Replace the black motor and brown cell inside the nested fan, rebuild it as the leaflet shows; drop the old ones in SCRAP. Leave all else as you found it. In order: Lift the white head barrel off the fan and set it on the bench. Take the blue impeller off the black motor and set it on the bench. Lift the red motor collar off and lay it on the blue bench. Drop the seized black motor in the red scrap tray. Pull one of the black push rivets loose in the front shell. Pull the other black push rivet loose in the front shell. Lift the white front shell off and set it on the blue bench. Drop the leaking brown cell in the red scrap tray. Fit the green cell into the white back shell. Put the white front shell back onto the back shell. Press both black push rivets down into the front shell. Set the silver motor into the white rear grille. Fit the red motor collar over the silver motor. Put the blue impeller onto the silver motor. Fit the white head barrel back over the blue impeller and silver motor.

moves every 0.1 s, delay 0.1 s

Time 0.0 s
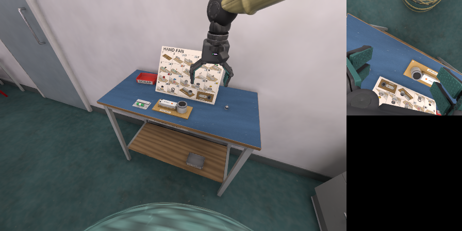C544 R534572370501600500401501516112e604472282 E510544

hold
B504500505
B515500517
B529501533
R498503505 B542502549
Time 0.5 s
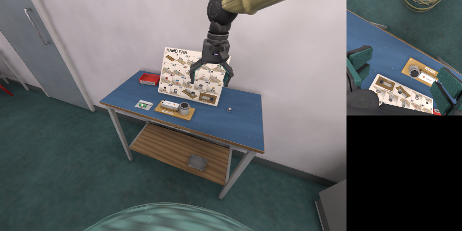C544 R534572370500600501401500516112e604472282 E510544

B551503559
R497500501 B558503565
B560504566
B558503565
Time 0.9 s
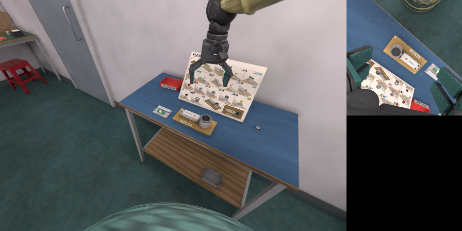C544 R534572370500600500401500516112e604472282 E510544

B551503558
B541502547
R500498497 B529501532
B514501515
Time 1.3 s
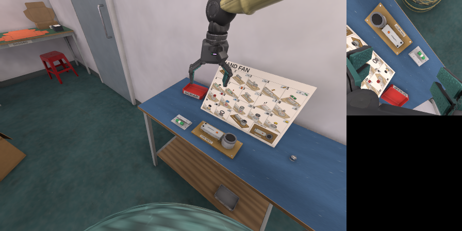C544 R534573370501600500401501516112e604471281 E510544

R502498496
hold
R500499499
hold
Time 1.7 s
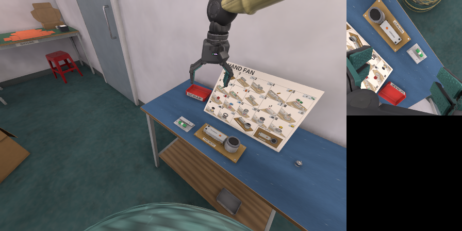C544 R534572370501600500401500516112e604472282 E510544

hold
hold
hold
hold
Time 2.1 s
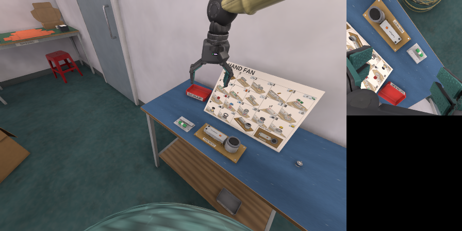C544 R534572370501600500401500516112e604472282 E510544

E499500
E486500
E461500
E436500
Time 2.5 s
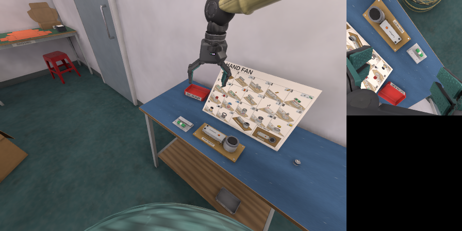C544 R527572372500600500401500511112e601472287 E507544

E427500
E441500
hold
hold
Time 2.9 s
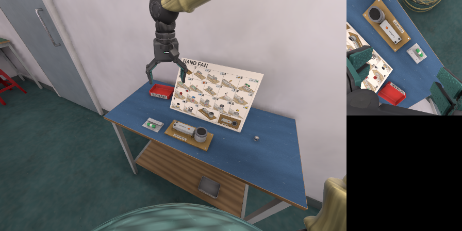C544 R488572373500600501401500485112e582472311 E492544

hold
hold
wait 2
R501500499500501500463
R508500496500508500500
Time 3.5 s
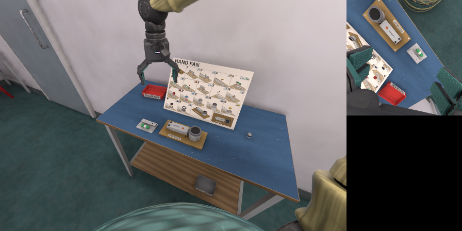C544 R486572373500600501401500483112e581471312 E491544

R516500493500515500500
R524501490500522500500
R529503488500526500500e510488475
R530505488500528500500e510488475
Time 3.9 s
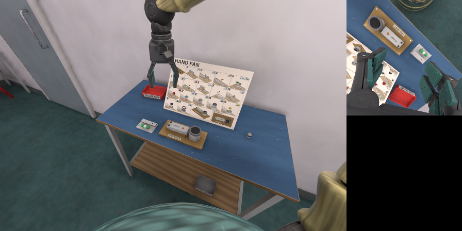C544 R494573370500600501400500509075e584467303 E491544

R530508489500528500500e506488475
R528510489500528499500e501489475
R527513489499528499500
R526516489499528500500
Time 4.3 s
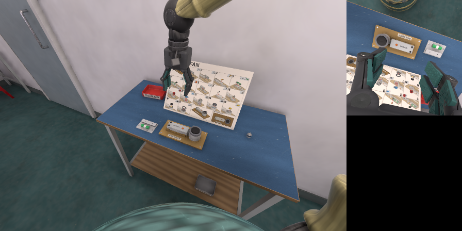C544 R507577365500600501413500549075e586462293 E491544

R525518490500528500500
R522521491500528499500e487490486
R519524492500528499500
R517527493500528500500
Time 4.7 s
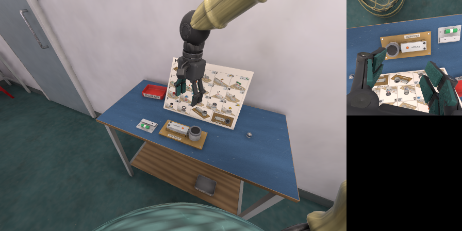C544 R517586362500600500441500581075e581458287 E491544

R515528494500528500500
R512529494500528499500e472497503
R510530496499528499500e471499507
R508531497500528500500e468500510
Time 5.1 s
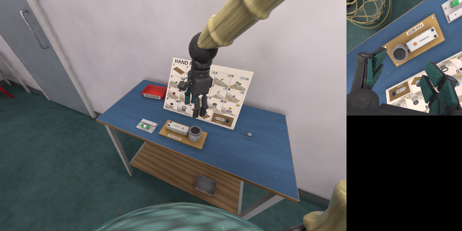C544 R523598359500600500480500598075e569457288 E491544

R506532497500528500500e466502512
R504532497500528500500e465504516
R503531499500527499500e467506517
R502526499500522499500e473507516
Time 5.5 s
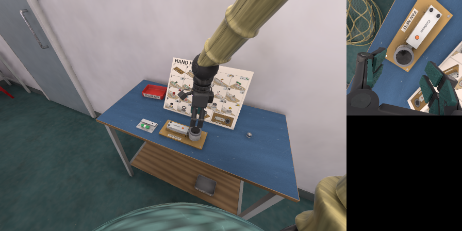C544 R526612358500600500522500598075e555459294 E491544

R501520499500517500500e480506512
R500510499501509500500
hold
R500499500500500500500
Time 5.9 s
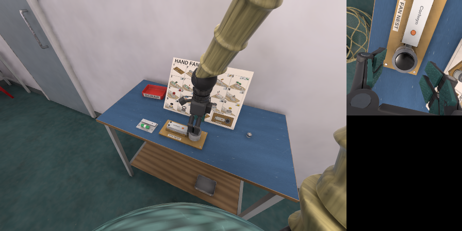C544 R526619358500600500541500591075e549460297 E491544

hold
R500501500
R500507500
R500513500
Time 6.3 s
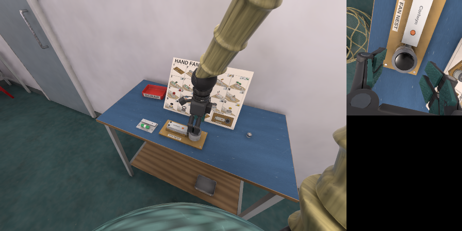C544 R526620358500600500541500591075e549461298 E491544

R501523500
R501529500
R501525500
R500516500
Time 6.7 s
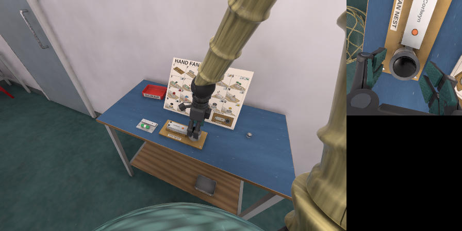C544 R527630358500600500541500591075e545466307 E491544

R500506499
R500501499
hold
R500500500500499500460
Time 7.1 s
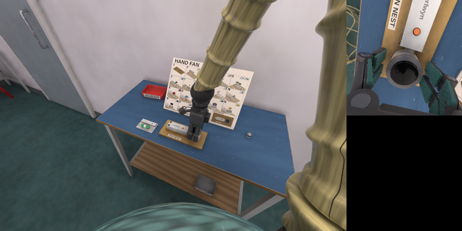C544 R527633358500600500541500591075e545467309 E491544

R500500500500499500460
R499500500500500500460
R499500500500501500460
R499500500500500500490
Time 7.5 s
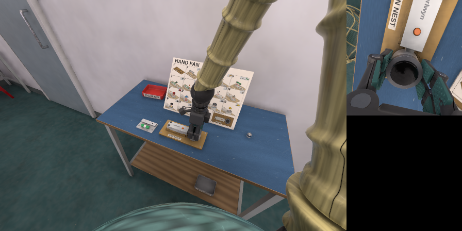C544 R527633358500600500541500591054e544467309 E491544

R499500500500500500490
R500500500500500500490
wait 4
R499496500e503498498
R500494500e504497495
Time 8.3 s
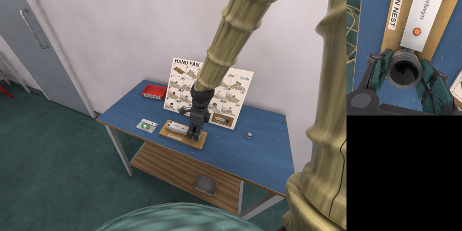C544 R527632358500600500541500591054e545467309 E491544

R500494500e503497496
Re501499499
hold
hold
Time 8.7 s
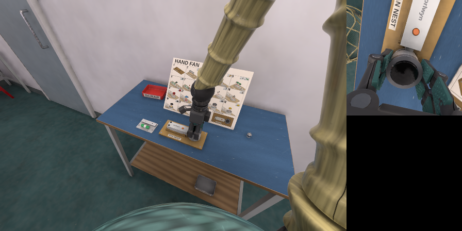C544 R527631358500600500541500591054e546466308 E491544

R500492500
R500484500
R500477499
R502474499e510488477
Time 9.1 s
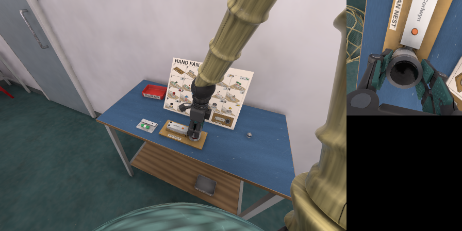C544 R527625358500600500541500591054e547463302 E491544

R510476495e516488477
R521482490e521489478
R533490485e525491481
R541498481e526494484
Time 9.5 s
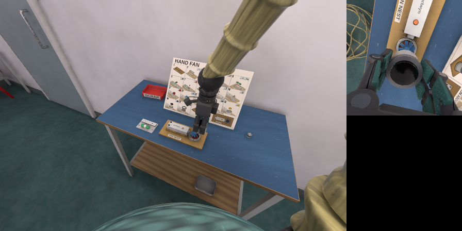C544 R536617354500600500541500591054e556458293 E491544

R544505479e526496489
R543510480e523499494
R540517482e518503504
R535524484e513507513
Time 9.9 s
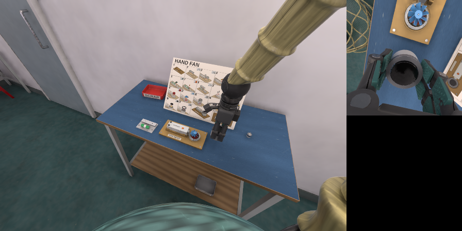C544 R554621346499600500541500591055e568458291 E491544

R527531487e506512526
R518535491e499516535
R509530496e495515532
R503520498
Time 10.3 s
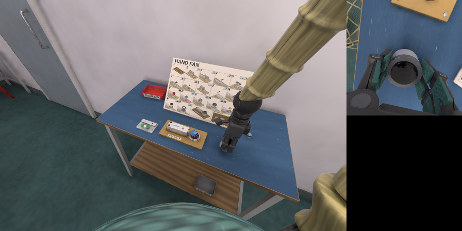C544 R563635342500600500541500591054e570464303 E491544

R501509499
hold
hold
R501504499500500501521
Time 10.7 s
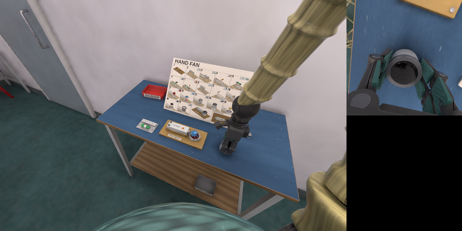C544 R563636342501600500541500591054e568465305 E491544

hold
hold
hold
R499497500
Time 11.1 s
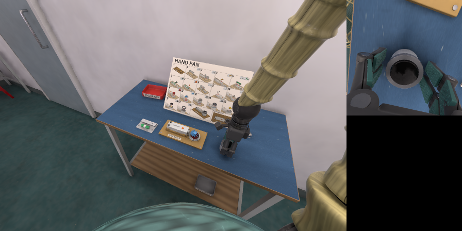C544 R563637342500600500540500591075e569465306 E491544

R500490500
R500482500
R499472500
R496467501
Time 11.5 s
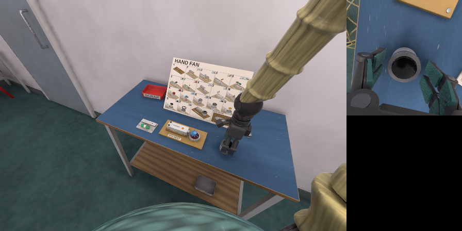C544 R563630342500600501541500591075e570461297 E491544

R486472507e498488474
R474481512499500500481e489494489
R464490517e480499502
R458494520e475502509
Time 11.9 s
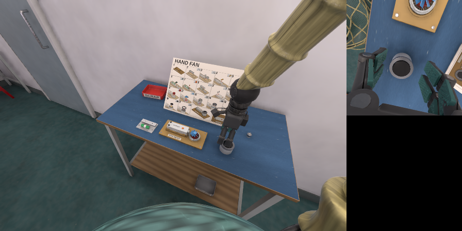C544 R553621346500600500541500591056e565458291 E491544

R455497520e474504513
R455500520e473505516
R457505520e474508518
R462510517e476510520
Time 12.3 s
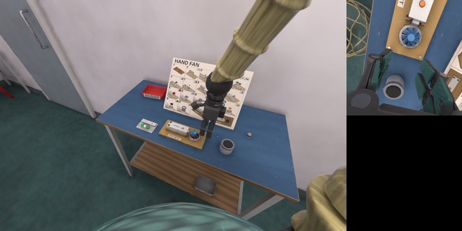C544 R534621355501600500540500591056e553460297 E491544

R474517511e482512522
R487522506e489512523
R496523502501501500500e493512521
R500518500e496509516
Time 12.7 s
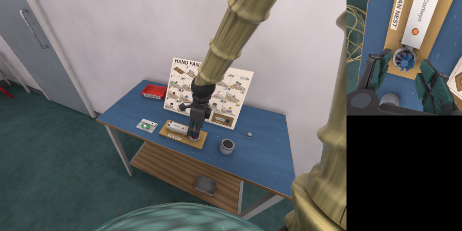C544 R527629358501600500541500591056e546465306 E491544

R500509499e499505509
Re500502503
R500500500
hold
R500500500500500500481
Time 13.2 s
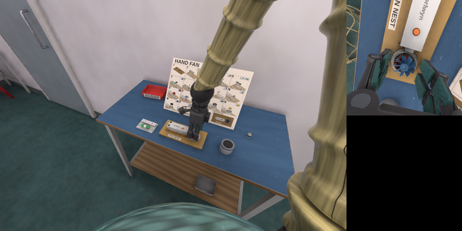C544 R527632358500600500541499591056e546466308 E491544

hold
hold
hold
hold
R500500500500500500497
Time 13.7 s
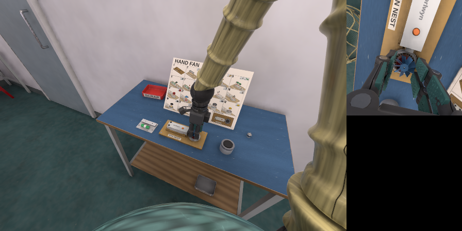C544 R527632358500600500541499591039e546466308 E491544

hold
hold
R500492500
R500483500
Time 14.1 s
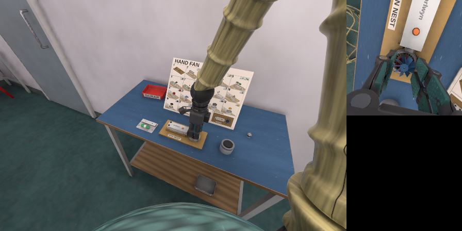C544 R527631358500600500541500591039e546466307 E491544

R502476498
R506475496
R519483491
R532495486
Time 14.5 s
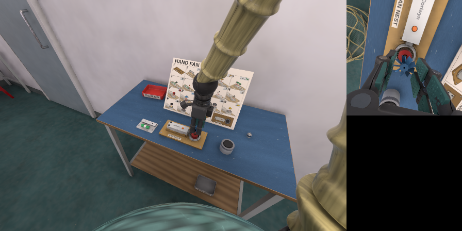C544 R531622356501600501541499591039e551461298 E491544

R537509483
R535521483
R526533488
R517539492e503519535
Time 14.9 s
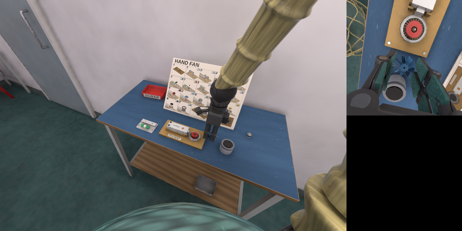C544 R545630350500600500541500591039e558462302 E491544

R508533496e499518531
R503521498e495512521
R500509499e495506510
Re498502503
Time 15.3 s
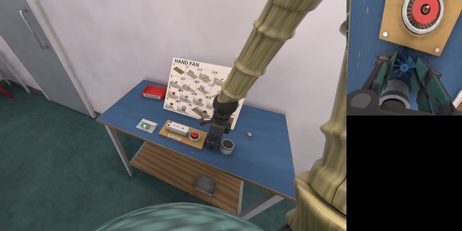C544 R548640349500600500541500591039e557468312 E491544

hold
hold
R500500500500500500517
hold
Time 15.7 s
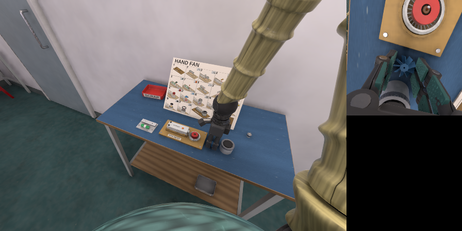C544 R548640349500600500541500591044e558468312 E491544

hold
hold
R499494500
R499484500
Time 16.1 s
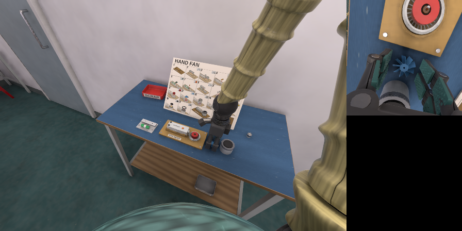C544 R548639349500600500541500591056e558468311 E491544

R495472502
R488461505
R478461510500499500489
R466470516
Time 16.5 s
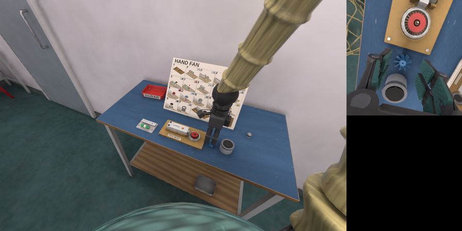C544 R544626351500600501541499591056e559462301 E491544

R461486518
R463501517
R473515512
R487527506
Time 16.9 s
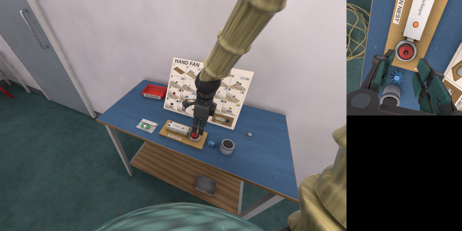C544 R528623358501600500540499591045e548462301 E491544

R497530501e494516528
R501525500
R501516499
R500507499
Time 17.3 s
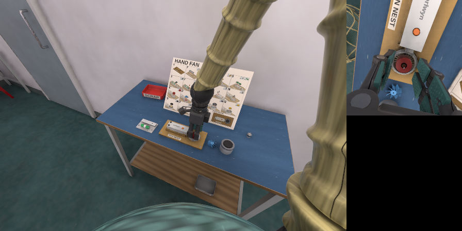C544 R527633358500600500540500591045e545467309 E491544

hold
hold
R500500500500501500460
R500500500500501500460
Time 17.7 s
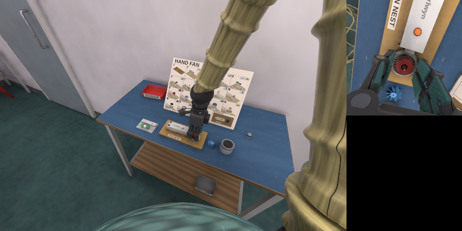C544 R527634358500600500541500591041e544468310 E491544

R500500500500500500460
hold
hold
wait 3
R500496500
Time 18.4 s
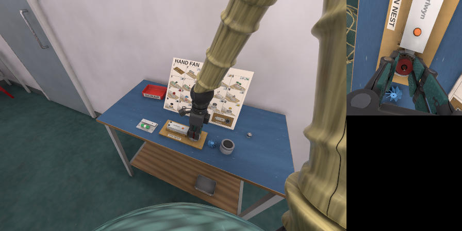C544 R527634358500600500541500591029e545468311 E491544

R500494500
R499495500
hold
hold
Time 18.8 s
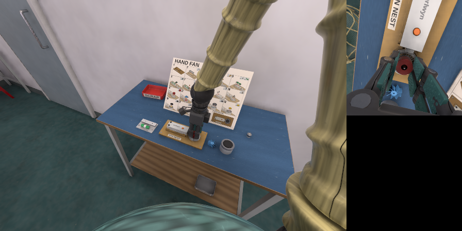C544 R527633358500600500541500591029e545467309 E491544

hold
R500492500
R500484500
R500477499
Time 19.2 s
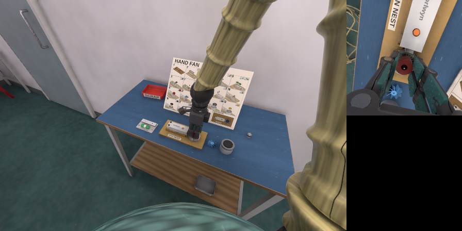C544 R527631358500600500541500591029e546465306 E491544

R502475500
R511476503e518490482
R522481505e525493487
R535492508e528498496
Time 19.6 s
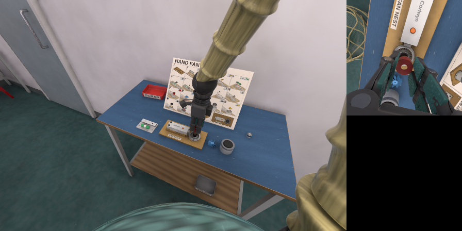C544 R530620359500600500541500591029e553461298 E491544

R542502510e528503505
R542514510
R539523509
R529532507
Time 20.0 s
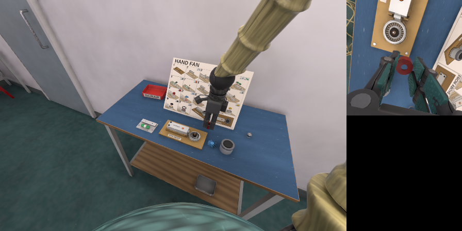C544 R547623363500600500541500591029e565464304 E491544

R519536505
R509531502
R503521500e499512518
R501509499
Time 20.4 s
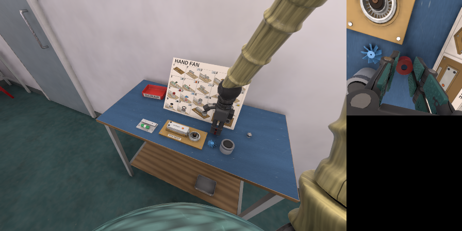C544 R555636365500600500541500591029e565471315 E491544

hold
R500501500
hold
R499501500500500500516
hold
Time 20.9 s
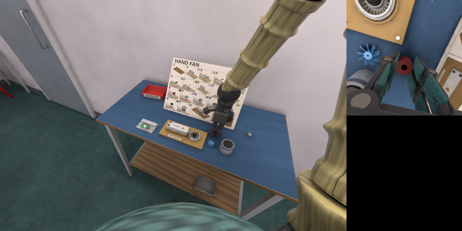C544 R555637365500600500541500591029e565471315 E491544

hold
hold
R500498500
R500491500
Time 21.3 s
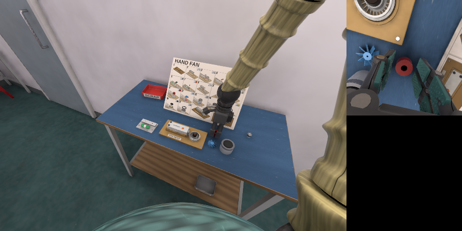C544 R555638365500600500541500591045e565471315 E491544

R498482500
R492470498
R484464496500500500491
R472468493e489483472
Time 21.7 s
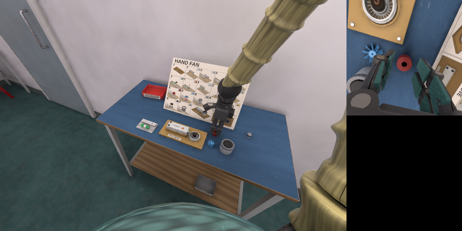C544 R553628364500600500541500591045e564465305 E491544

R462478491e481488479
R456488490e474492487
R455496490e472496494
R463506492e475502504
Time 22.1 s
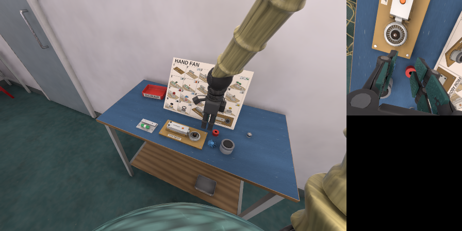C544 R536620360501600500541499591036e553461299 E491544

R474517494e480507513
R486526497e487512521
R496529499
R500525500
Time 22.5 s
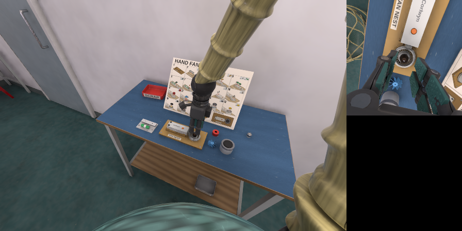C544 R527628358501600500541500591036e546465306 E491544

R500518500
R500509500
hold
hold
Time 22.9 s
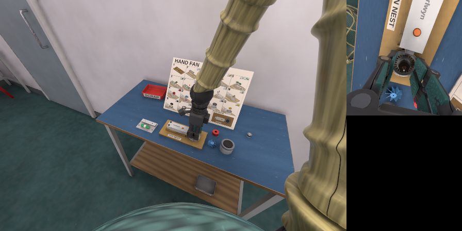C544 R527634358500600500541500591036e545468311 E491544

R500500499500500500477
hold
hold
hold
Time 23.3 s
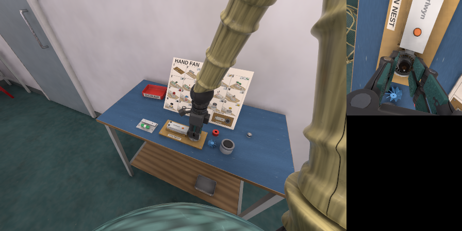C544 R527634358500600500541500591018e545468311 E491544

hold
hold
R500491500500500500494
R500482500
R499475500
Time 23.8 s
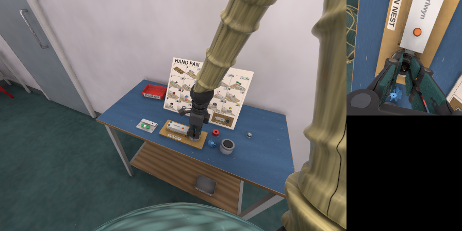C544 R527632358500600500541500591017e546466307 E491544

R497473502e508487479
R486476509500499500500e502492486
R473483516e491498496
R463490524500498500500e481505506
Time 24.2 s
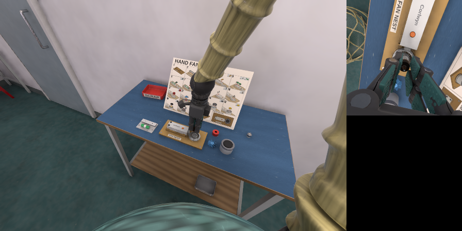C544 R523622361500600500540500592017e545462302 E491544

R458495529e477510513
R458499532500498500500e477513517
R459500533e478515520
R460500535501499501500e479516520
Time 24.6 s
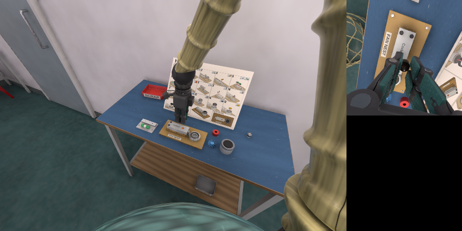C544 R505620373501600500538500593017e535467308 E491544

R461500537501498501500e480517521
R463501539e481520522
R465501540500498500500e482521523
R467500542e483522523
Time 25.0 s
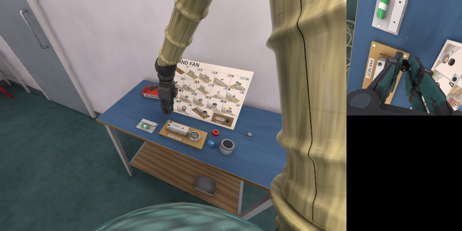C544 R489620389500600500536500593017e526476318 E491544

R469500544501498501500e484523523
R472500545e486525524
R474500546501498500500e487527525
R476500548501498500500e488530526
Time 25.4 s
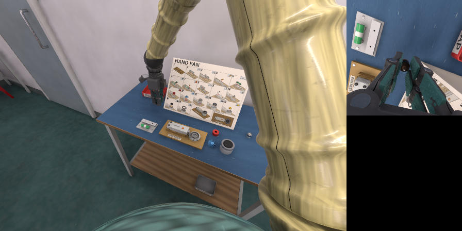C544 R475620408500600499533501594017e520487328 E491544

R478501548e489532526
R481501549501499500500e491534526
R483501551501498500500
R485502551
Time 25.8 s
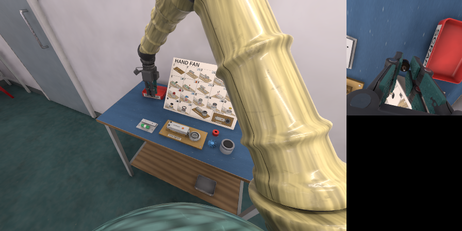C544 R467620426501600499531500595017e516498337 E491544

R487505551501498501500
R490509550
R493513547501498500500
R495516532
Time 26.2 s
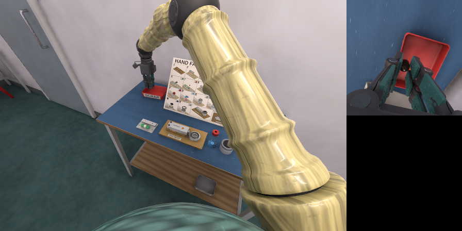C544 R461621448500600499529501596017e512518349 E491544

R498515517
R500508506
hold
hold
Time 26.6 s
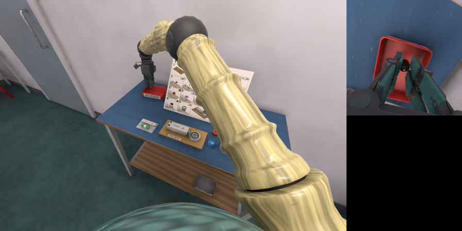C544 R459627457500600500527500596017e510532355 E491544

hold
R498510498
R497519496
R497523497
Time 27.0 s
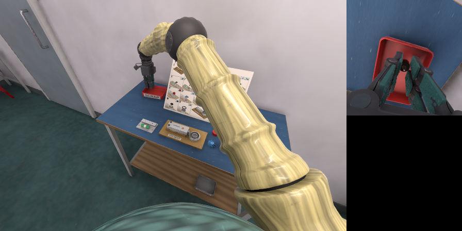C544 R458631456500600500527500596017e509533355 E491544

R499519498e501508504
R500512499
R500504500501499500519
hold
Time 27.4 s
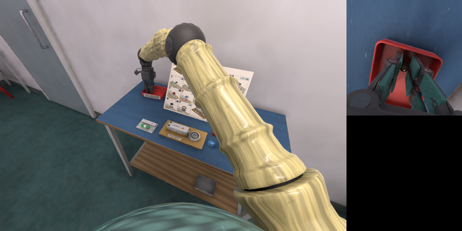C544 R458637456500600500527499596017e509535356 E491544

R500501499500500500500
R500500500
R500499500
hold
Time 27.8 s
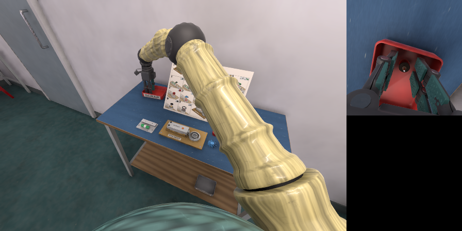C544 R458637456500600500527499596036e509535356 E491544

hold
hold
R500488500
R500477499
R501470496500497500500
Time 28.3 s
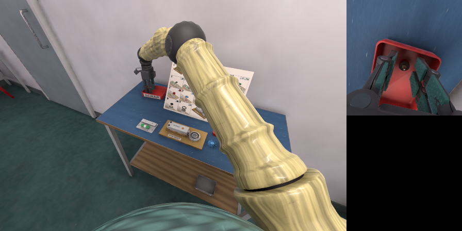C544 R458632456500600500527499596036e509533355 E491544

R504472491500494500481
R512479477500487500500
R520486462500480500500e525449483
R524491452499476500500
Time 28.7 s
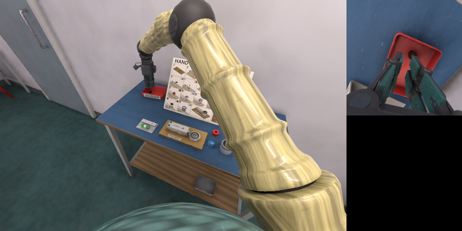C544 R463623446500600501509499600017e516516349 E491544

R525495450499475500500
R524499450499474500500
R525499450499474500500e535465483
R526499450499475500500e536469484
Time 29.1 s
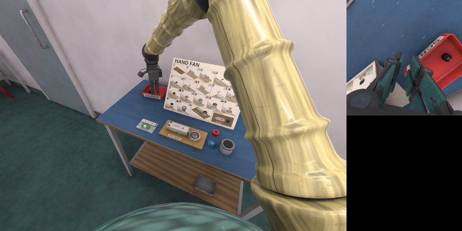C544 R474622425500600501471499596017e529498341 E491544

R525499450499475500500e535472484
R524500450499474500500e534475484
R524500450499474500500e534478483
R526500450499475500500e534480483
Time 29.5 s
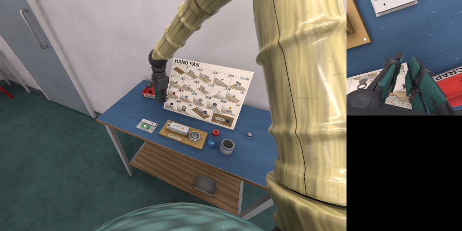C544 R485622404500600501438499578017e543486333 E491544

R526500451499475499500e535482484
R525502452499475499500
R523505455499477500500
R517507466499482500500
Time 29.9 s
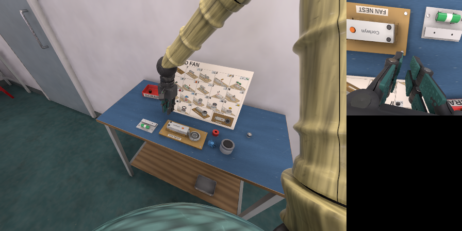C544 R496623384500600501414499551017e557479326 E491544

R510508479499488500500
R504507491499494499500
hold
hold
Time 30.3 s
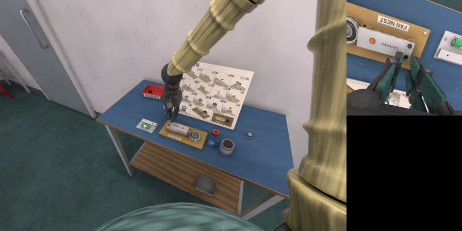C544 R499626378500600500409500541017e559478325 E491544

R500500500500500500500
hold
hold
R500504500
R500508500e499505506
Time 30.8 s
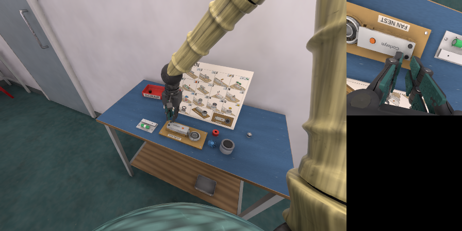C544 R499626378500600500409500541017e559478326 E491544

R500510501
R500509501
hold
R499501499
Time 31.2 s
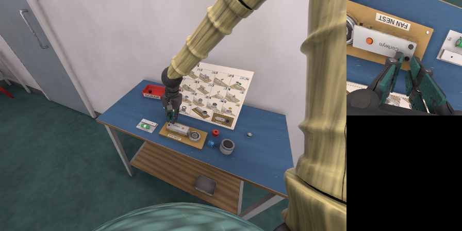C544 R499630378500600500409500541017e558480328 E491544

R500501499500500500491
hold
R499501500
R500501500500500500497
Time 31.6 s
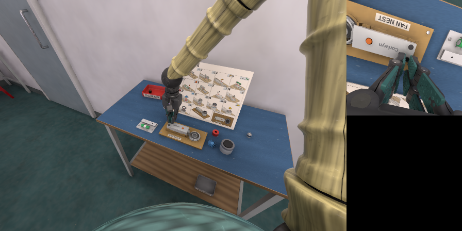C544 R499630378500600500409500541008e558480328 E491544

hold
hold
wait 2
R500498500
R500496500
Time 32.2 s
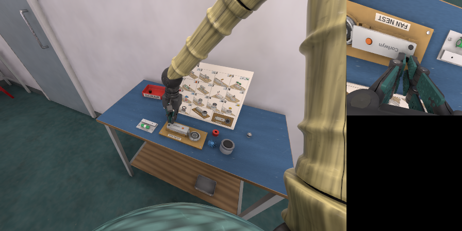C544 R499630378500600500409500541008e558480328 E491544

R500496500
hold
hold
hold
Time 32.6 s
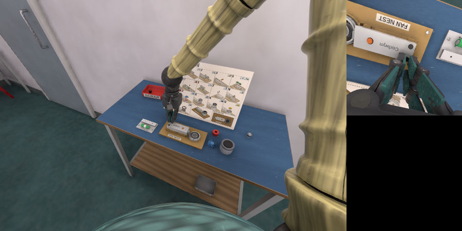C544 R499629378500600500409500541008e559480327 E491544

R500501500
R500502500500500500509
hold
hold
hold
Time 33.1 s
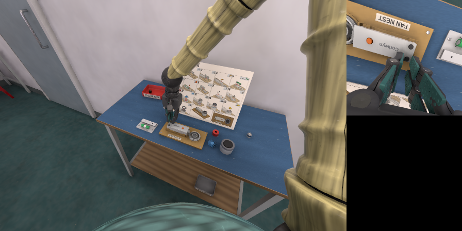C544 R499629378500600500409500541017e558480328 E491544

R499500499
R497498494
R494497487
R489498478
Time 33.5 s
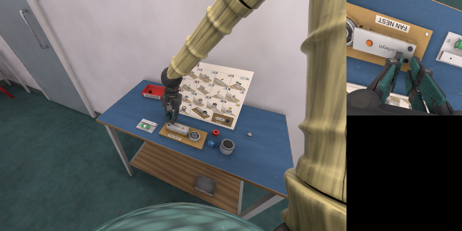C544 R497629376500600500409500541017e557479326 E491544

R487500472e485491489
R490503477e488494493
R494504486e492498497
R497503494500500500500e497500500
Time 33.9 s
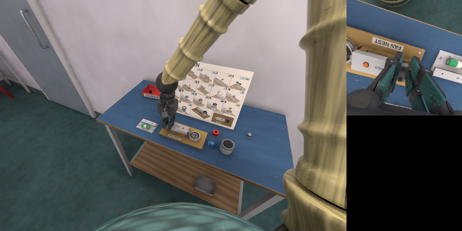C544 R493630367500600500409500541017e551476323 E491544

Re500501501
R500501499500500500491
R500501500
hold
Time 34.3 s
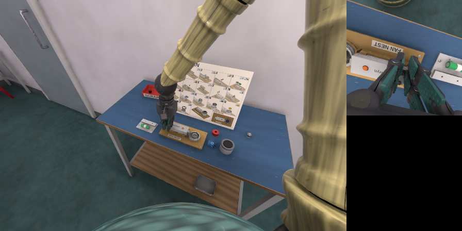C544 R493630366501600501409500541008e551476323 E491544

hold
hold
R500501500499500500497
hold
hold
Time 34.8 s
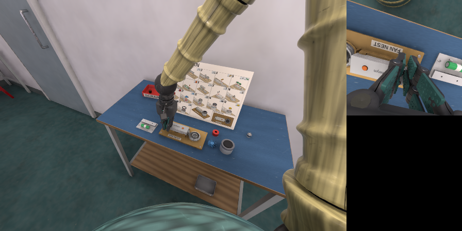C544 R493630366501600500409501541008e552476323 E491544

R500498500
R500496500
hold
hold
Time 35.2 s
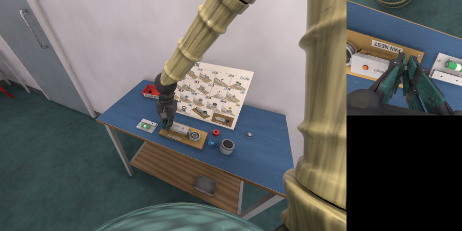C544 R493629366501600500409501541008e552476323 E491544

hold
R500501500
R500501500501500500509
R500501500
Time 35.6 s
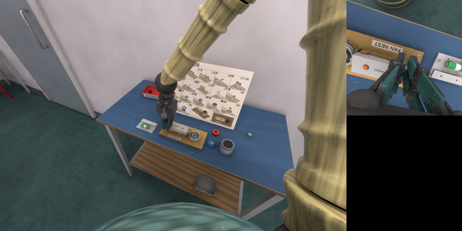C544 R493629366501600500409500541008e552476322 E491544

R500500500500500500500
hold
hold
hold
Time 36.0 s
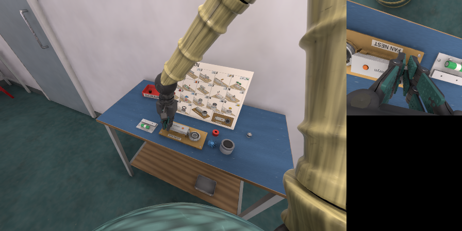C544 R493629366500600500409500541017e552476323 E491544

R499499500500501500500
R500493500500503500500
R501488500500506500500
R503487500500515500500
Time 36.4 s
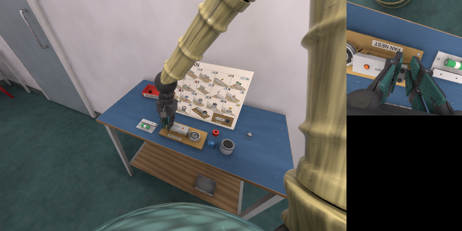C544 R493627366500600500411500545017e552474321 E491544

R504491500500525500531
R506494500500529500500e487490485
R509496500500529500500e488492487
R510497501500529500500e488493488
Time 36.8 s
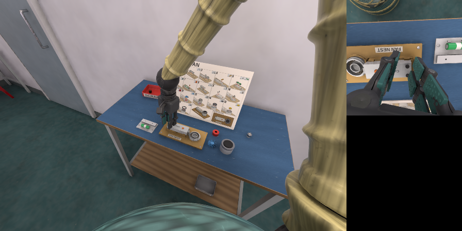C544 R496623366500600500435500576049e548470314 E491544

R510499501500530500500e485494489
R509500501500530500500e484495490
R510499501500529500500e484495490
R511500501500529499500e484496491
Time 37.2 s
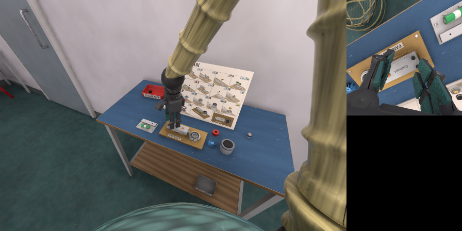C544 R501623367500600500475500597048e541468310 E491544

R510502501500529499500
R509503500500529500500
R509504500500529500500
R507505500500528500500
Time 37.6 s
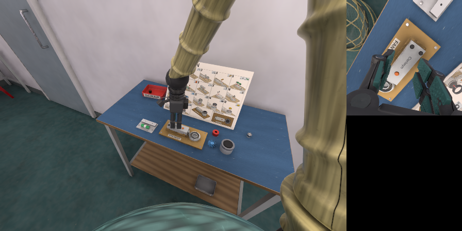C544 R505625367500600500518500598048e534467307 E491544

R504506501500524500500
R502504501500514500500
R501502500500505500500
hold
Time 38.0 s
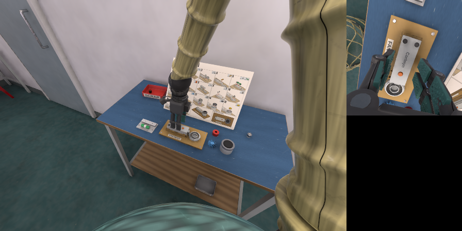C544 R506626368500600500541500591048e530468306 E491544

hold
hold
R500499500
hold
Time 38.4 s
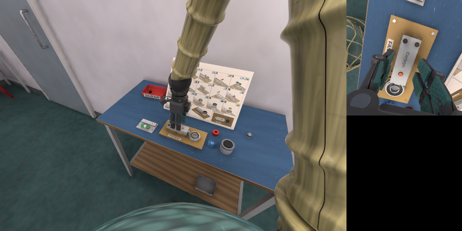C544 R506626367500600500541500591048e529468306 E491544

R500499500
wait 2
R500505500
R499511499
R499513499e497506509
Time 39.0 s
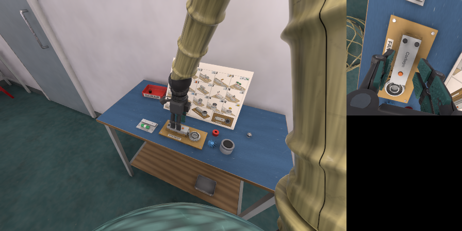C544 R506628368500600500541500591048e529469308 E491544

R499511500e497506507
Re498503504
R500501500
R500500500500500499460
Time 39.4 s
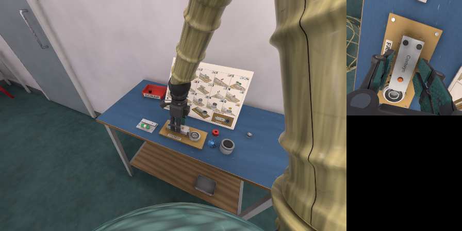C544 R506631367500600500541500591048e528470310 E491544

R500500499500500499460
R500500500500500500460
R500499500500500500490
R500499500500500500490
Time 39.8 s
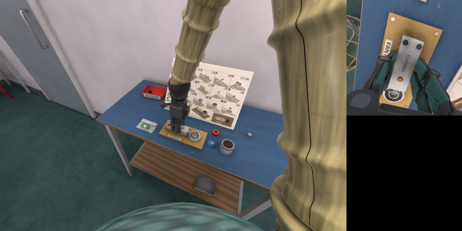C544 R506631367500600500541500591036e527470310 E491544

R500499500501500500490
hold
hold
hold
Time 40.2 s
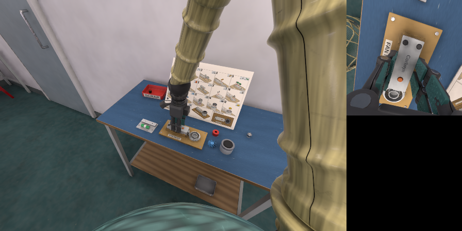C544 R506631367501600500541499591036e527470310 E491544

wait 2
R500495500e505497498
R500491500e506495495
Re504497495
R499498499
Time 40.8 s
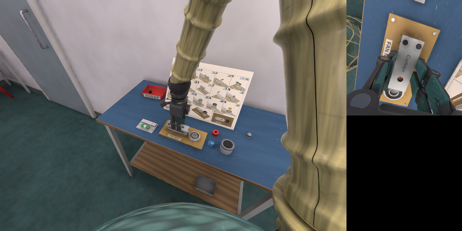C544 R506629368500600501541499591036e528469309 E491544

R499500500
hold
hold
hold
hold
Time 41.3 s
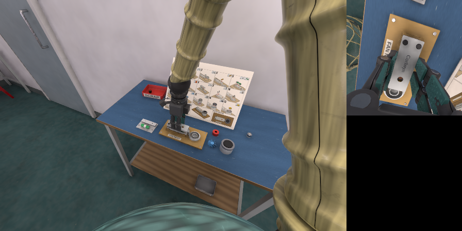C544 R506629367501600501541499591036e529469308 E491544

R500501500
hold
hold
hold
R500492500
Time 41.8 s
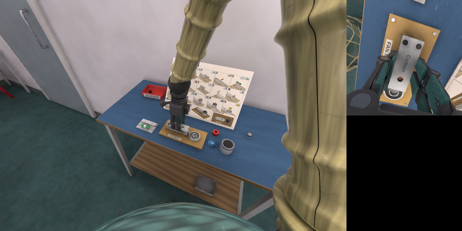C544 R506629367501600501541499591036e528469308 E491544

R500483500
R498477501
R495475504
R486480514499500500500
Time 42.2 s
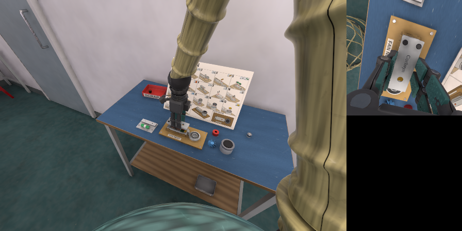C544 R505622368500600501541499591036e530465302 E491544

R476488524
R469497532e484512516
R466503534e482517521
R466509534e479520523
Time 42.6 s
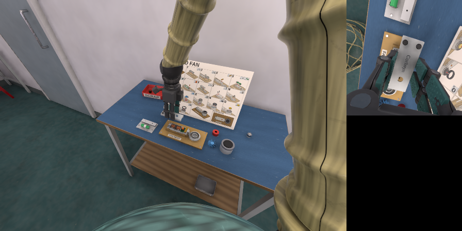C544 R495618379501600500541500591036e524470307 E491544

R467514533e478523525
R471523529e479526526
R476531524e480528526
R484536516e484527525
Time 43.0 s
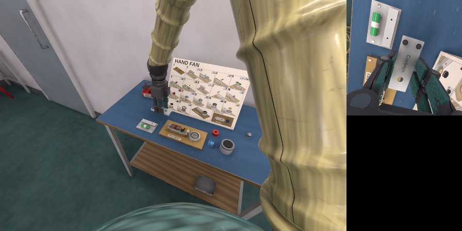C544 R481625392501600499541500591036e514481319 E491544

R490536510e488524522
R496529504e492517516
R499519501e495510509
R500508499e498504503
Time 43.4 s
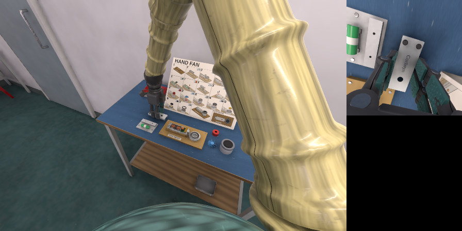C544 R477639396500600500541500591036e510489326 E491544

Re500501500
hold
hold
hold
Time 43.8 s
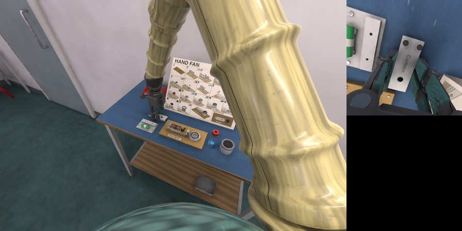C544 R477640395500600500541500591036e510489326 E491544

R500501500500500500512
hold
hold
hold
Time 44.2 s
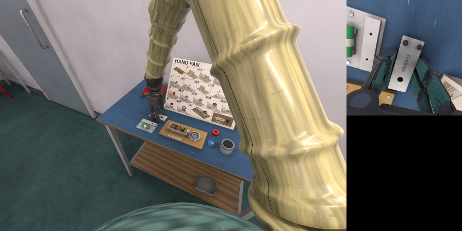C544 R477640395500600500541500591048e510490326 E491544

R500497500
R500490500
R501481499501500501500
R503473495503500505500
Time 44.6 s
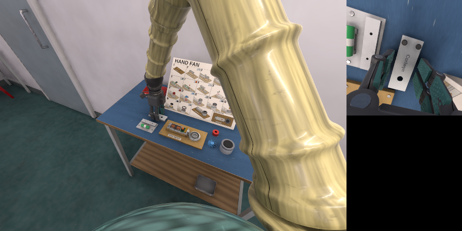C544 R477637395500600500540500591049e511487324 E491544

R507470491504500509474
R515476485505501513500
R521485479507500516500e573477496
R523491475507500517500e582484500
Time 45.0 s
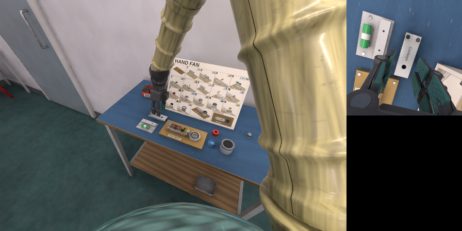C544 R482627391485599508541499591022e533476320 E491544

R523493474507500516500e584492501
R521496475507500515500e582500503
R521498477506500515500e581507503
R520499478505500514500e582515503
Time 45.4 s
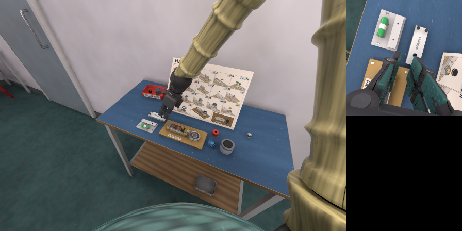C544 R490624381465592517541499591022e559474320 E491544

R520499478506500514500e584522503
R518499480506499513500
R515499483504500511500
R510500488503500508500
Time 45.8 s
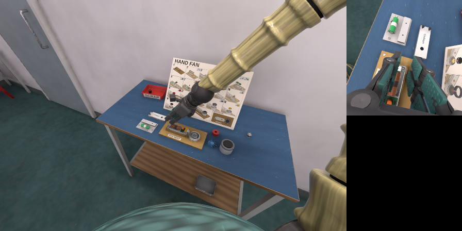C544 R500624371446580525541499591022e600485321 E491544

R504500494
hold
hold
R500500500
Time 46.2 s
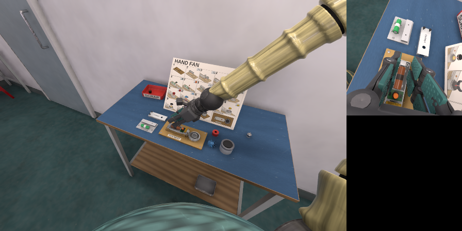C544 R502624369442577527541499591023e606488321 E491544

hold
hold
R500505500
R501511500
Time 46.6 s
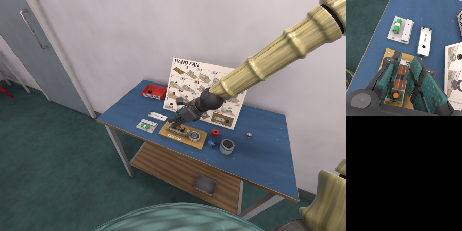C544 R502624369442577527541499591023e607489321 E491544

R502515500
R501514500
R500509500
hold
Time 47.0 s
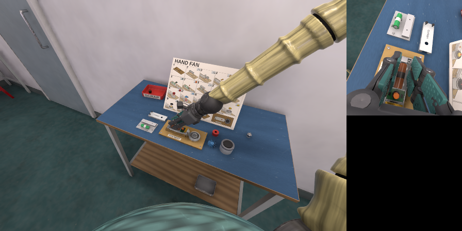C544 R503630369442577527541499591023e607493325 E491544

R500502499500500500497
R500502499500500500490
hold
R499503500500500500495
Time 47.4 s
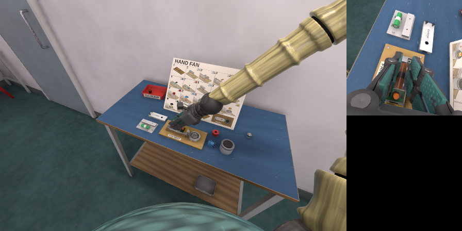C544 R503630369441576527541499591016e608493325 E491544

hold
hold
hold
Re503505502
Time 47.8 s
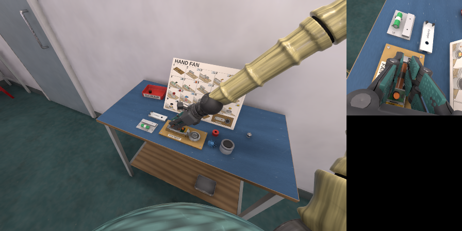C544 R503630369441576527541499591015e608493325 E491544

Re506507502
Re507508503
Re507508503
Re508508503
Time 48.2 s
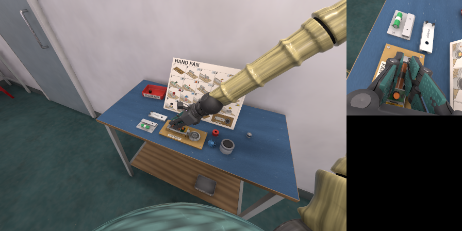C544 R503629369441576527541499591015e610495325 E491544

Re508509503
Re509509503
Re510510503
Re510511503
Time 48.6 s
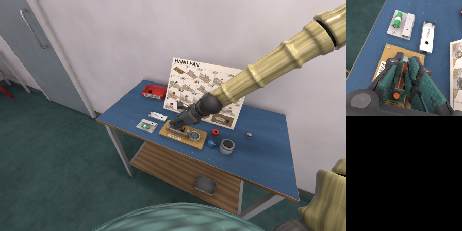C544 R503629369441576527541499591015e612496325 E491544

R500503500e511512503
Re513513504
R500501500e513512502
R500494500e503498496
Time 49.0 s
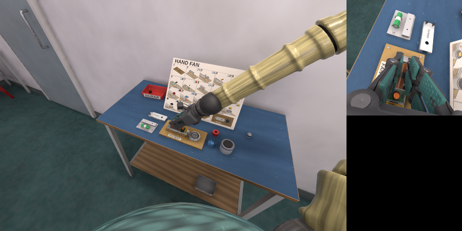C544 R503630369441576527541499591015e617500326 E491544

R500484500e492481487
R499473500500502499500e483466479
R497467503500504499500e478462475
R493468517500509500500
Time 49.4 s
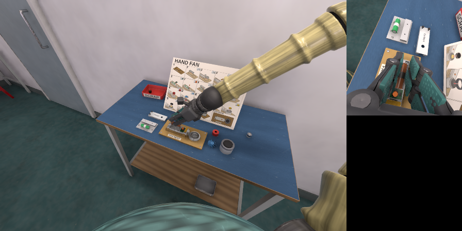C544 R503619370442577529544499590015e613490318 E491544

R488472533500513500500
R484482545500515500500
R481492550500516500500
R481498553500517500500
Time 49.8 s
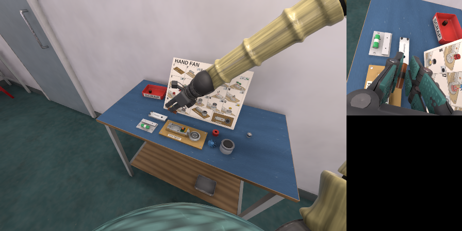C544 R496611387450577540562500579015e599483319 E491544

R482500553501517500500
R481500552501517500500e471512526
R481500552501517500500e465509524
R481500553501517500500e460508522
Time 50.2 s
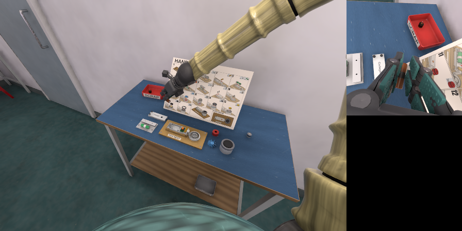C544 R488611409461577551579500561015e583486329 E491544

R482501553501517500500e458509521
R483501553501517500500e456511519
R482501553500517500500e456514519
R482505552500517500500
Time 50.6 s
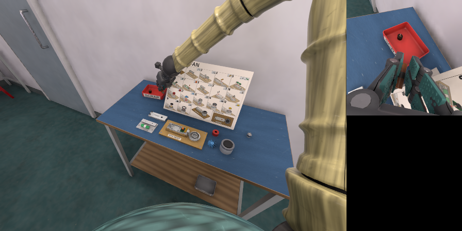C544 R480611432474577559592500540015e564490337 E491544

R483510551501517500500
R485521545501516500500
R488528536501515500500
R494528522501512499500
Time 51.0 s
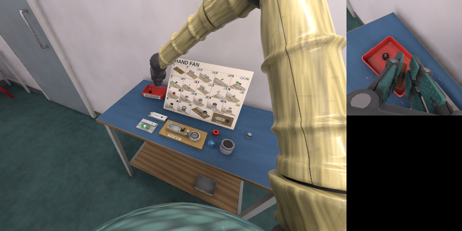C544 R473619451489577563598500517015e548502347 E491544

R498522509501508499500
R501512502501504500500
R501505500
hold
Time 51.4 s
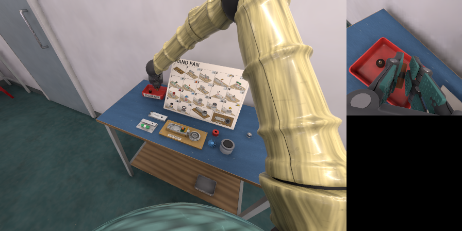C544 R472625454494576564599500510015e542506349 E491544

hold
R500510500e494504502
R500520501
R500523501
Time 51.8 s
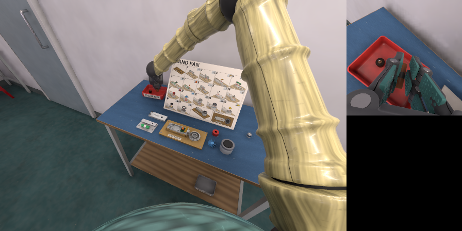C544 R472629454493576564599500510015e540508351 E491544

R500520500
R500510499
R499503499500500500511
hold
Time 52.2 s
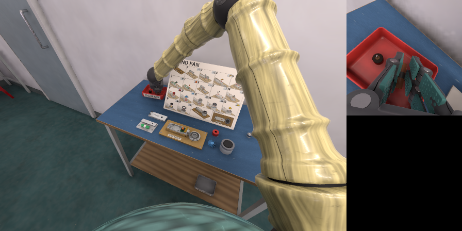C544 R472634454494576564599500510018e539511352 E491544

R500501500
hold
hold
hold
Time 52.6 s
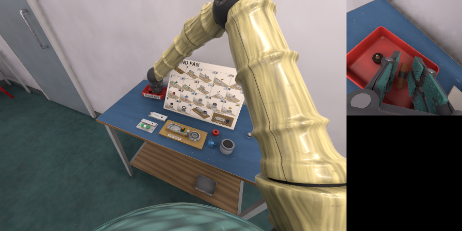C544 R472635454494576564599500510026e539511352 E491544

hold
R500489500
R500478500
R499469497500498500500
R498469491500495500518
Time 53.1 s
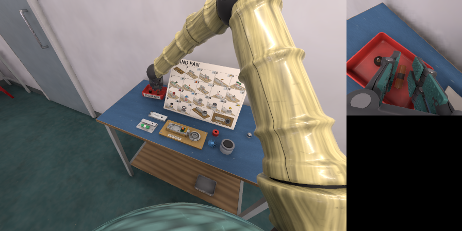C544 R472627453493576564599500511026e542507350 E491544

R497476477500490500500e514476485
R495485463500486500500
R492493453500483500500
R492498449500481500500
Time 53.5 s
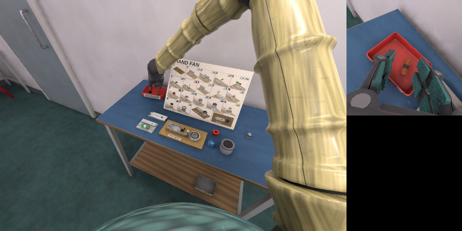C544 R470619439481576562595499530044e548496343 E491544

R493500448499481500500
R492500448499481500500
R492500448499481500500
R492501448499481500500
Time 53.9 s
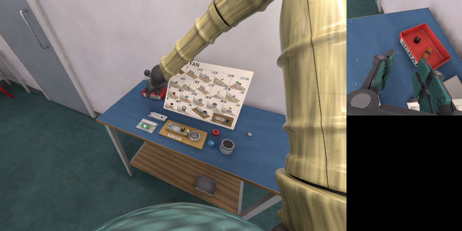C544 R467619417465576554583499555044e561492339 E491544

R493501449499481500500
R492501448499481501500
R492503448499481501500e522500497
R493505449500481500500
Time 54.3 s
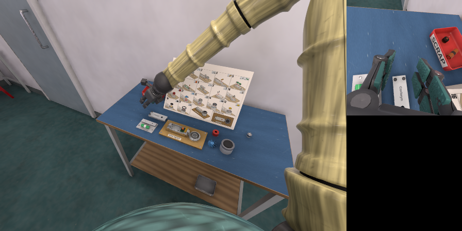C544 R464620395451576542565499576044e572492338 E491544

R493509451500481500500
R493514454499482500500
R495517468499486500500
R497517484499491500500
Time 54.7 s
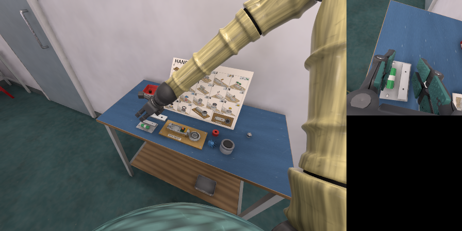C544 R462625377443577530545499589044e578496340 E491544

R498511494499495500500
hold
R500500499
hold
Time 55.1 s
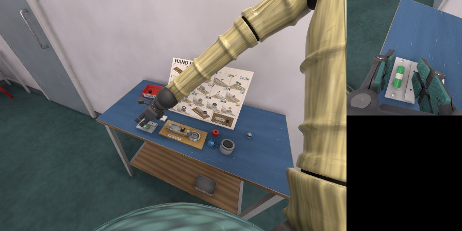C544 R461628375442577527541499591044e579498342 E491544

R500502500500500500478
R500508500
R499514499
R499517500
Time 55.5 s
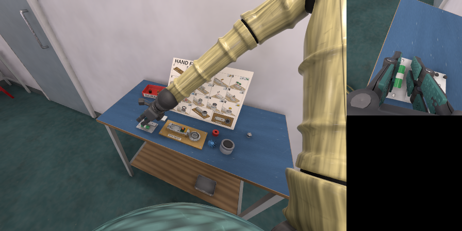C544 R461631375442577527541499591022e580502345 E491544

R500515500
R500508500
R500502499
hold
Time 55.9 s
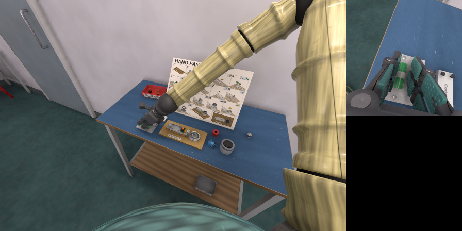C544 R461635375442577527541499591022e581507348 E491544

R500500499500500500490
hold
hold
R499500500
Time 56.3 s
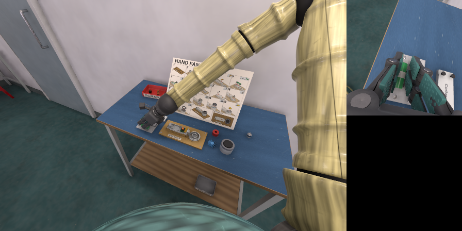C544 R461635375442577527541499591016e581507348 E491544

hold
R500500500500500500495
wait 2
R500492500
R500484500
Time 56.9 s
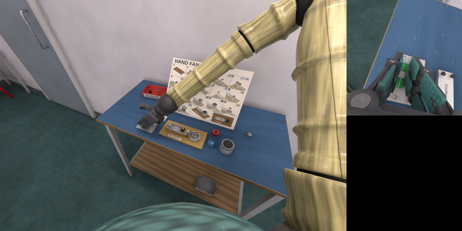C544 R461635375442577527541500591016e581507348 E491544

R500478499
R503477499
R515481498
R529486496
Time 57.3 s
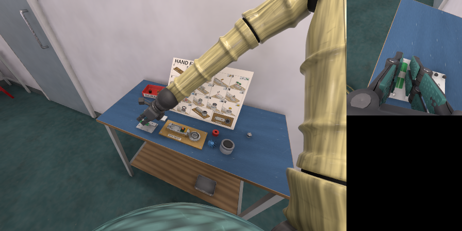C544 R463626375442577527541499591016e581496339 E491544

R540491494
R545494493
R547497493
R547499493
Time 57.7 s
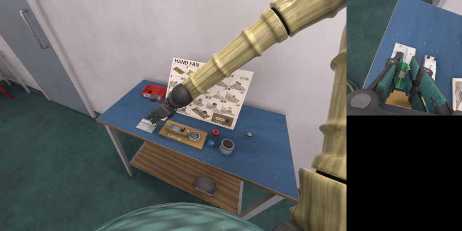C544 R480622372441576527541499591016e597492330 E491544

R546500493
R542501493
R531503495
R520504497
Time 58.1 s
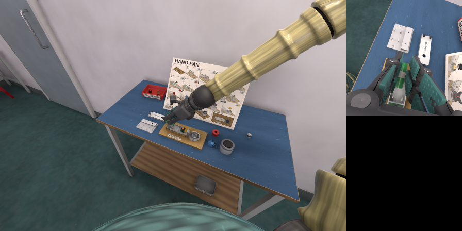C544 R499622370441576527541500591016e611492321 E491544

R509503500
hold
hold
hold
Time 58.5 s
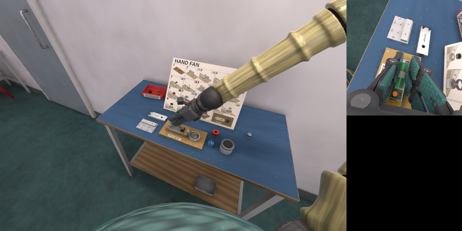C544 R503623369442577527541499591016e612491320 E491544

R500508499500498500500
R499515499500497501500
R499516500500498501500
R500513500
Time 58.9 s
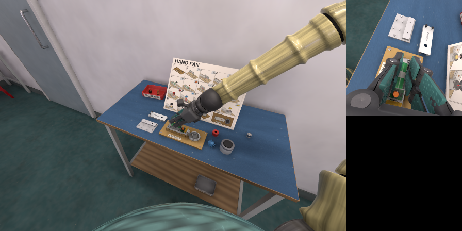C544 R503626369441577525539500592016e614495323 E491544

R500506499
hold
hold
R500501500500500500510
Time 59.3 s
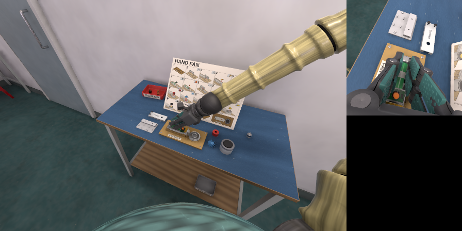C544 R503630369440576525538499592016e616500326 E491544

R500501500500500499506
hold
hold
hold
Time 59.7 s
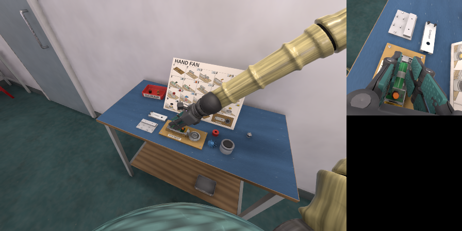C544 R503630369441577525538499592021e615499326 E491544

hold
hold
hold
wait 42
R499496499
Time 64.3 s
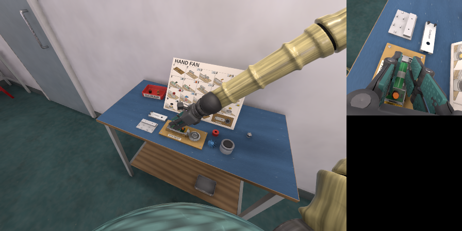C544 R503630369441577525538499592021e615499326 E491544

R499486499
R497478501499500499500
R494477505498500496500
R492480508497500493500
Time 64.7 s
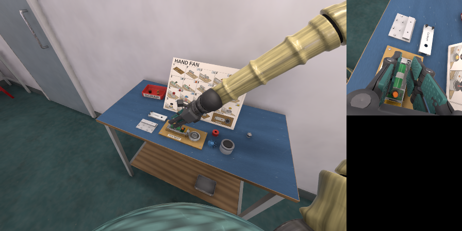C544 R502623369442577525538499592022e605487320 E491544

R493486507497500494500e445462483
Re479486493
hold
Re506503501
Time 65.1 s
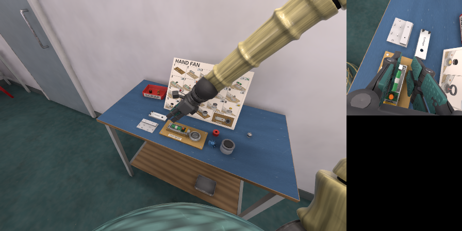C544 R501618372447582522538500592022e592477316 E491544

hold
Re506503501
hold
Re505503501
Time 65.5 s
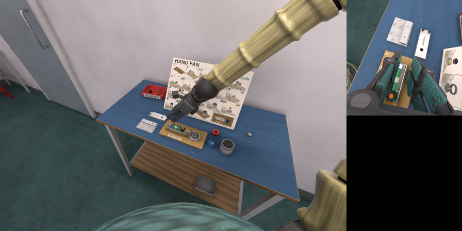C544 R500619372447582522538500592022e593478316 E491544

hold
R498499501500500499526e499500501
R491499509498500495500e470490502
R482499519496501490500e439482502
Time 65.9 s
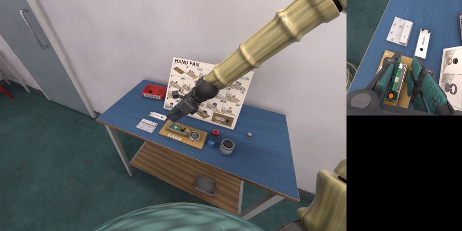C544 R500619372448583522538500592030e589477316 E491544

R474500525494501486500e421482503
R472502527493501484500e417490505
R473505529493501483500e416498507
R473510530493501483500
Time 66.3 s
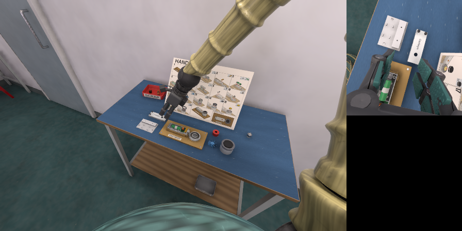C544 R489619383467593514539500592048e556473319 E491544

R474516528493501483500
R477524523493501483500
R484527517494501485500
R492525509496501489500
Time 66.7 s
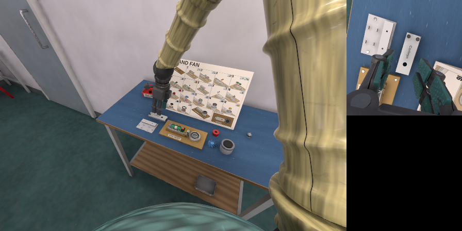C544 R479627394491600503541500591048e523482324 E491544

R497517503498500493500e475515506
hold
R501501500
hold
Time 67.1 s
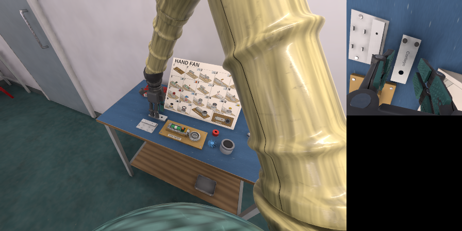C544 R477633395500600500541500591048e516486325 E491544

hold
hold
hold
hold
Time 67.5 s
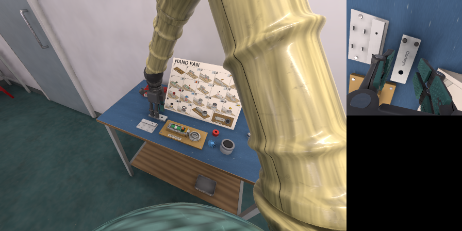C544 R478633395500600501541499591048e516486325 E491544

hold
hold
hold
hold
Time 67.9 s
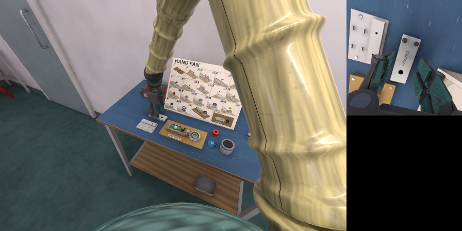C544 R478633395500600501541499591048e516486325 E491544

hold
R499506500
R498513500
R498516500
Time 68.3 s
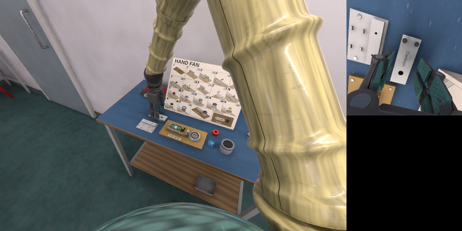C544 R477636395500600501541499591048e515487326 E491544

R499513500
R500507499
hold
hold
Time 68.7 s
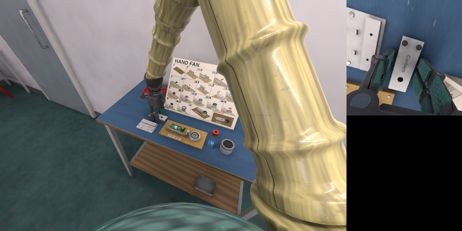C544 R477640395500600501541499591048e514489328 E491544

R500500500500500499460
R500500500500500499460
R499500500500500500460
R500499499500500500490
R500499499500500500490
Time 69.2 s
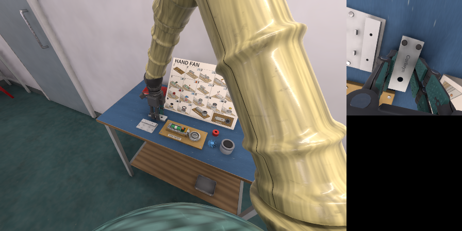C544 R477640395501600501541499591036e513489328 E491544

R500500500500500500490
hold
R500500500
hold
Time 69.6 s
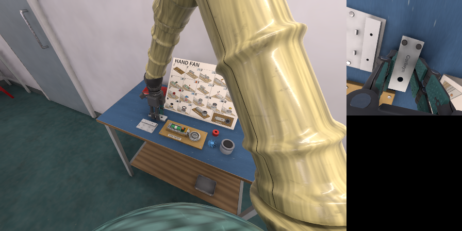C544 R477640395501600501541499591036e513489328 E491544

hold
hold
hold
hold
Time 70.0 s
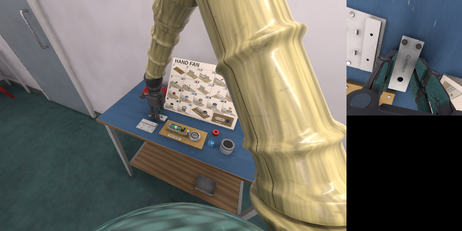C544 R477640395501600501541499591036e513489328 E491544

hold
hold
R501491499
R503480497
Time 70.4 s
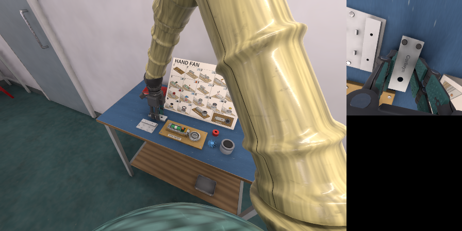C544 R477639395501600500541499591036e513488327 E491544

R509471490
R517468483e521474479
R525472475
R531479470
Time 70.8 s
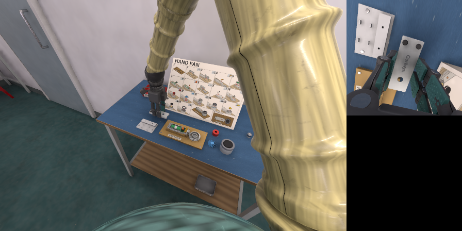C544 R482627390501600501541499591036e521478318 E491544

R534487466
R535493465499500500500
R535498466e523483483
R532502468e520487487
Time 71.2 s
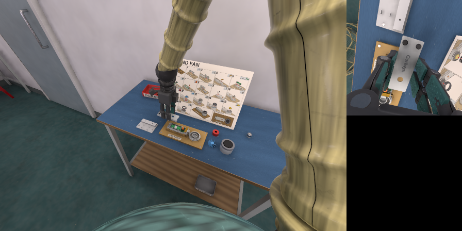C544 R497622376500600501541499591036e531469308 E491544

R523506477e512493493
R513508487e504499499
R505506495e500501501
Re499501501
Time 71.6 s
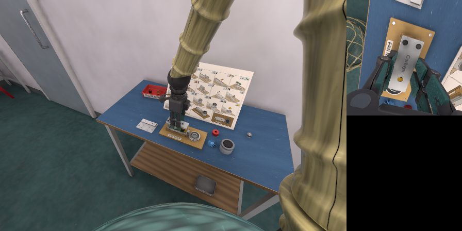C544 R506625367500600500541500591036e534467307 E491544

hold
hold
hold
R500506500
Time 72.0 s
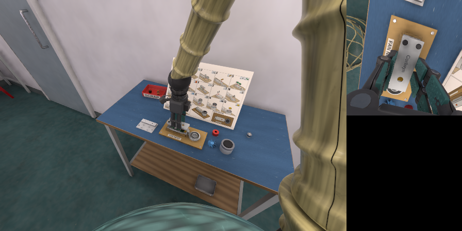C544 R506625367500600500541499591036e534467307 E491544

R500511500
R500512500
R500510500
R500508499
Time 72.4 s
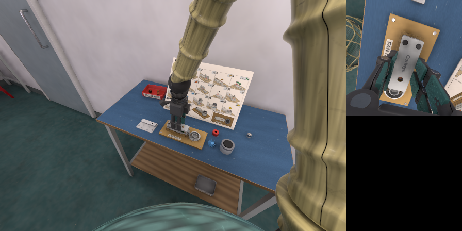C544 R506630367500600500541500591036e532469310 E491544

R500506500
R500503500
hold
hold
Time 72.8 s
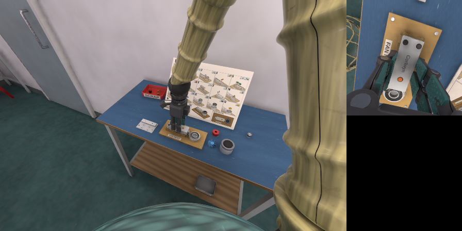C544 R506631368501600501541499591036e531470311 E491544

R500506500
R500511500
R500515500
R501518500
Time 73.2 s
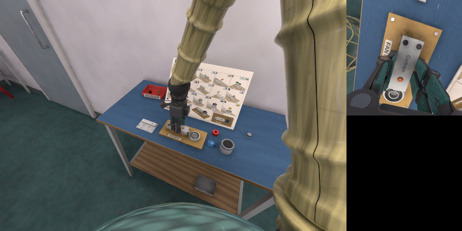C544 R506632368501600501541499591036e531471312 E491544

R501519500
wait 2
R501513499
R501508499
R501503499e505501503
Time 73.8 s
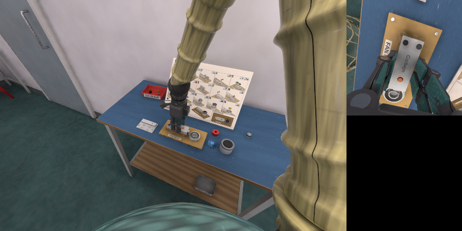C544 R506631368501600501541499591036e531470311 E491544

R500499499
hold
R500498499
hold
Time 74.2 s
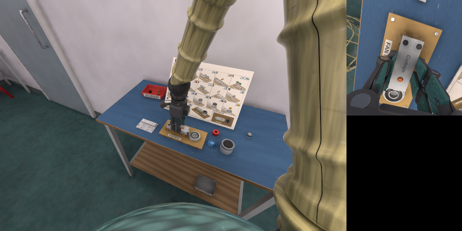C544 R506631367501600501541499591036e532470311 E491544

hold
R501498499500500500512
hold
hold
R500500500
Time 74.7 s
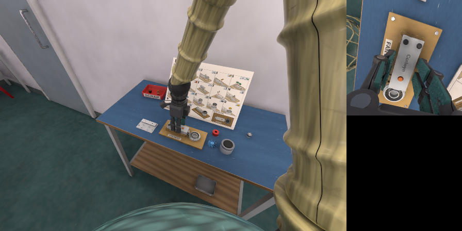C544 R506631367501600501541499591048e532470311 E491544

R499496501
R499487500
R494484502
R485488506
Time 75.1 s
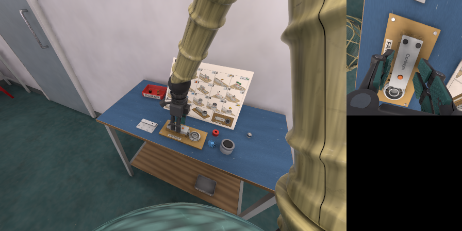C544 R506627367501600501541499591048e532468308 E491544

R481497508500500500464
R485507507
R493512504
R498513501
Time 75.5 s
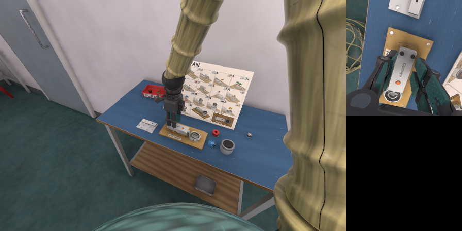C544 R499627370501600501541499591013e528470310 E491544

R499512500
R500514499
R500515500e499508511
R500515500
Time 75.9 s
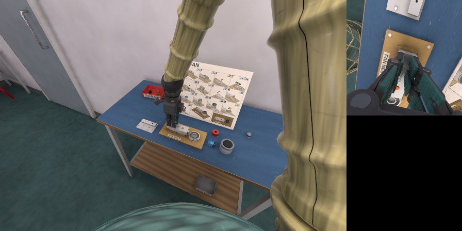C544 R499629371500600502541498591013e529471312 E491544

hold
hold
R499506500
R500496500
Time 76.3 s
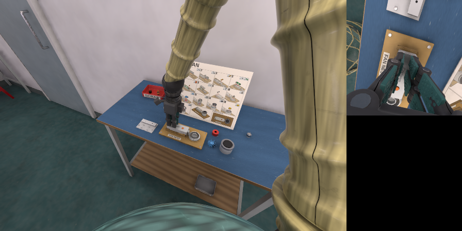C544 R499629371499600502541499591013e529471312 E491544

R503483499
R509473498499500499524
R524476497
R539487496e531489491
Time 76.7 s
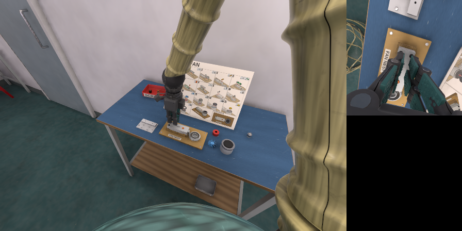C544 R502621370500600501541499591019e534466305 E491544

R548496496e536492495
R551499495500500500500e534494496
R550500495e532495496
R549501495e531496496
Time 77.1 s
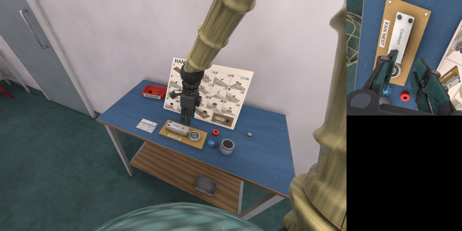C544 R523619368500600500541500591036e549463303 E491544

R550501495e531497495
R551500495e531497494
R550500495e531498493
R550500495e531499493
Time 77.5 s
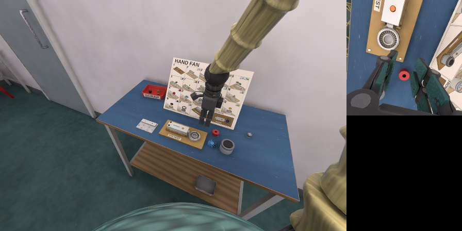C544 R545619366500600500541500591036e565462301 E491544

R551500496e531500492
R551500496e530500492
R550501495e529502492
R550502495e529502492
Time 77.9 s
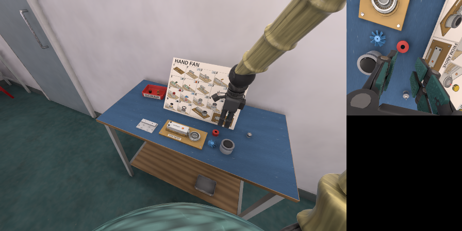C544 R567620364500600500541500591036e579463297 E491544

R550505496e529505494
R549509496e528507498
R544516497
R538521497
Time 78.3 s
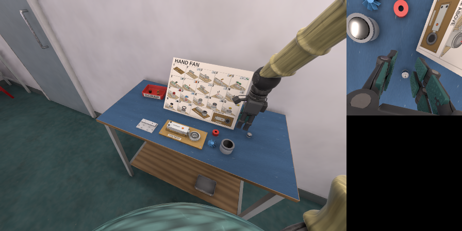C544 R588622362500600500541500591036e593466296 E491544

R524521498
R511517499
R502509500
hold
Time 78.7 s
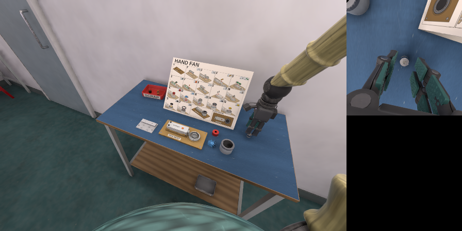C544 R597631362500600500541500591036e596470301 E491544

hold
hold
R501508500
R502515500
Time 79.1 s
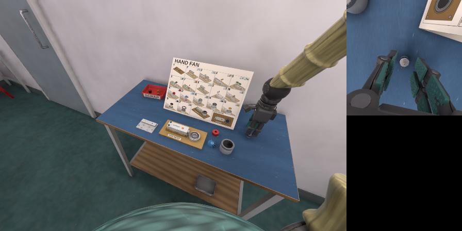C544 R597631362500600500541499591036e596470302 E491544

R502518500
R501515499e505509512
R500508499e504505506
hold
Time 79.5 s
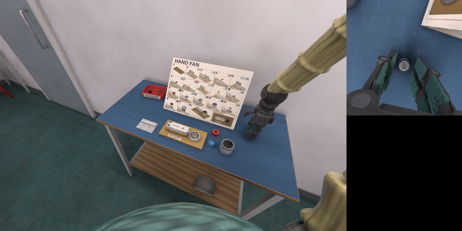C544 R598638361500600500541500591036e597474307 E491544

R499500500
R499500500500500500464
hold
hold
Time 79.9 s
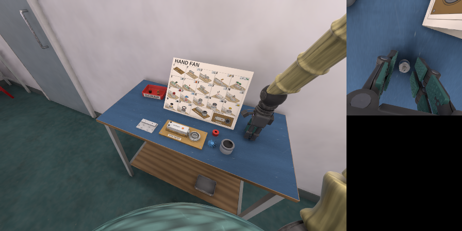C544 R598639362500600500541500591027e597474307 E491544

hold
hold
hold
R496490500
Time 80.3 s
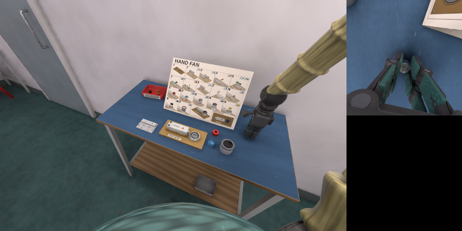C544 R598639362500600500541500591017e597474308 E491544

R491481500
R476476498
R461477498
R452483498e470487493
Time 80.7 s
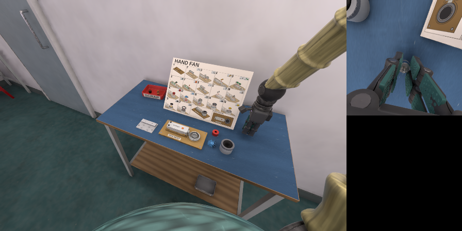C544 R588630361501600501541499591017e588468302 E491544

R448489498e471491497
R448495498e468493502
R447497498e467495504
R446499498e467497505
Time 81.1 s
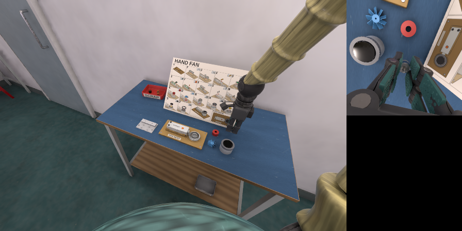C544 R566627360501600500541499591017e573464302 E491544

R446500497e466498504
R446500498e467499504
R446500498e468500503
R447502498e467501504
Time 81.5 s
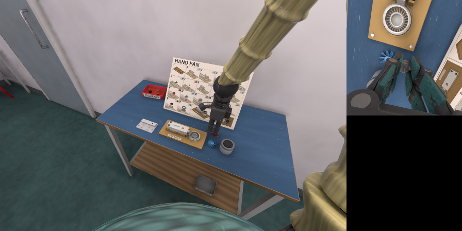C544 R542627359501600500541499591017e557463304 E491544

R451505498e469503506
R465509499e478506509
R481512500e488507511
R493508501e497505508
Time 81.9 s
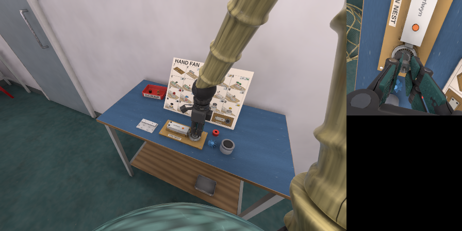C544 R527630358501600500541499591017e546465307 E491544

Re501502503
R500500500
hold
R500501500
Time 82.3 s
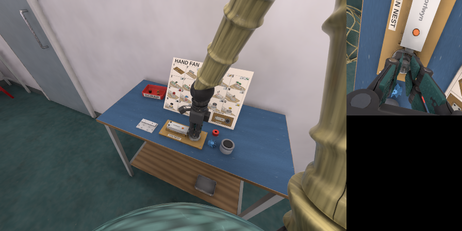C544 R527631358500600500541500591017e546466308 E491544

R499504499
R499507499
R499508500
R500507500
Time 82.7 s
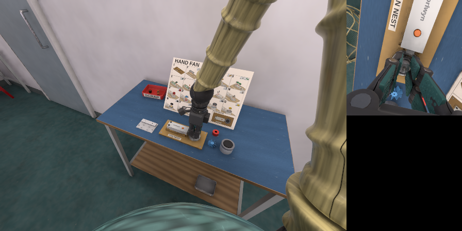C544 R527634358500600500541500591017e545467310 E491544

R500505500
hold
hold
R499499499
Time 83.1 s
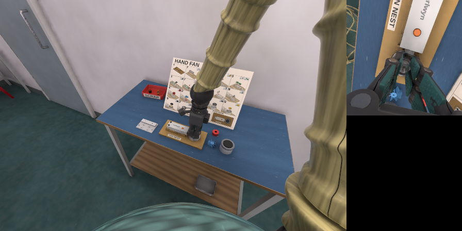C544 R527634358500600500541500591017e545467310 E491544

R499494499
hold
R500496500
hold
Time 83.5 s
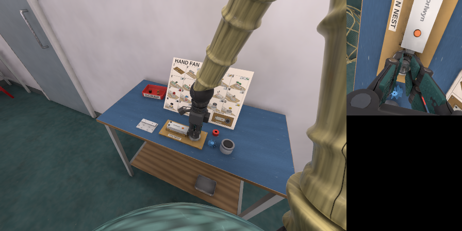C544 R526632358500600500541500591017e545466309 E491544

hold
R500502500
R500505501
R500506501
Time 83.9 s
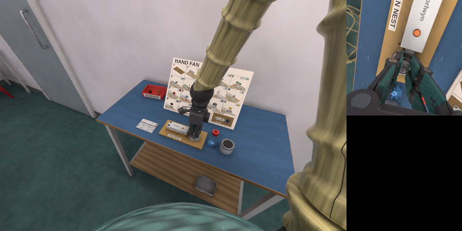C544 R527633358500600500541500591017e545467310 E491544

R500506501
hold
R500504500
hold
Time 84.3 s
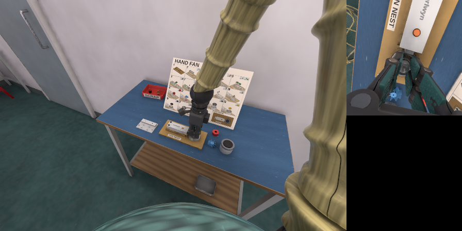C544 R527634358500600500541500591017e544467310 E491544

hold
R500499500
R500494500
R500493500
hold
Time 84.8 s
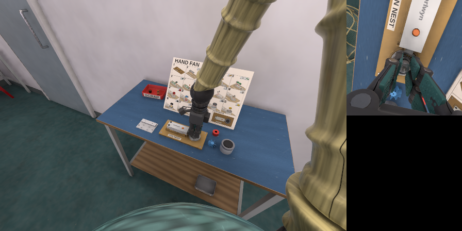C544 R527632358500600500541500591017e545466308 E491544

hold
hold
R499503499
R499505499
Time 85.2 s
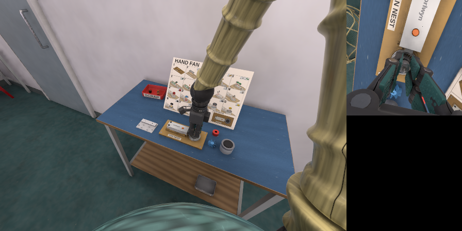C544 R527632358500600500541500591017e545467309 E491544

R500506500
R500506500e500503506
Re500502504
hold
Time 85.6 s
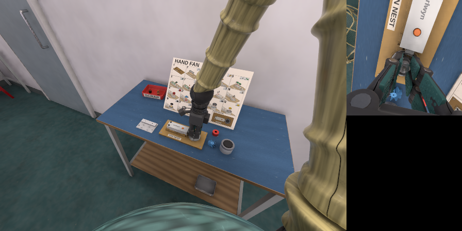C544 R527634358500600500541499591017e544468311 E491544

hold
hold
R500500500501500500515
hold
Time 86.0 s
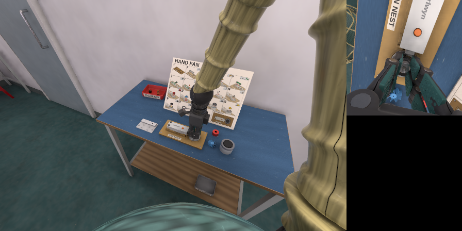C544 R527635358500600500541499591017e544468311 E491544

R499500500500500500500
hold
R500498500
R500491499
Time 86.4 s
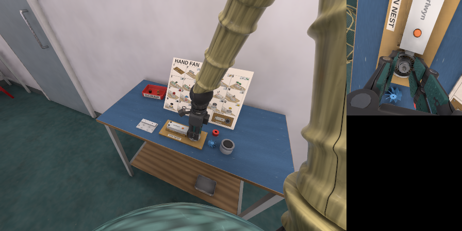C544 R527635358500600501541499591032e544468310 E491544

R500483499
R503475500e513487480
R509472502e519487479
R523480506e524491485
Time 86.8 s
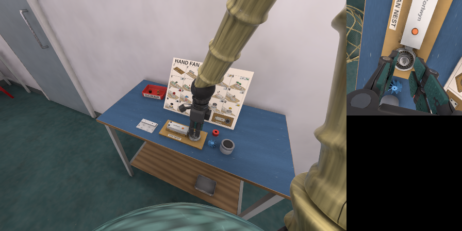C544 R528625358500600501541499591032e549463303 E491544

R536491508500500500513e528497495
R543501510e531502503
R544507510e529506509
R539516509
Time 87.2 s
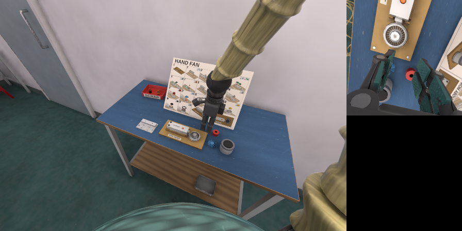C544 R545624362500600501541499591045e562463303 E491544

R531523508
R518523505
R508518502
R502509500
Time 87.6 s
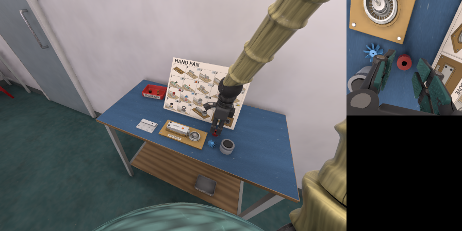C544 R555633365500600501541499591045e566468311 E491544

hold
hold
R499504500
R499508500
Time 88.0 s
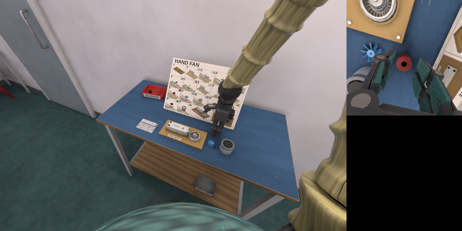C544 R555634365500600501541499591045e565469313 E491544

R500509500
R500508499
R500504499
hold
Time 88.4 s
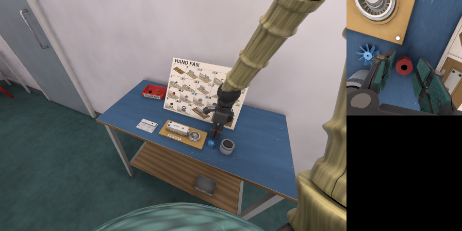C544 R555638365500600501541499591045e564471315 E491544

hold
R500500500500500500460
R500500500500500500460
R500500500500500500460
R500499500500500500469
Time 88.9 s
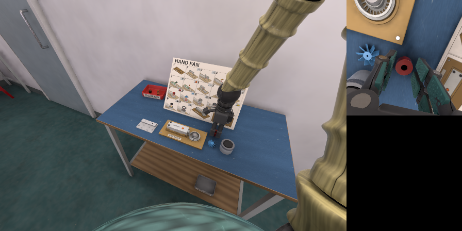C544 R555638365500600501541499591029e564471315 E491544

hold
R499500500
hold
hold
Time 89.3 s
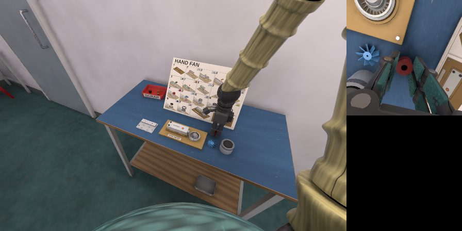C544 R555638365500600501541499591029e564471315 E491544

hold
R499492499
R496483499e503491486
R486476496e497486479
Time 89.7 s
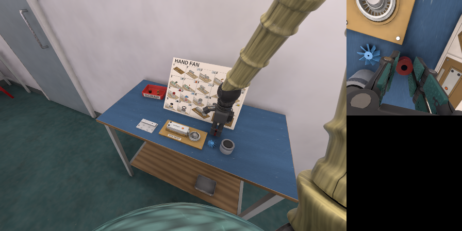C544 R554636364500600501541499591029e564470314 E491544

R475474494e489485477
R465478492e480487480
R459485491e475491486
R458494490e473496492
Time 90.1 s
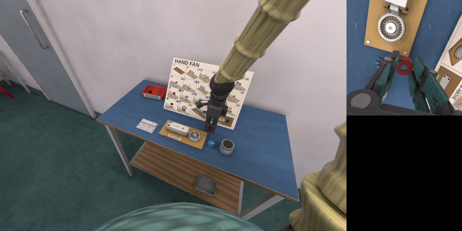C544 R540625361501600501541499591029e556463304 E491544

R460498491e476499496
R470501493
R482503495
R492503497
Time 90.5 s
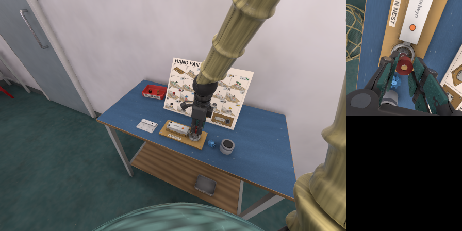C544 R528625358501600501541499591029e548463302 E491544

hold
R500500500
hold
R500501500
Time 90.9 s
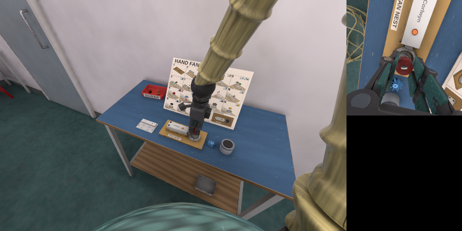C544 R527626358500600501541499591029e547463303 E491544

R500506500
R500512500
R500513501
R500510500
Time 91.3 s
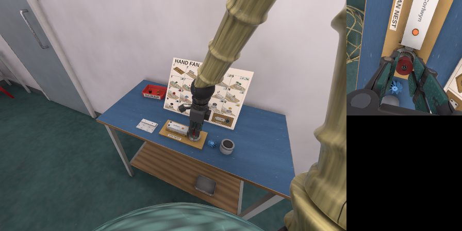C544 R527630358500600501541499591029e546465306 E491544

R500508500
R500508499
R499508500
R500507500
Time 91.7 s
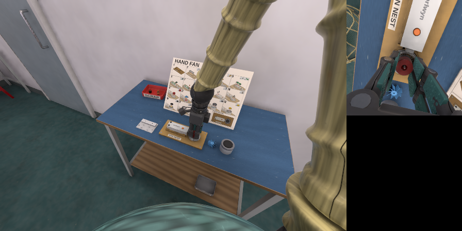C544 R527634358500600501541499591029e544467309 E491544

hold
hold
hold
R499505500
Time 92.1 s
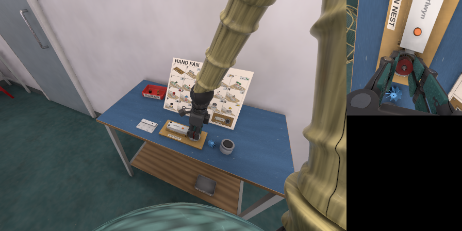C544 R527634358500600501541499591029e544468310 E491544

R499510500
R499514500
R500517500
R500518500
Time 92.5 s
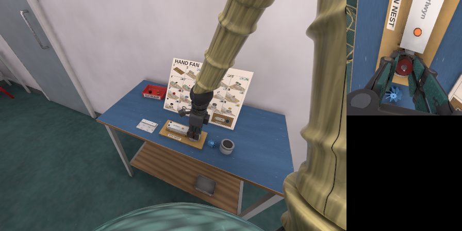C544 R527635359500600501541499591029e543468312 E491544

hold
hold
R500512500
R500507500e501504505
R500503500e502501502
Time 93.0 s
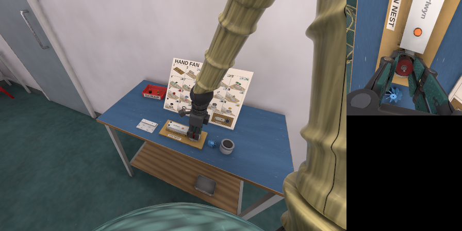C544 R527635359500600501541499591029e544468312 E491544

R500499500e502499500
Re501499499
R499498500
hold
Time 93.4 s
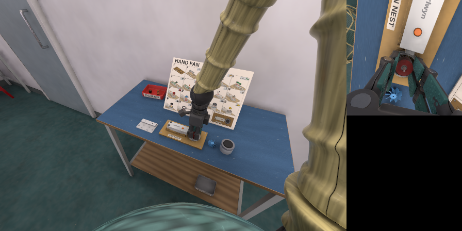C544 R527635358500600501541499591029e544468311 E491544

hold
R500498500500500500514
hold
hold
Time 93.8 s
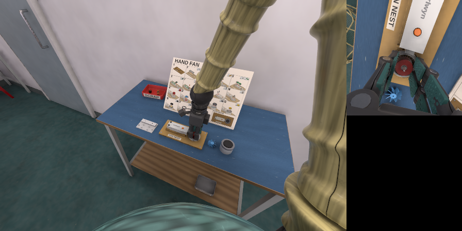C544 R527634358500600501541499591043e544468311 E491544

hold
R499495499
R499484499
R503474498
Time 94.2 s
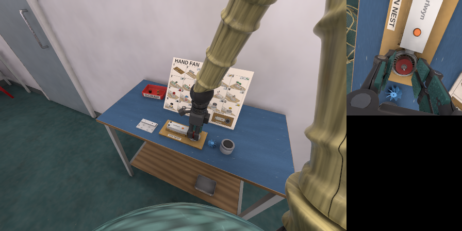C544 R527633358500600501541499591043e545467309 E491544

R509470496
R521478491500500500513
R536492484e529491485
R541510481e528499499
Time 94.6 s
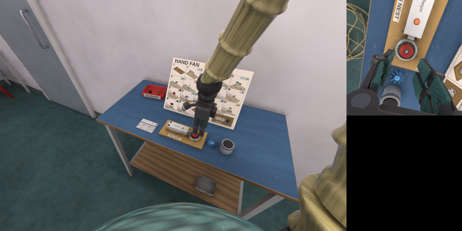C544 R536623354500600501541499591056e555460298 E491544

R537526482
R525532487
R512527494
R504517498
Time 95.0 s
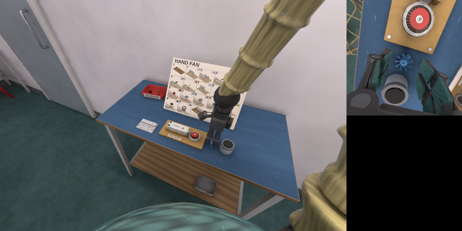C544 R547633349500600501541499591056e559463303 E491544

R501507499
hold
R499500500
hold
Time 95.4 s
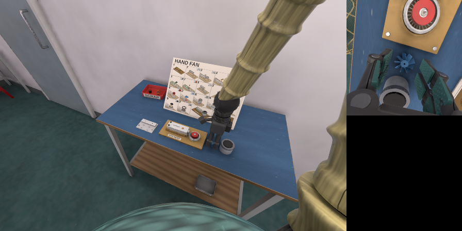C544 R548636349500600501541499591056e558466308 E491544

R500502500
R500506500
R500509500
R500510500
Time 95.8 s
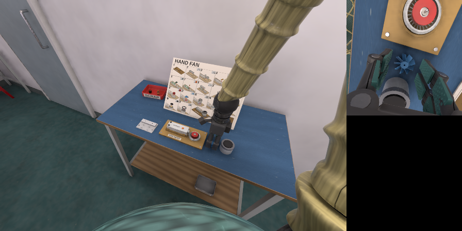C544 R548638349500600501541499591056e557467310 E491544

R500507500
hold
hold
R499500500500500500481
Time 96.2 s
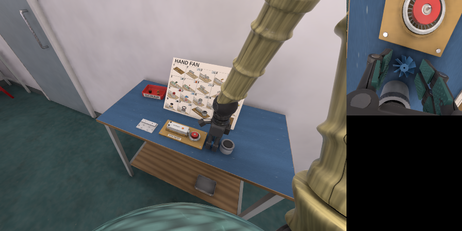C544 R548640349500600501541499591056e556468312 E491544

hold
hold
hold
hold
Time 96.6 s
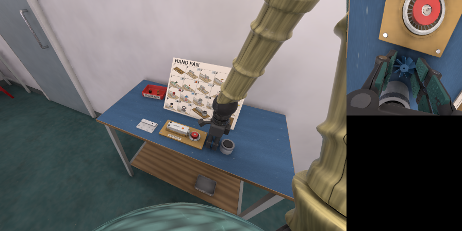C544 R547640349500600501541499591039e556468312 E491544

hold
R500492500
R498483500
R492472503
R484466507e502484471
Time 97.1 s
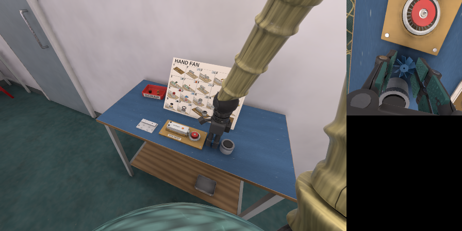C544 R546633349500600501541499591039e557464305 E491544

R473471513e495489479
R466481516e486496491
R463493517
R466501515
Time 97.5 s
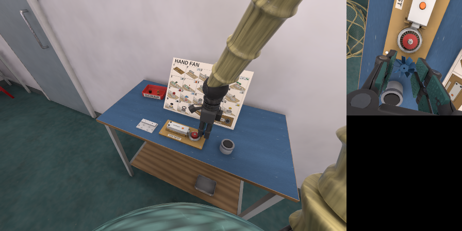C544 R533624355501600501541499591039e551461300 E491544

R478509510
R490512504
R498508501
hold
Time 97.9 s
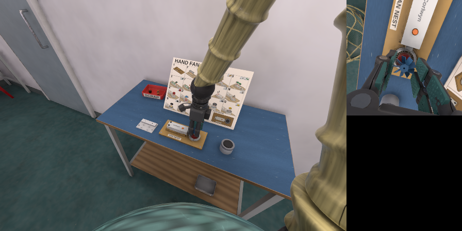C544 R527628358501600501541499591039e546464305 E491544

hold
R500502500
R500505501
R500507501
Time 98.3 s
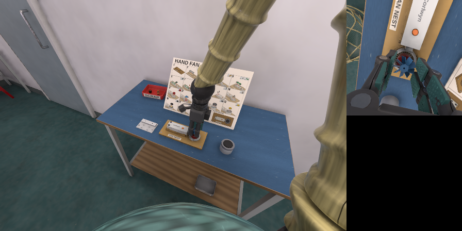C544 R527629358500600501541499591039e546465306 E491544

R499507500
R499507499
R500508500
hold
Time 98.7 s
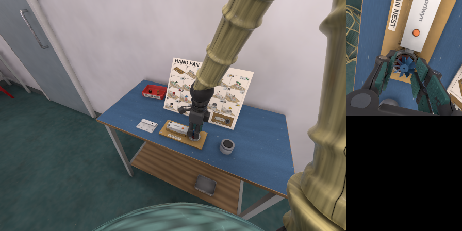C544 R527632358500600501541499591039e545466308 E491544

hold
hold
hold
R500500500500500500515
hold
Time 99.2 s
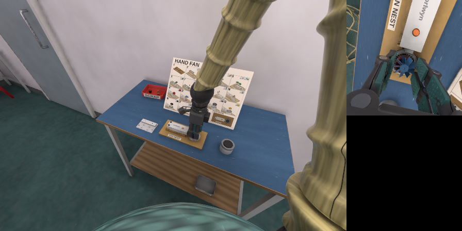C544 R527632358500600501541499591039e545467309 E491544

hold
hold
R499495499
R499488499
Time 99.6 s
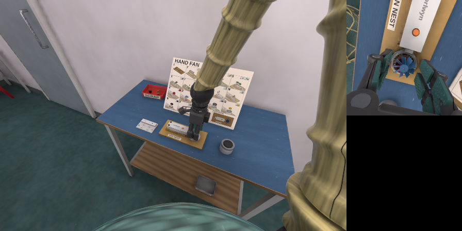C544 R527632358500600501541499591054e545466308 E491544

R506483497e512490485
R517483493e520489483
R529487487500500500521e525489482
R537492482
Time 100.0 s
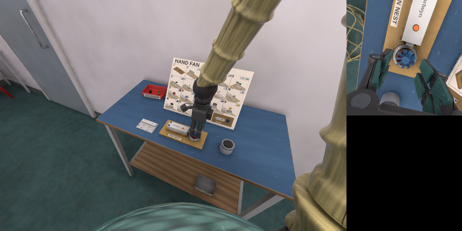C544 R532626356500600501541499591054e552462301 E491544

R542496479
R544499479
R544502480
R543505481e527499491
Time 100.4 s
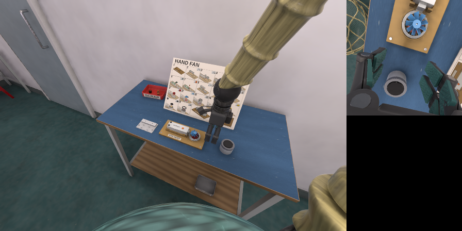C544 R547624349500600501541499591075e562459296 E491544

R534508484
R521510490
R510508496
R503504499
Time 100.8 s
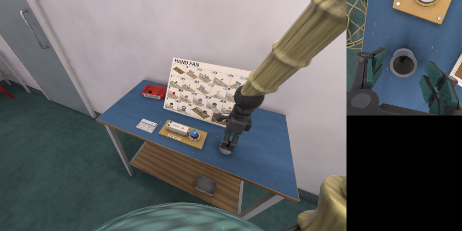C544 R562628342500600501541499591075e571460295 E491544

hold
hold
hold
R499509500
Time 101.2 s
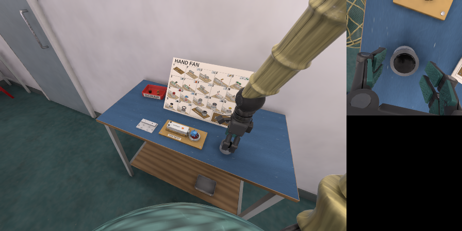C544 R563628342501600501541499591075e571460295 E491544

R499518500
R499521500
R500518500
R500510499
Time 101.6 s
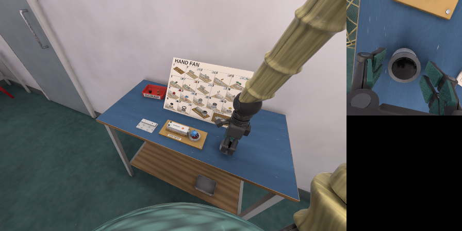C544 R563635342501600501541499591075e568464304 E491544

hold
R499500500
R499500500500500500460
R500500500500500500460
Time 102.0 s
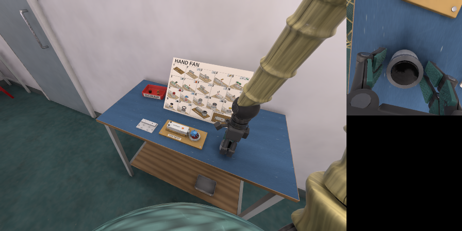C544 R563637342501600501541499591075e568465306 E491544

R500500500500500500460
R500500499500500500460
R500500500500500500490
R500500500500500500490
R500500500500500500490
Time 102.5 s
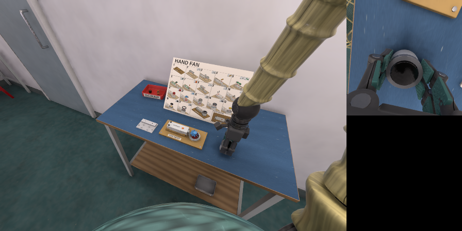C544 R563637342501600501541499591054e568465306 E491544

hold
hold
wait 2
R499491500
R497481501
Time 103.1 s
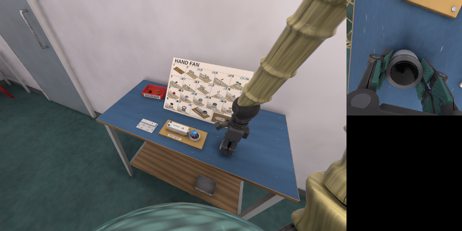C544 R563636342500600501541499591054e568464304 E491544

R490470503e504485469
R483465507e501484466
R474467513
R466474516
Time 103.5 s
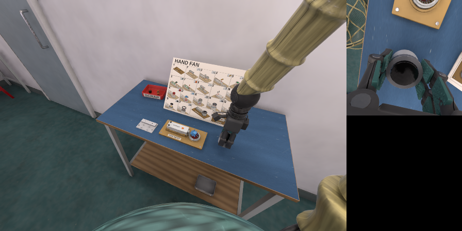C544 R556622345501600501541499591054e567458291 E491544

R460482519
R457489520
R456495521e479504512
R457501520
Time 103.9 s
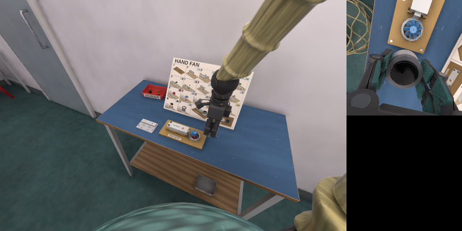C544 R538617353501600501541499591054e556458292 E491544

R466510516
R476517511
R488519506
R497517501
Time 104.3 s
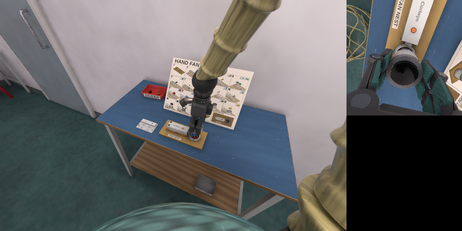C544 R527623358501600500541499591054e548462300 E491544

R500510499
hold
hold
hold
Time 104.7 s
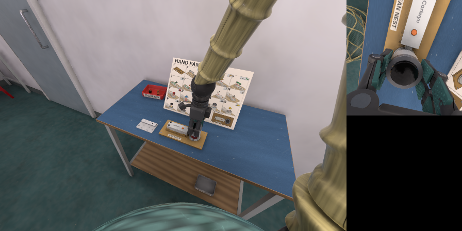C544 R527625358500600501541499591054e547463303 E491544

R501507500
R501514499
R500515499
R500512500
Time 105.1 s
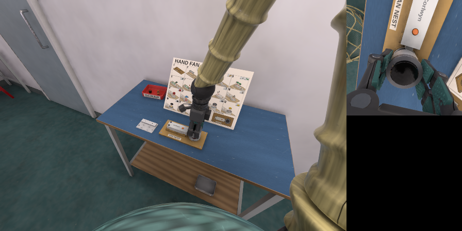C544 R527629358500600501541499591054e546464305 E491544

R500508500
R500506500e502504507
R500504500
R500501499
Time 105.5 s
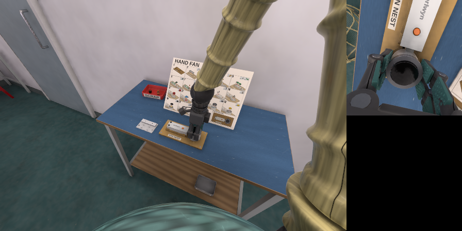C544 R527633358500600501541499591054e545467309 E491544

hold
hold
R500506500
R500510500
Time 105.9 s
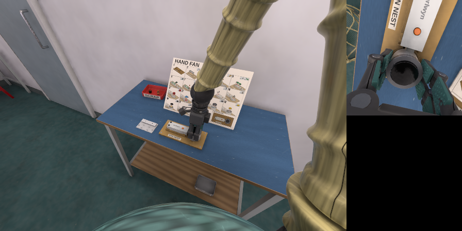C544 R527633358500600501541499591054e545467309 E491544

R500514500
R500517500
R500518500
hold
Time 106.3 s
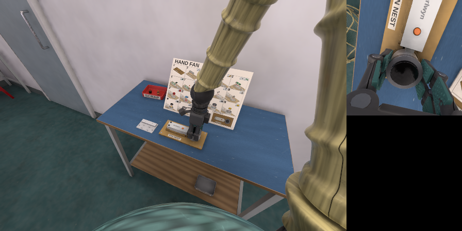C544 R527633359500600501541499591054e545467311 E491544

hold
R500513500
R500508500
R500503500
R500499500
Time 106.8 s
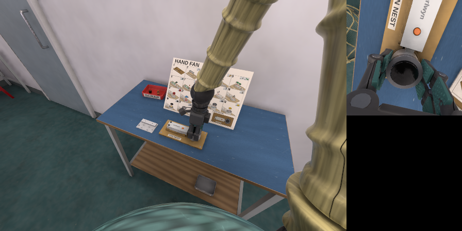C544 R527633358500600501541499591054e545467309 E491544

R500498500
hold
hold
R499498500500500500524
hold
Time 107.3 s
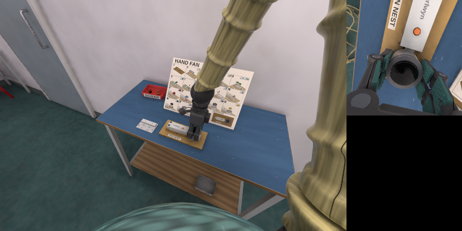C544 R527633358500600501541499591055e545467309 E491544

hold
R500500499
hold
hold
R500496500500500500512
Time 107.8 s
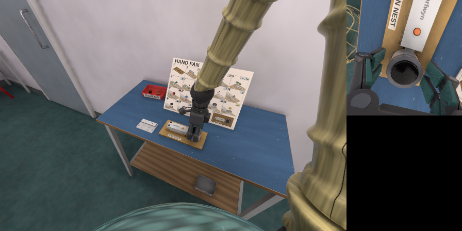C544 R527633358500600501541499591078e545467309 E491544

R500490500
R500479500
R499467500e512485473
R499461500e515483467
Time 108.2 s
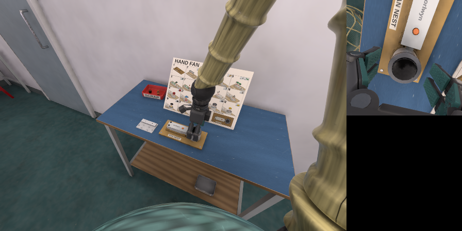C544 R527626358500600501541499591090e548462301 E491544

R500461500e513484467
R500468500e510488473
R499478500e507492483
R499488500e504497491
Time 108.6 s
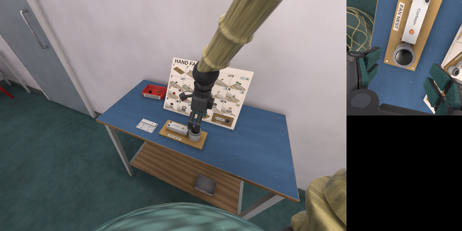C544 R527611358500600501541499591090e553456289 E491544

hold
R500499501
hold
hold
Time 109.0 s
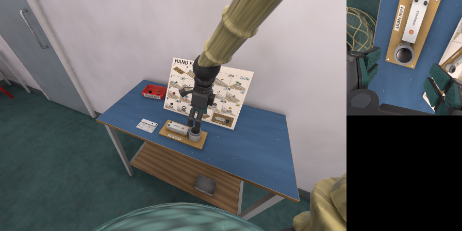C544 R527609358500600501541499591090e553456288 E491544

hold
hold
hold
hold
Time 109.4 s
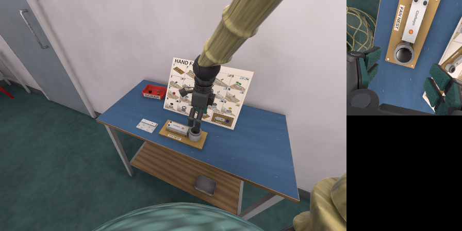C544 R527609358500600501541499591090e553456288 E491544

hold
hold
hold
hold
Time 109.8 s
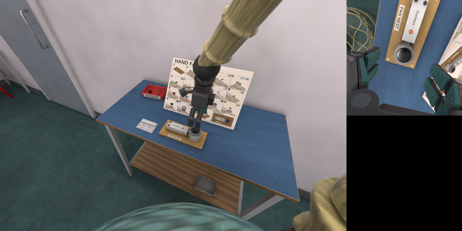C544 R527609358500600501541499591090e553456288 E491544

done
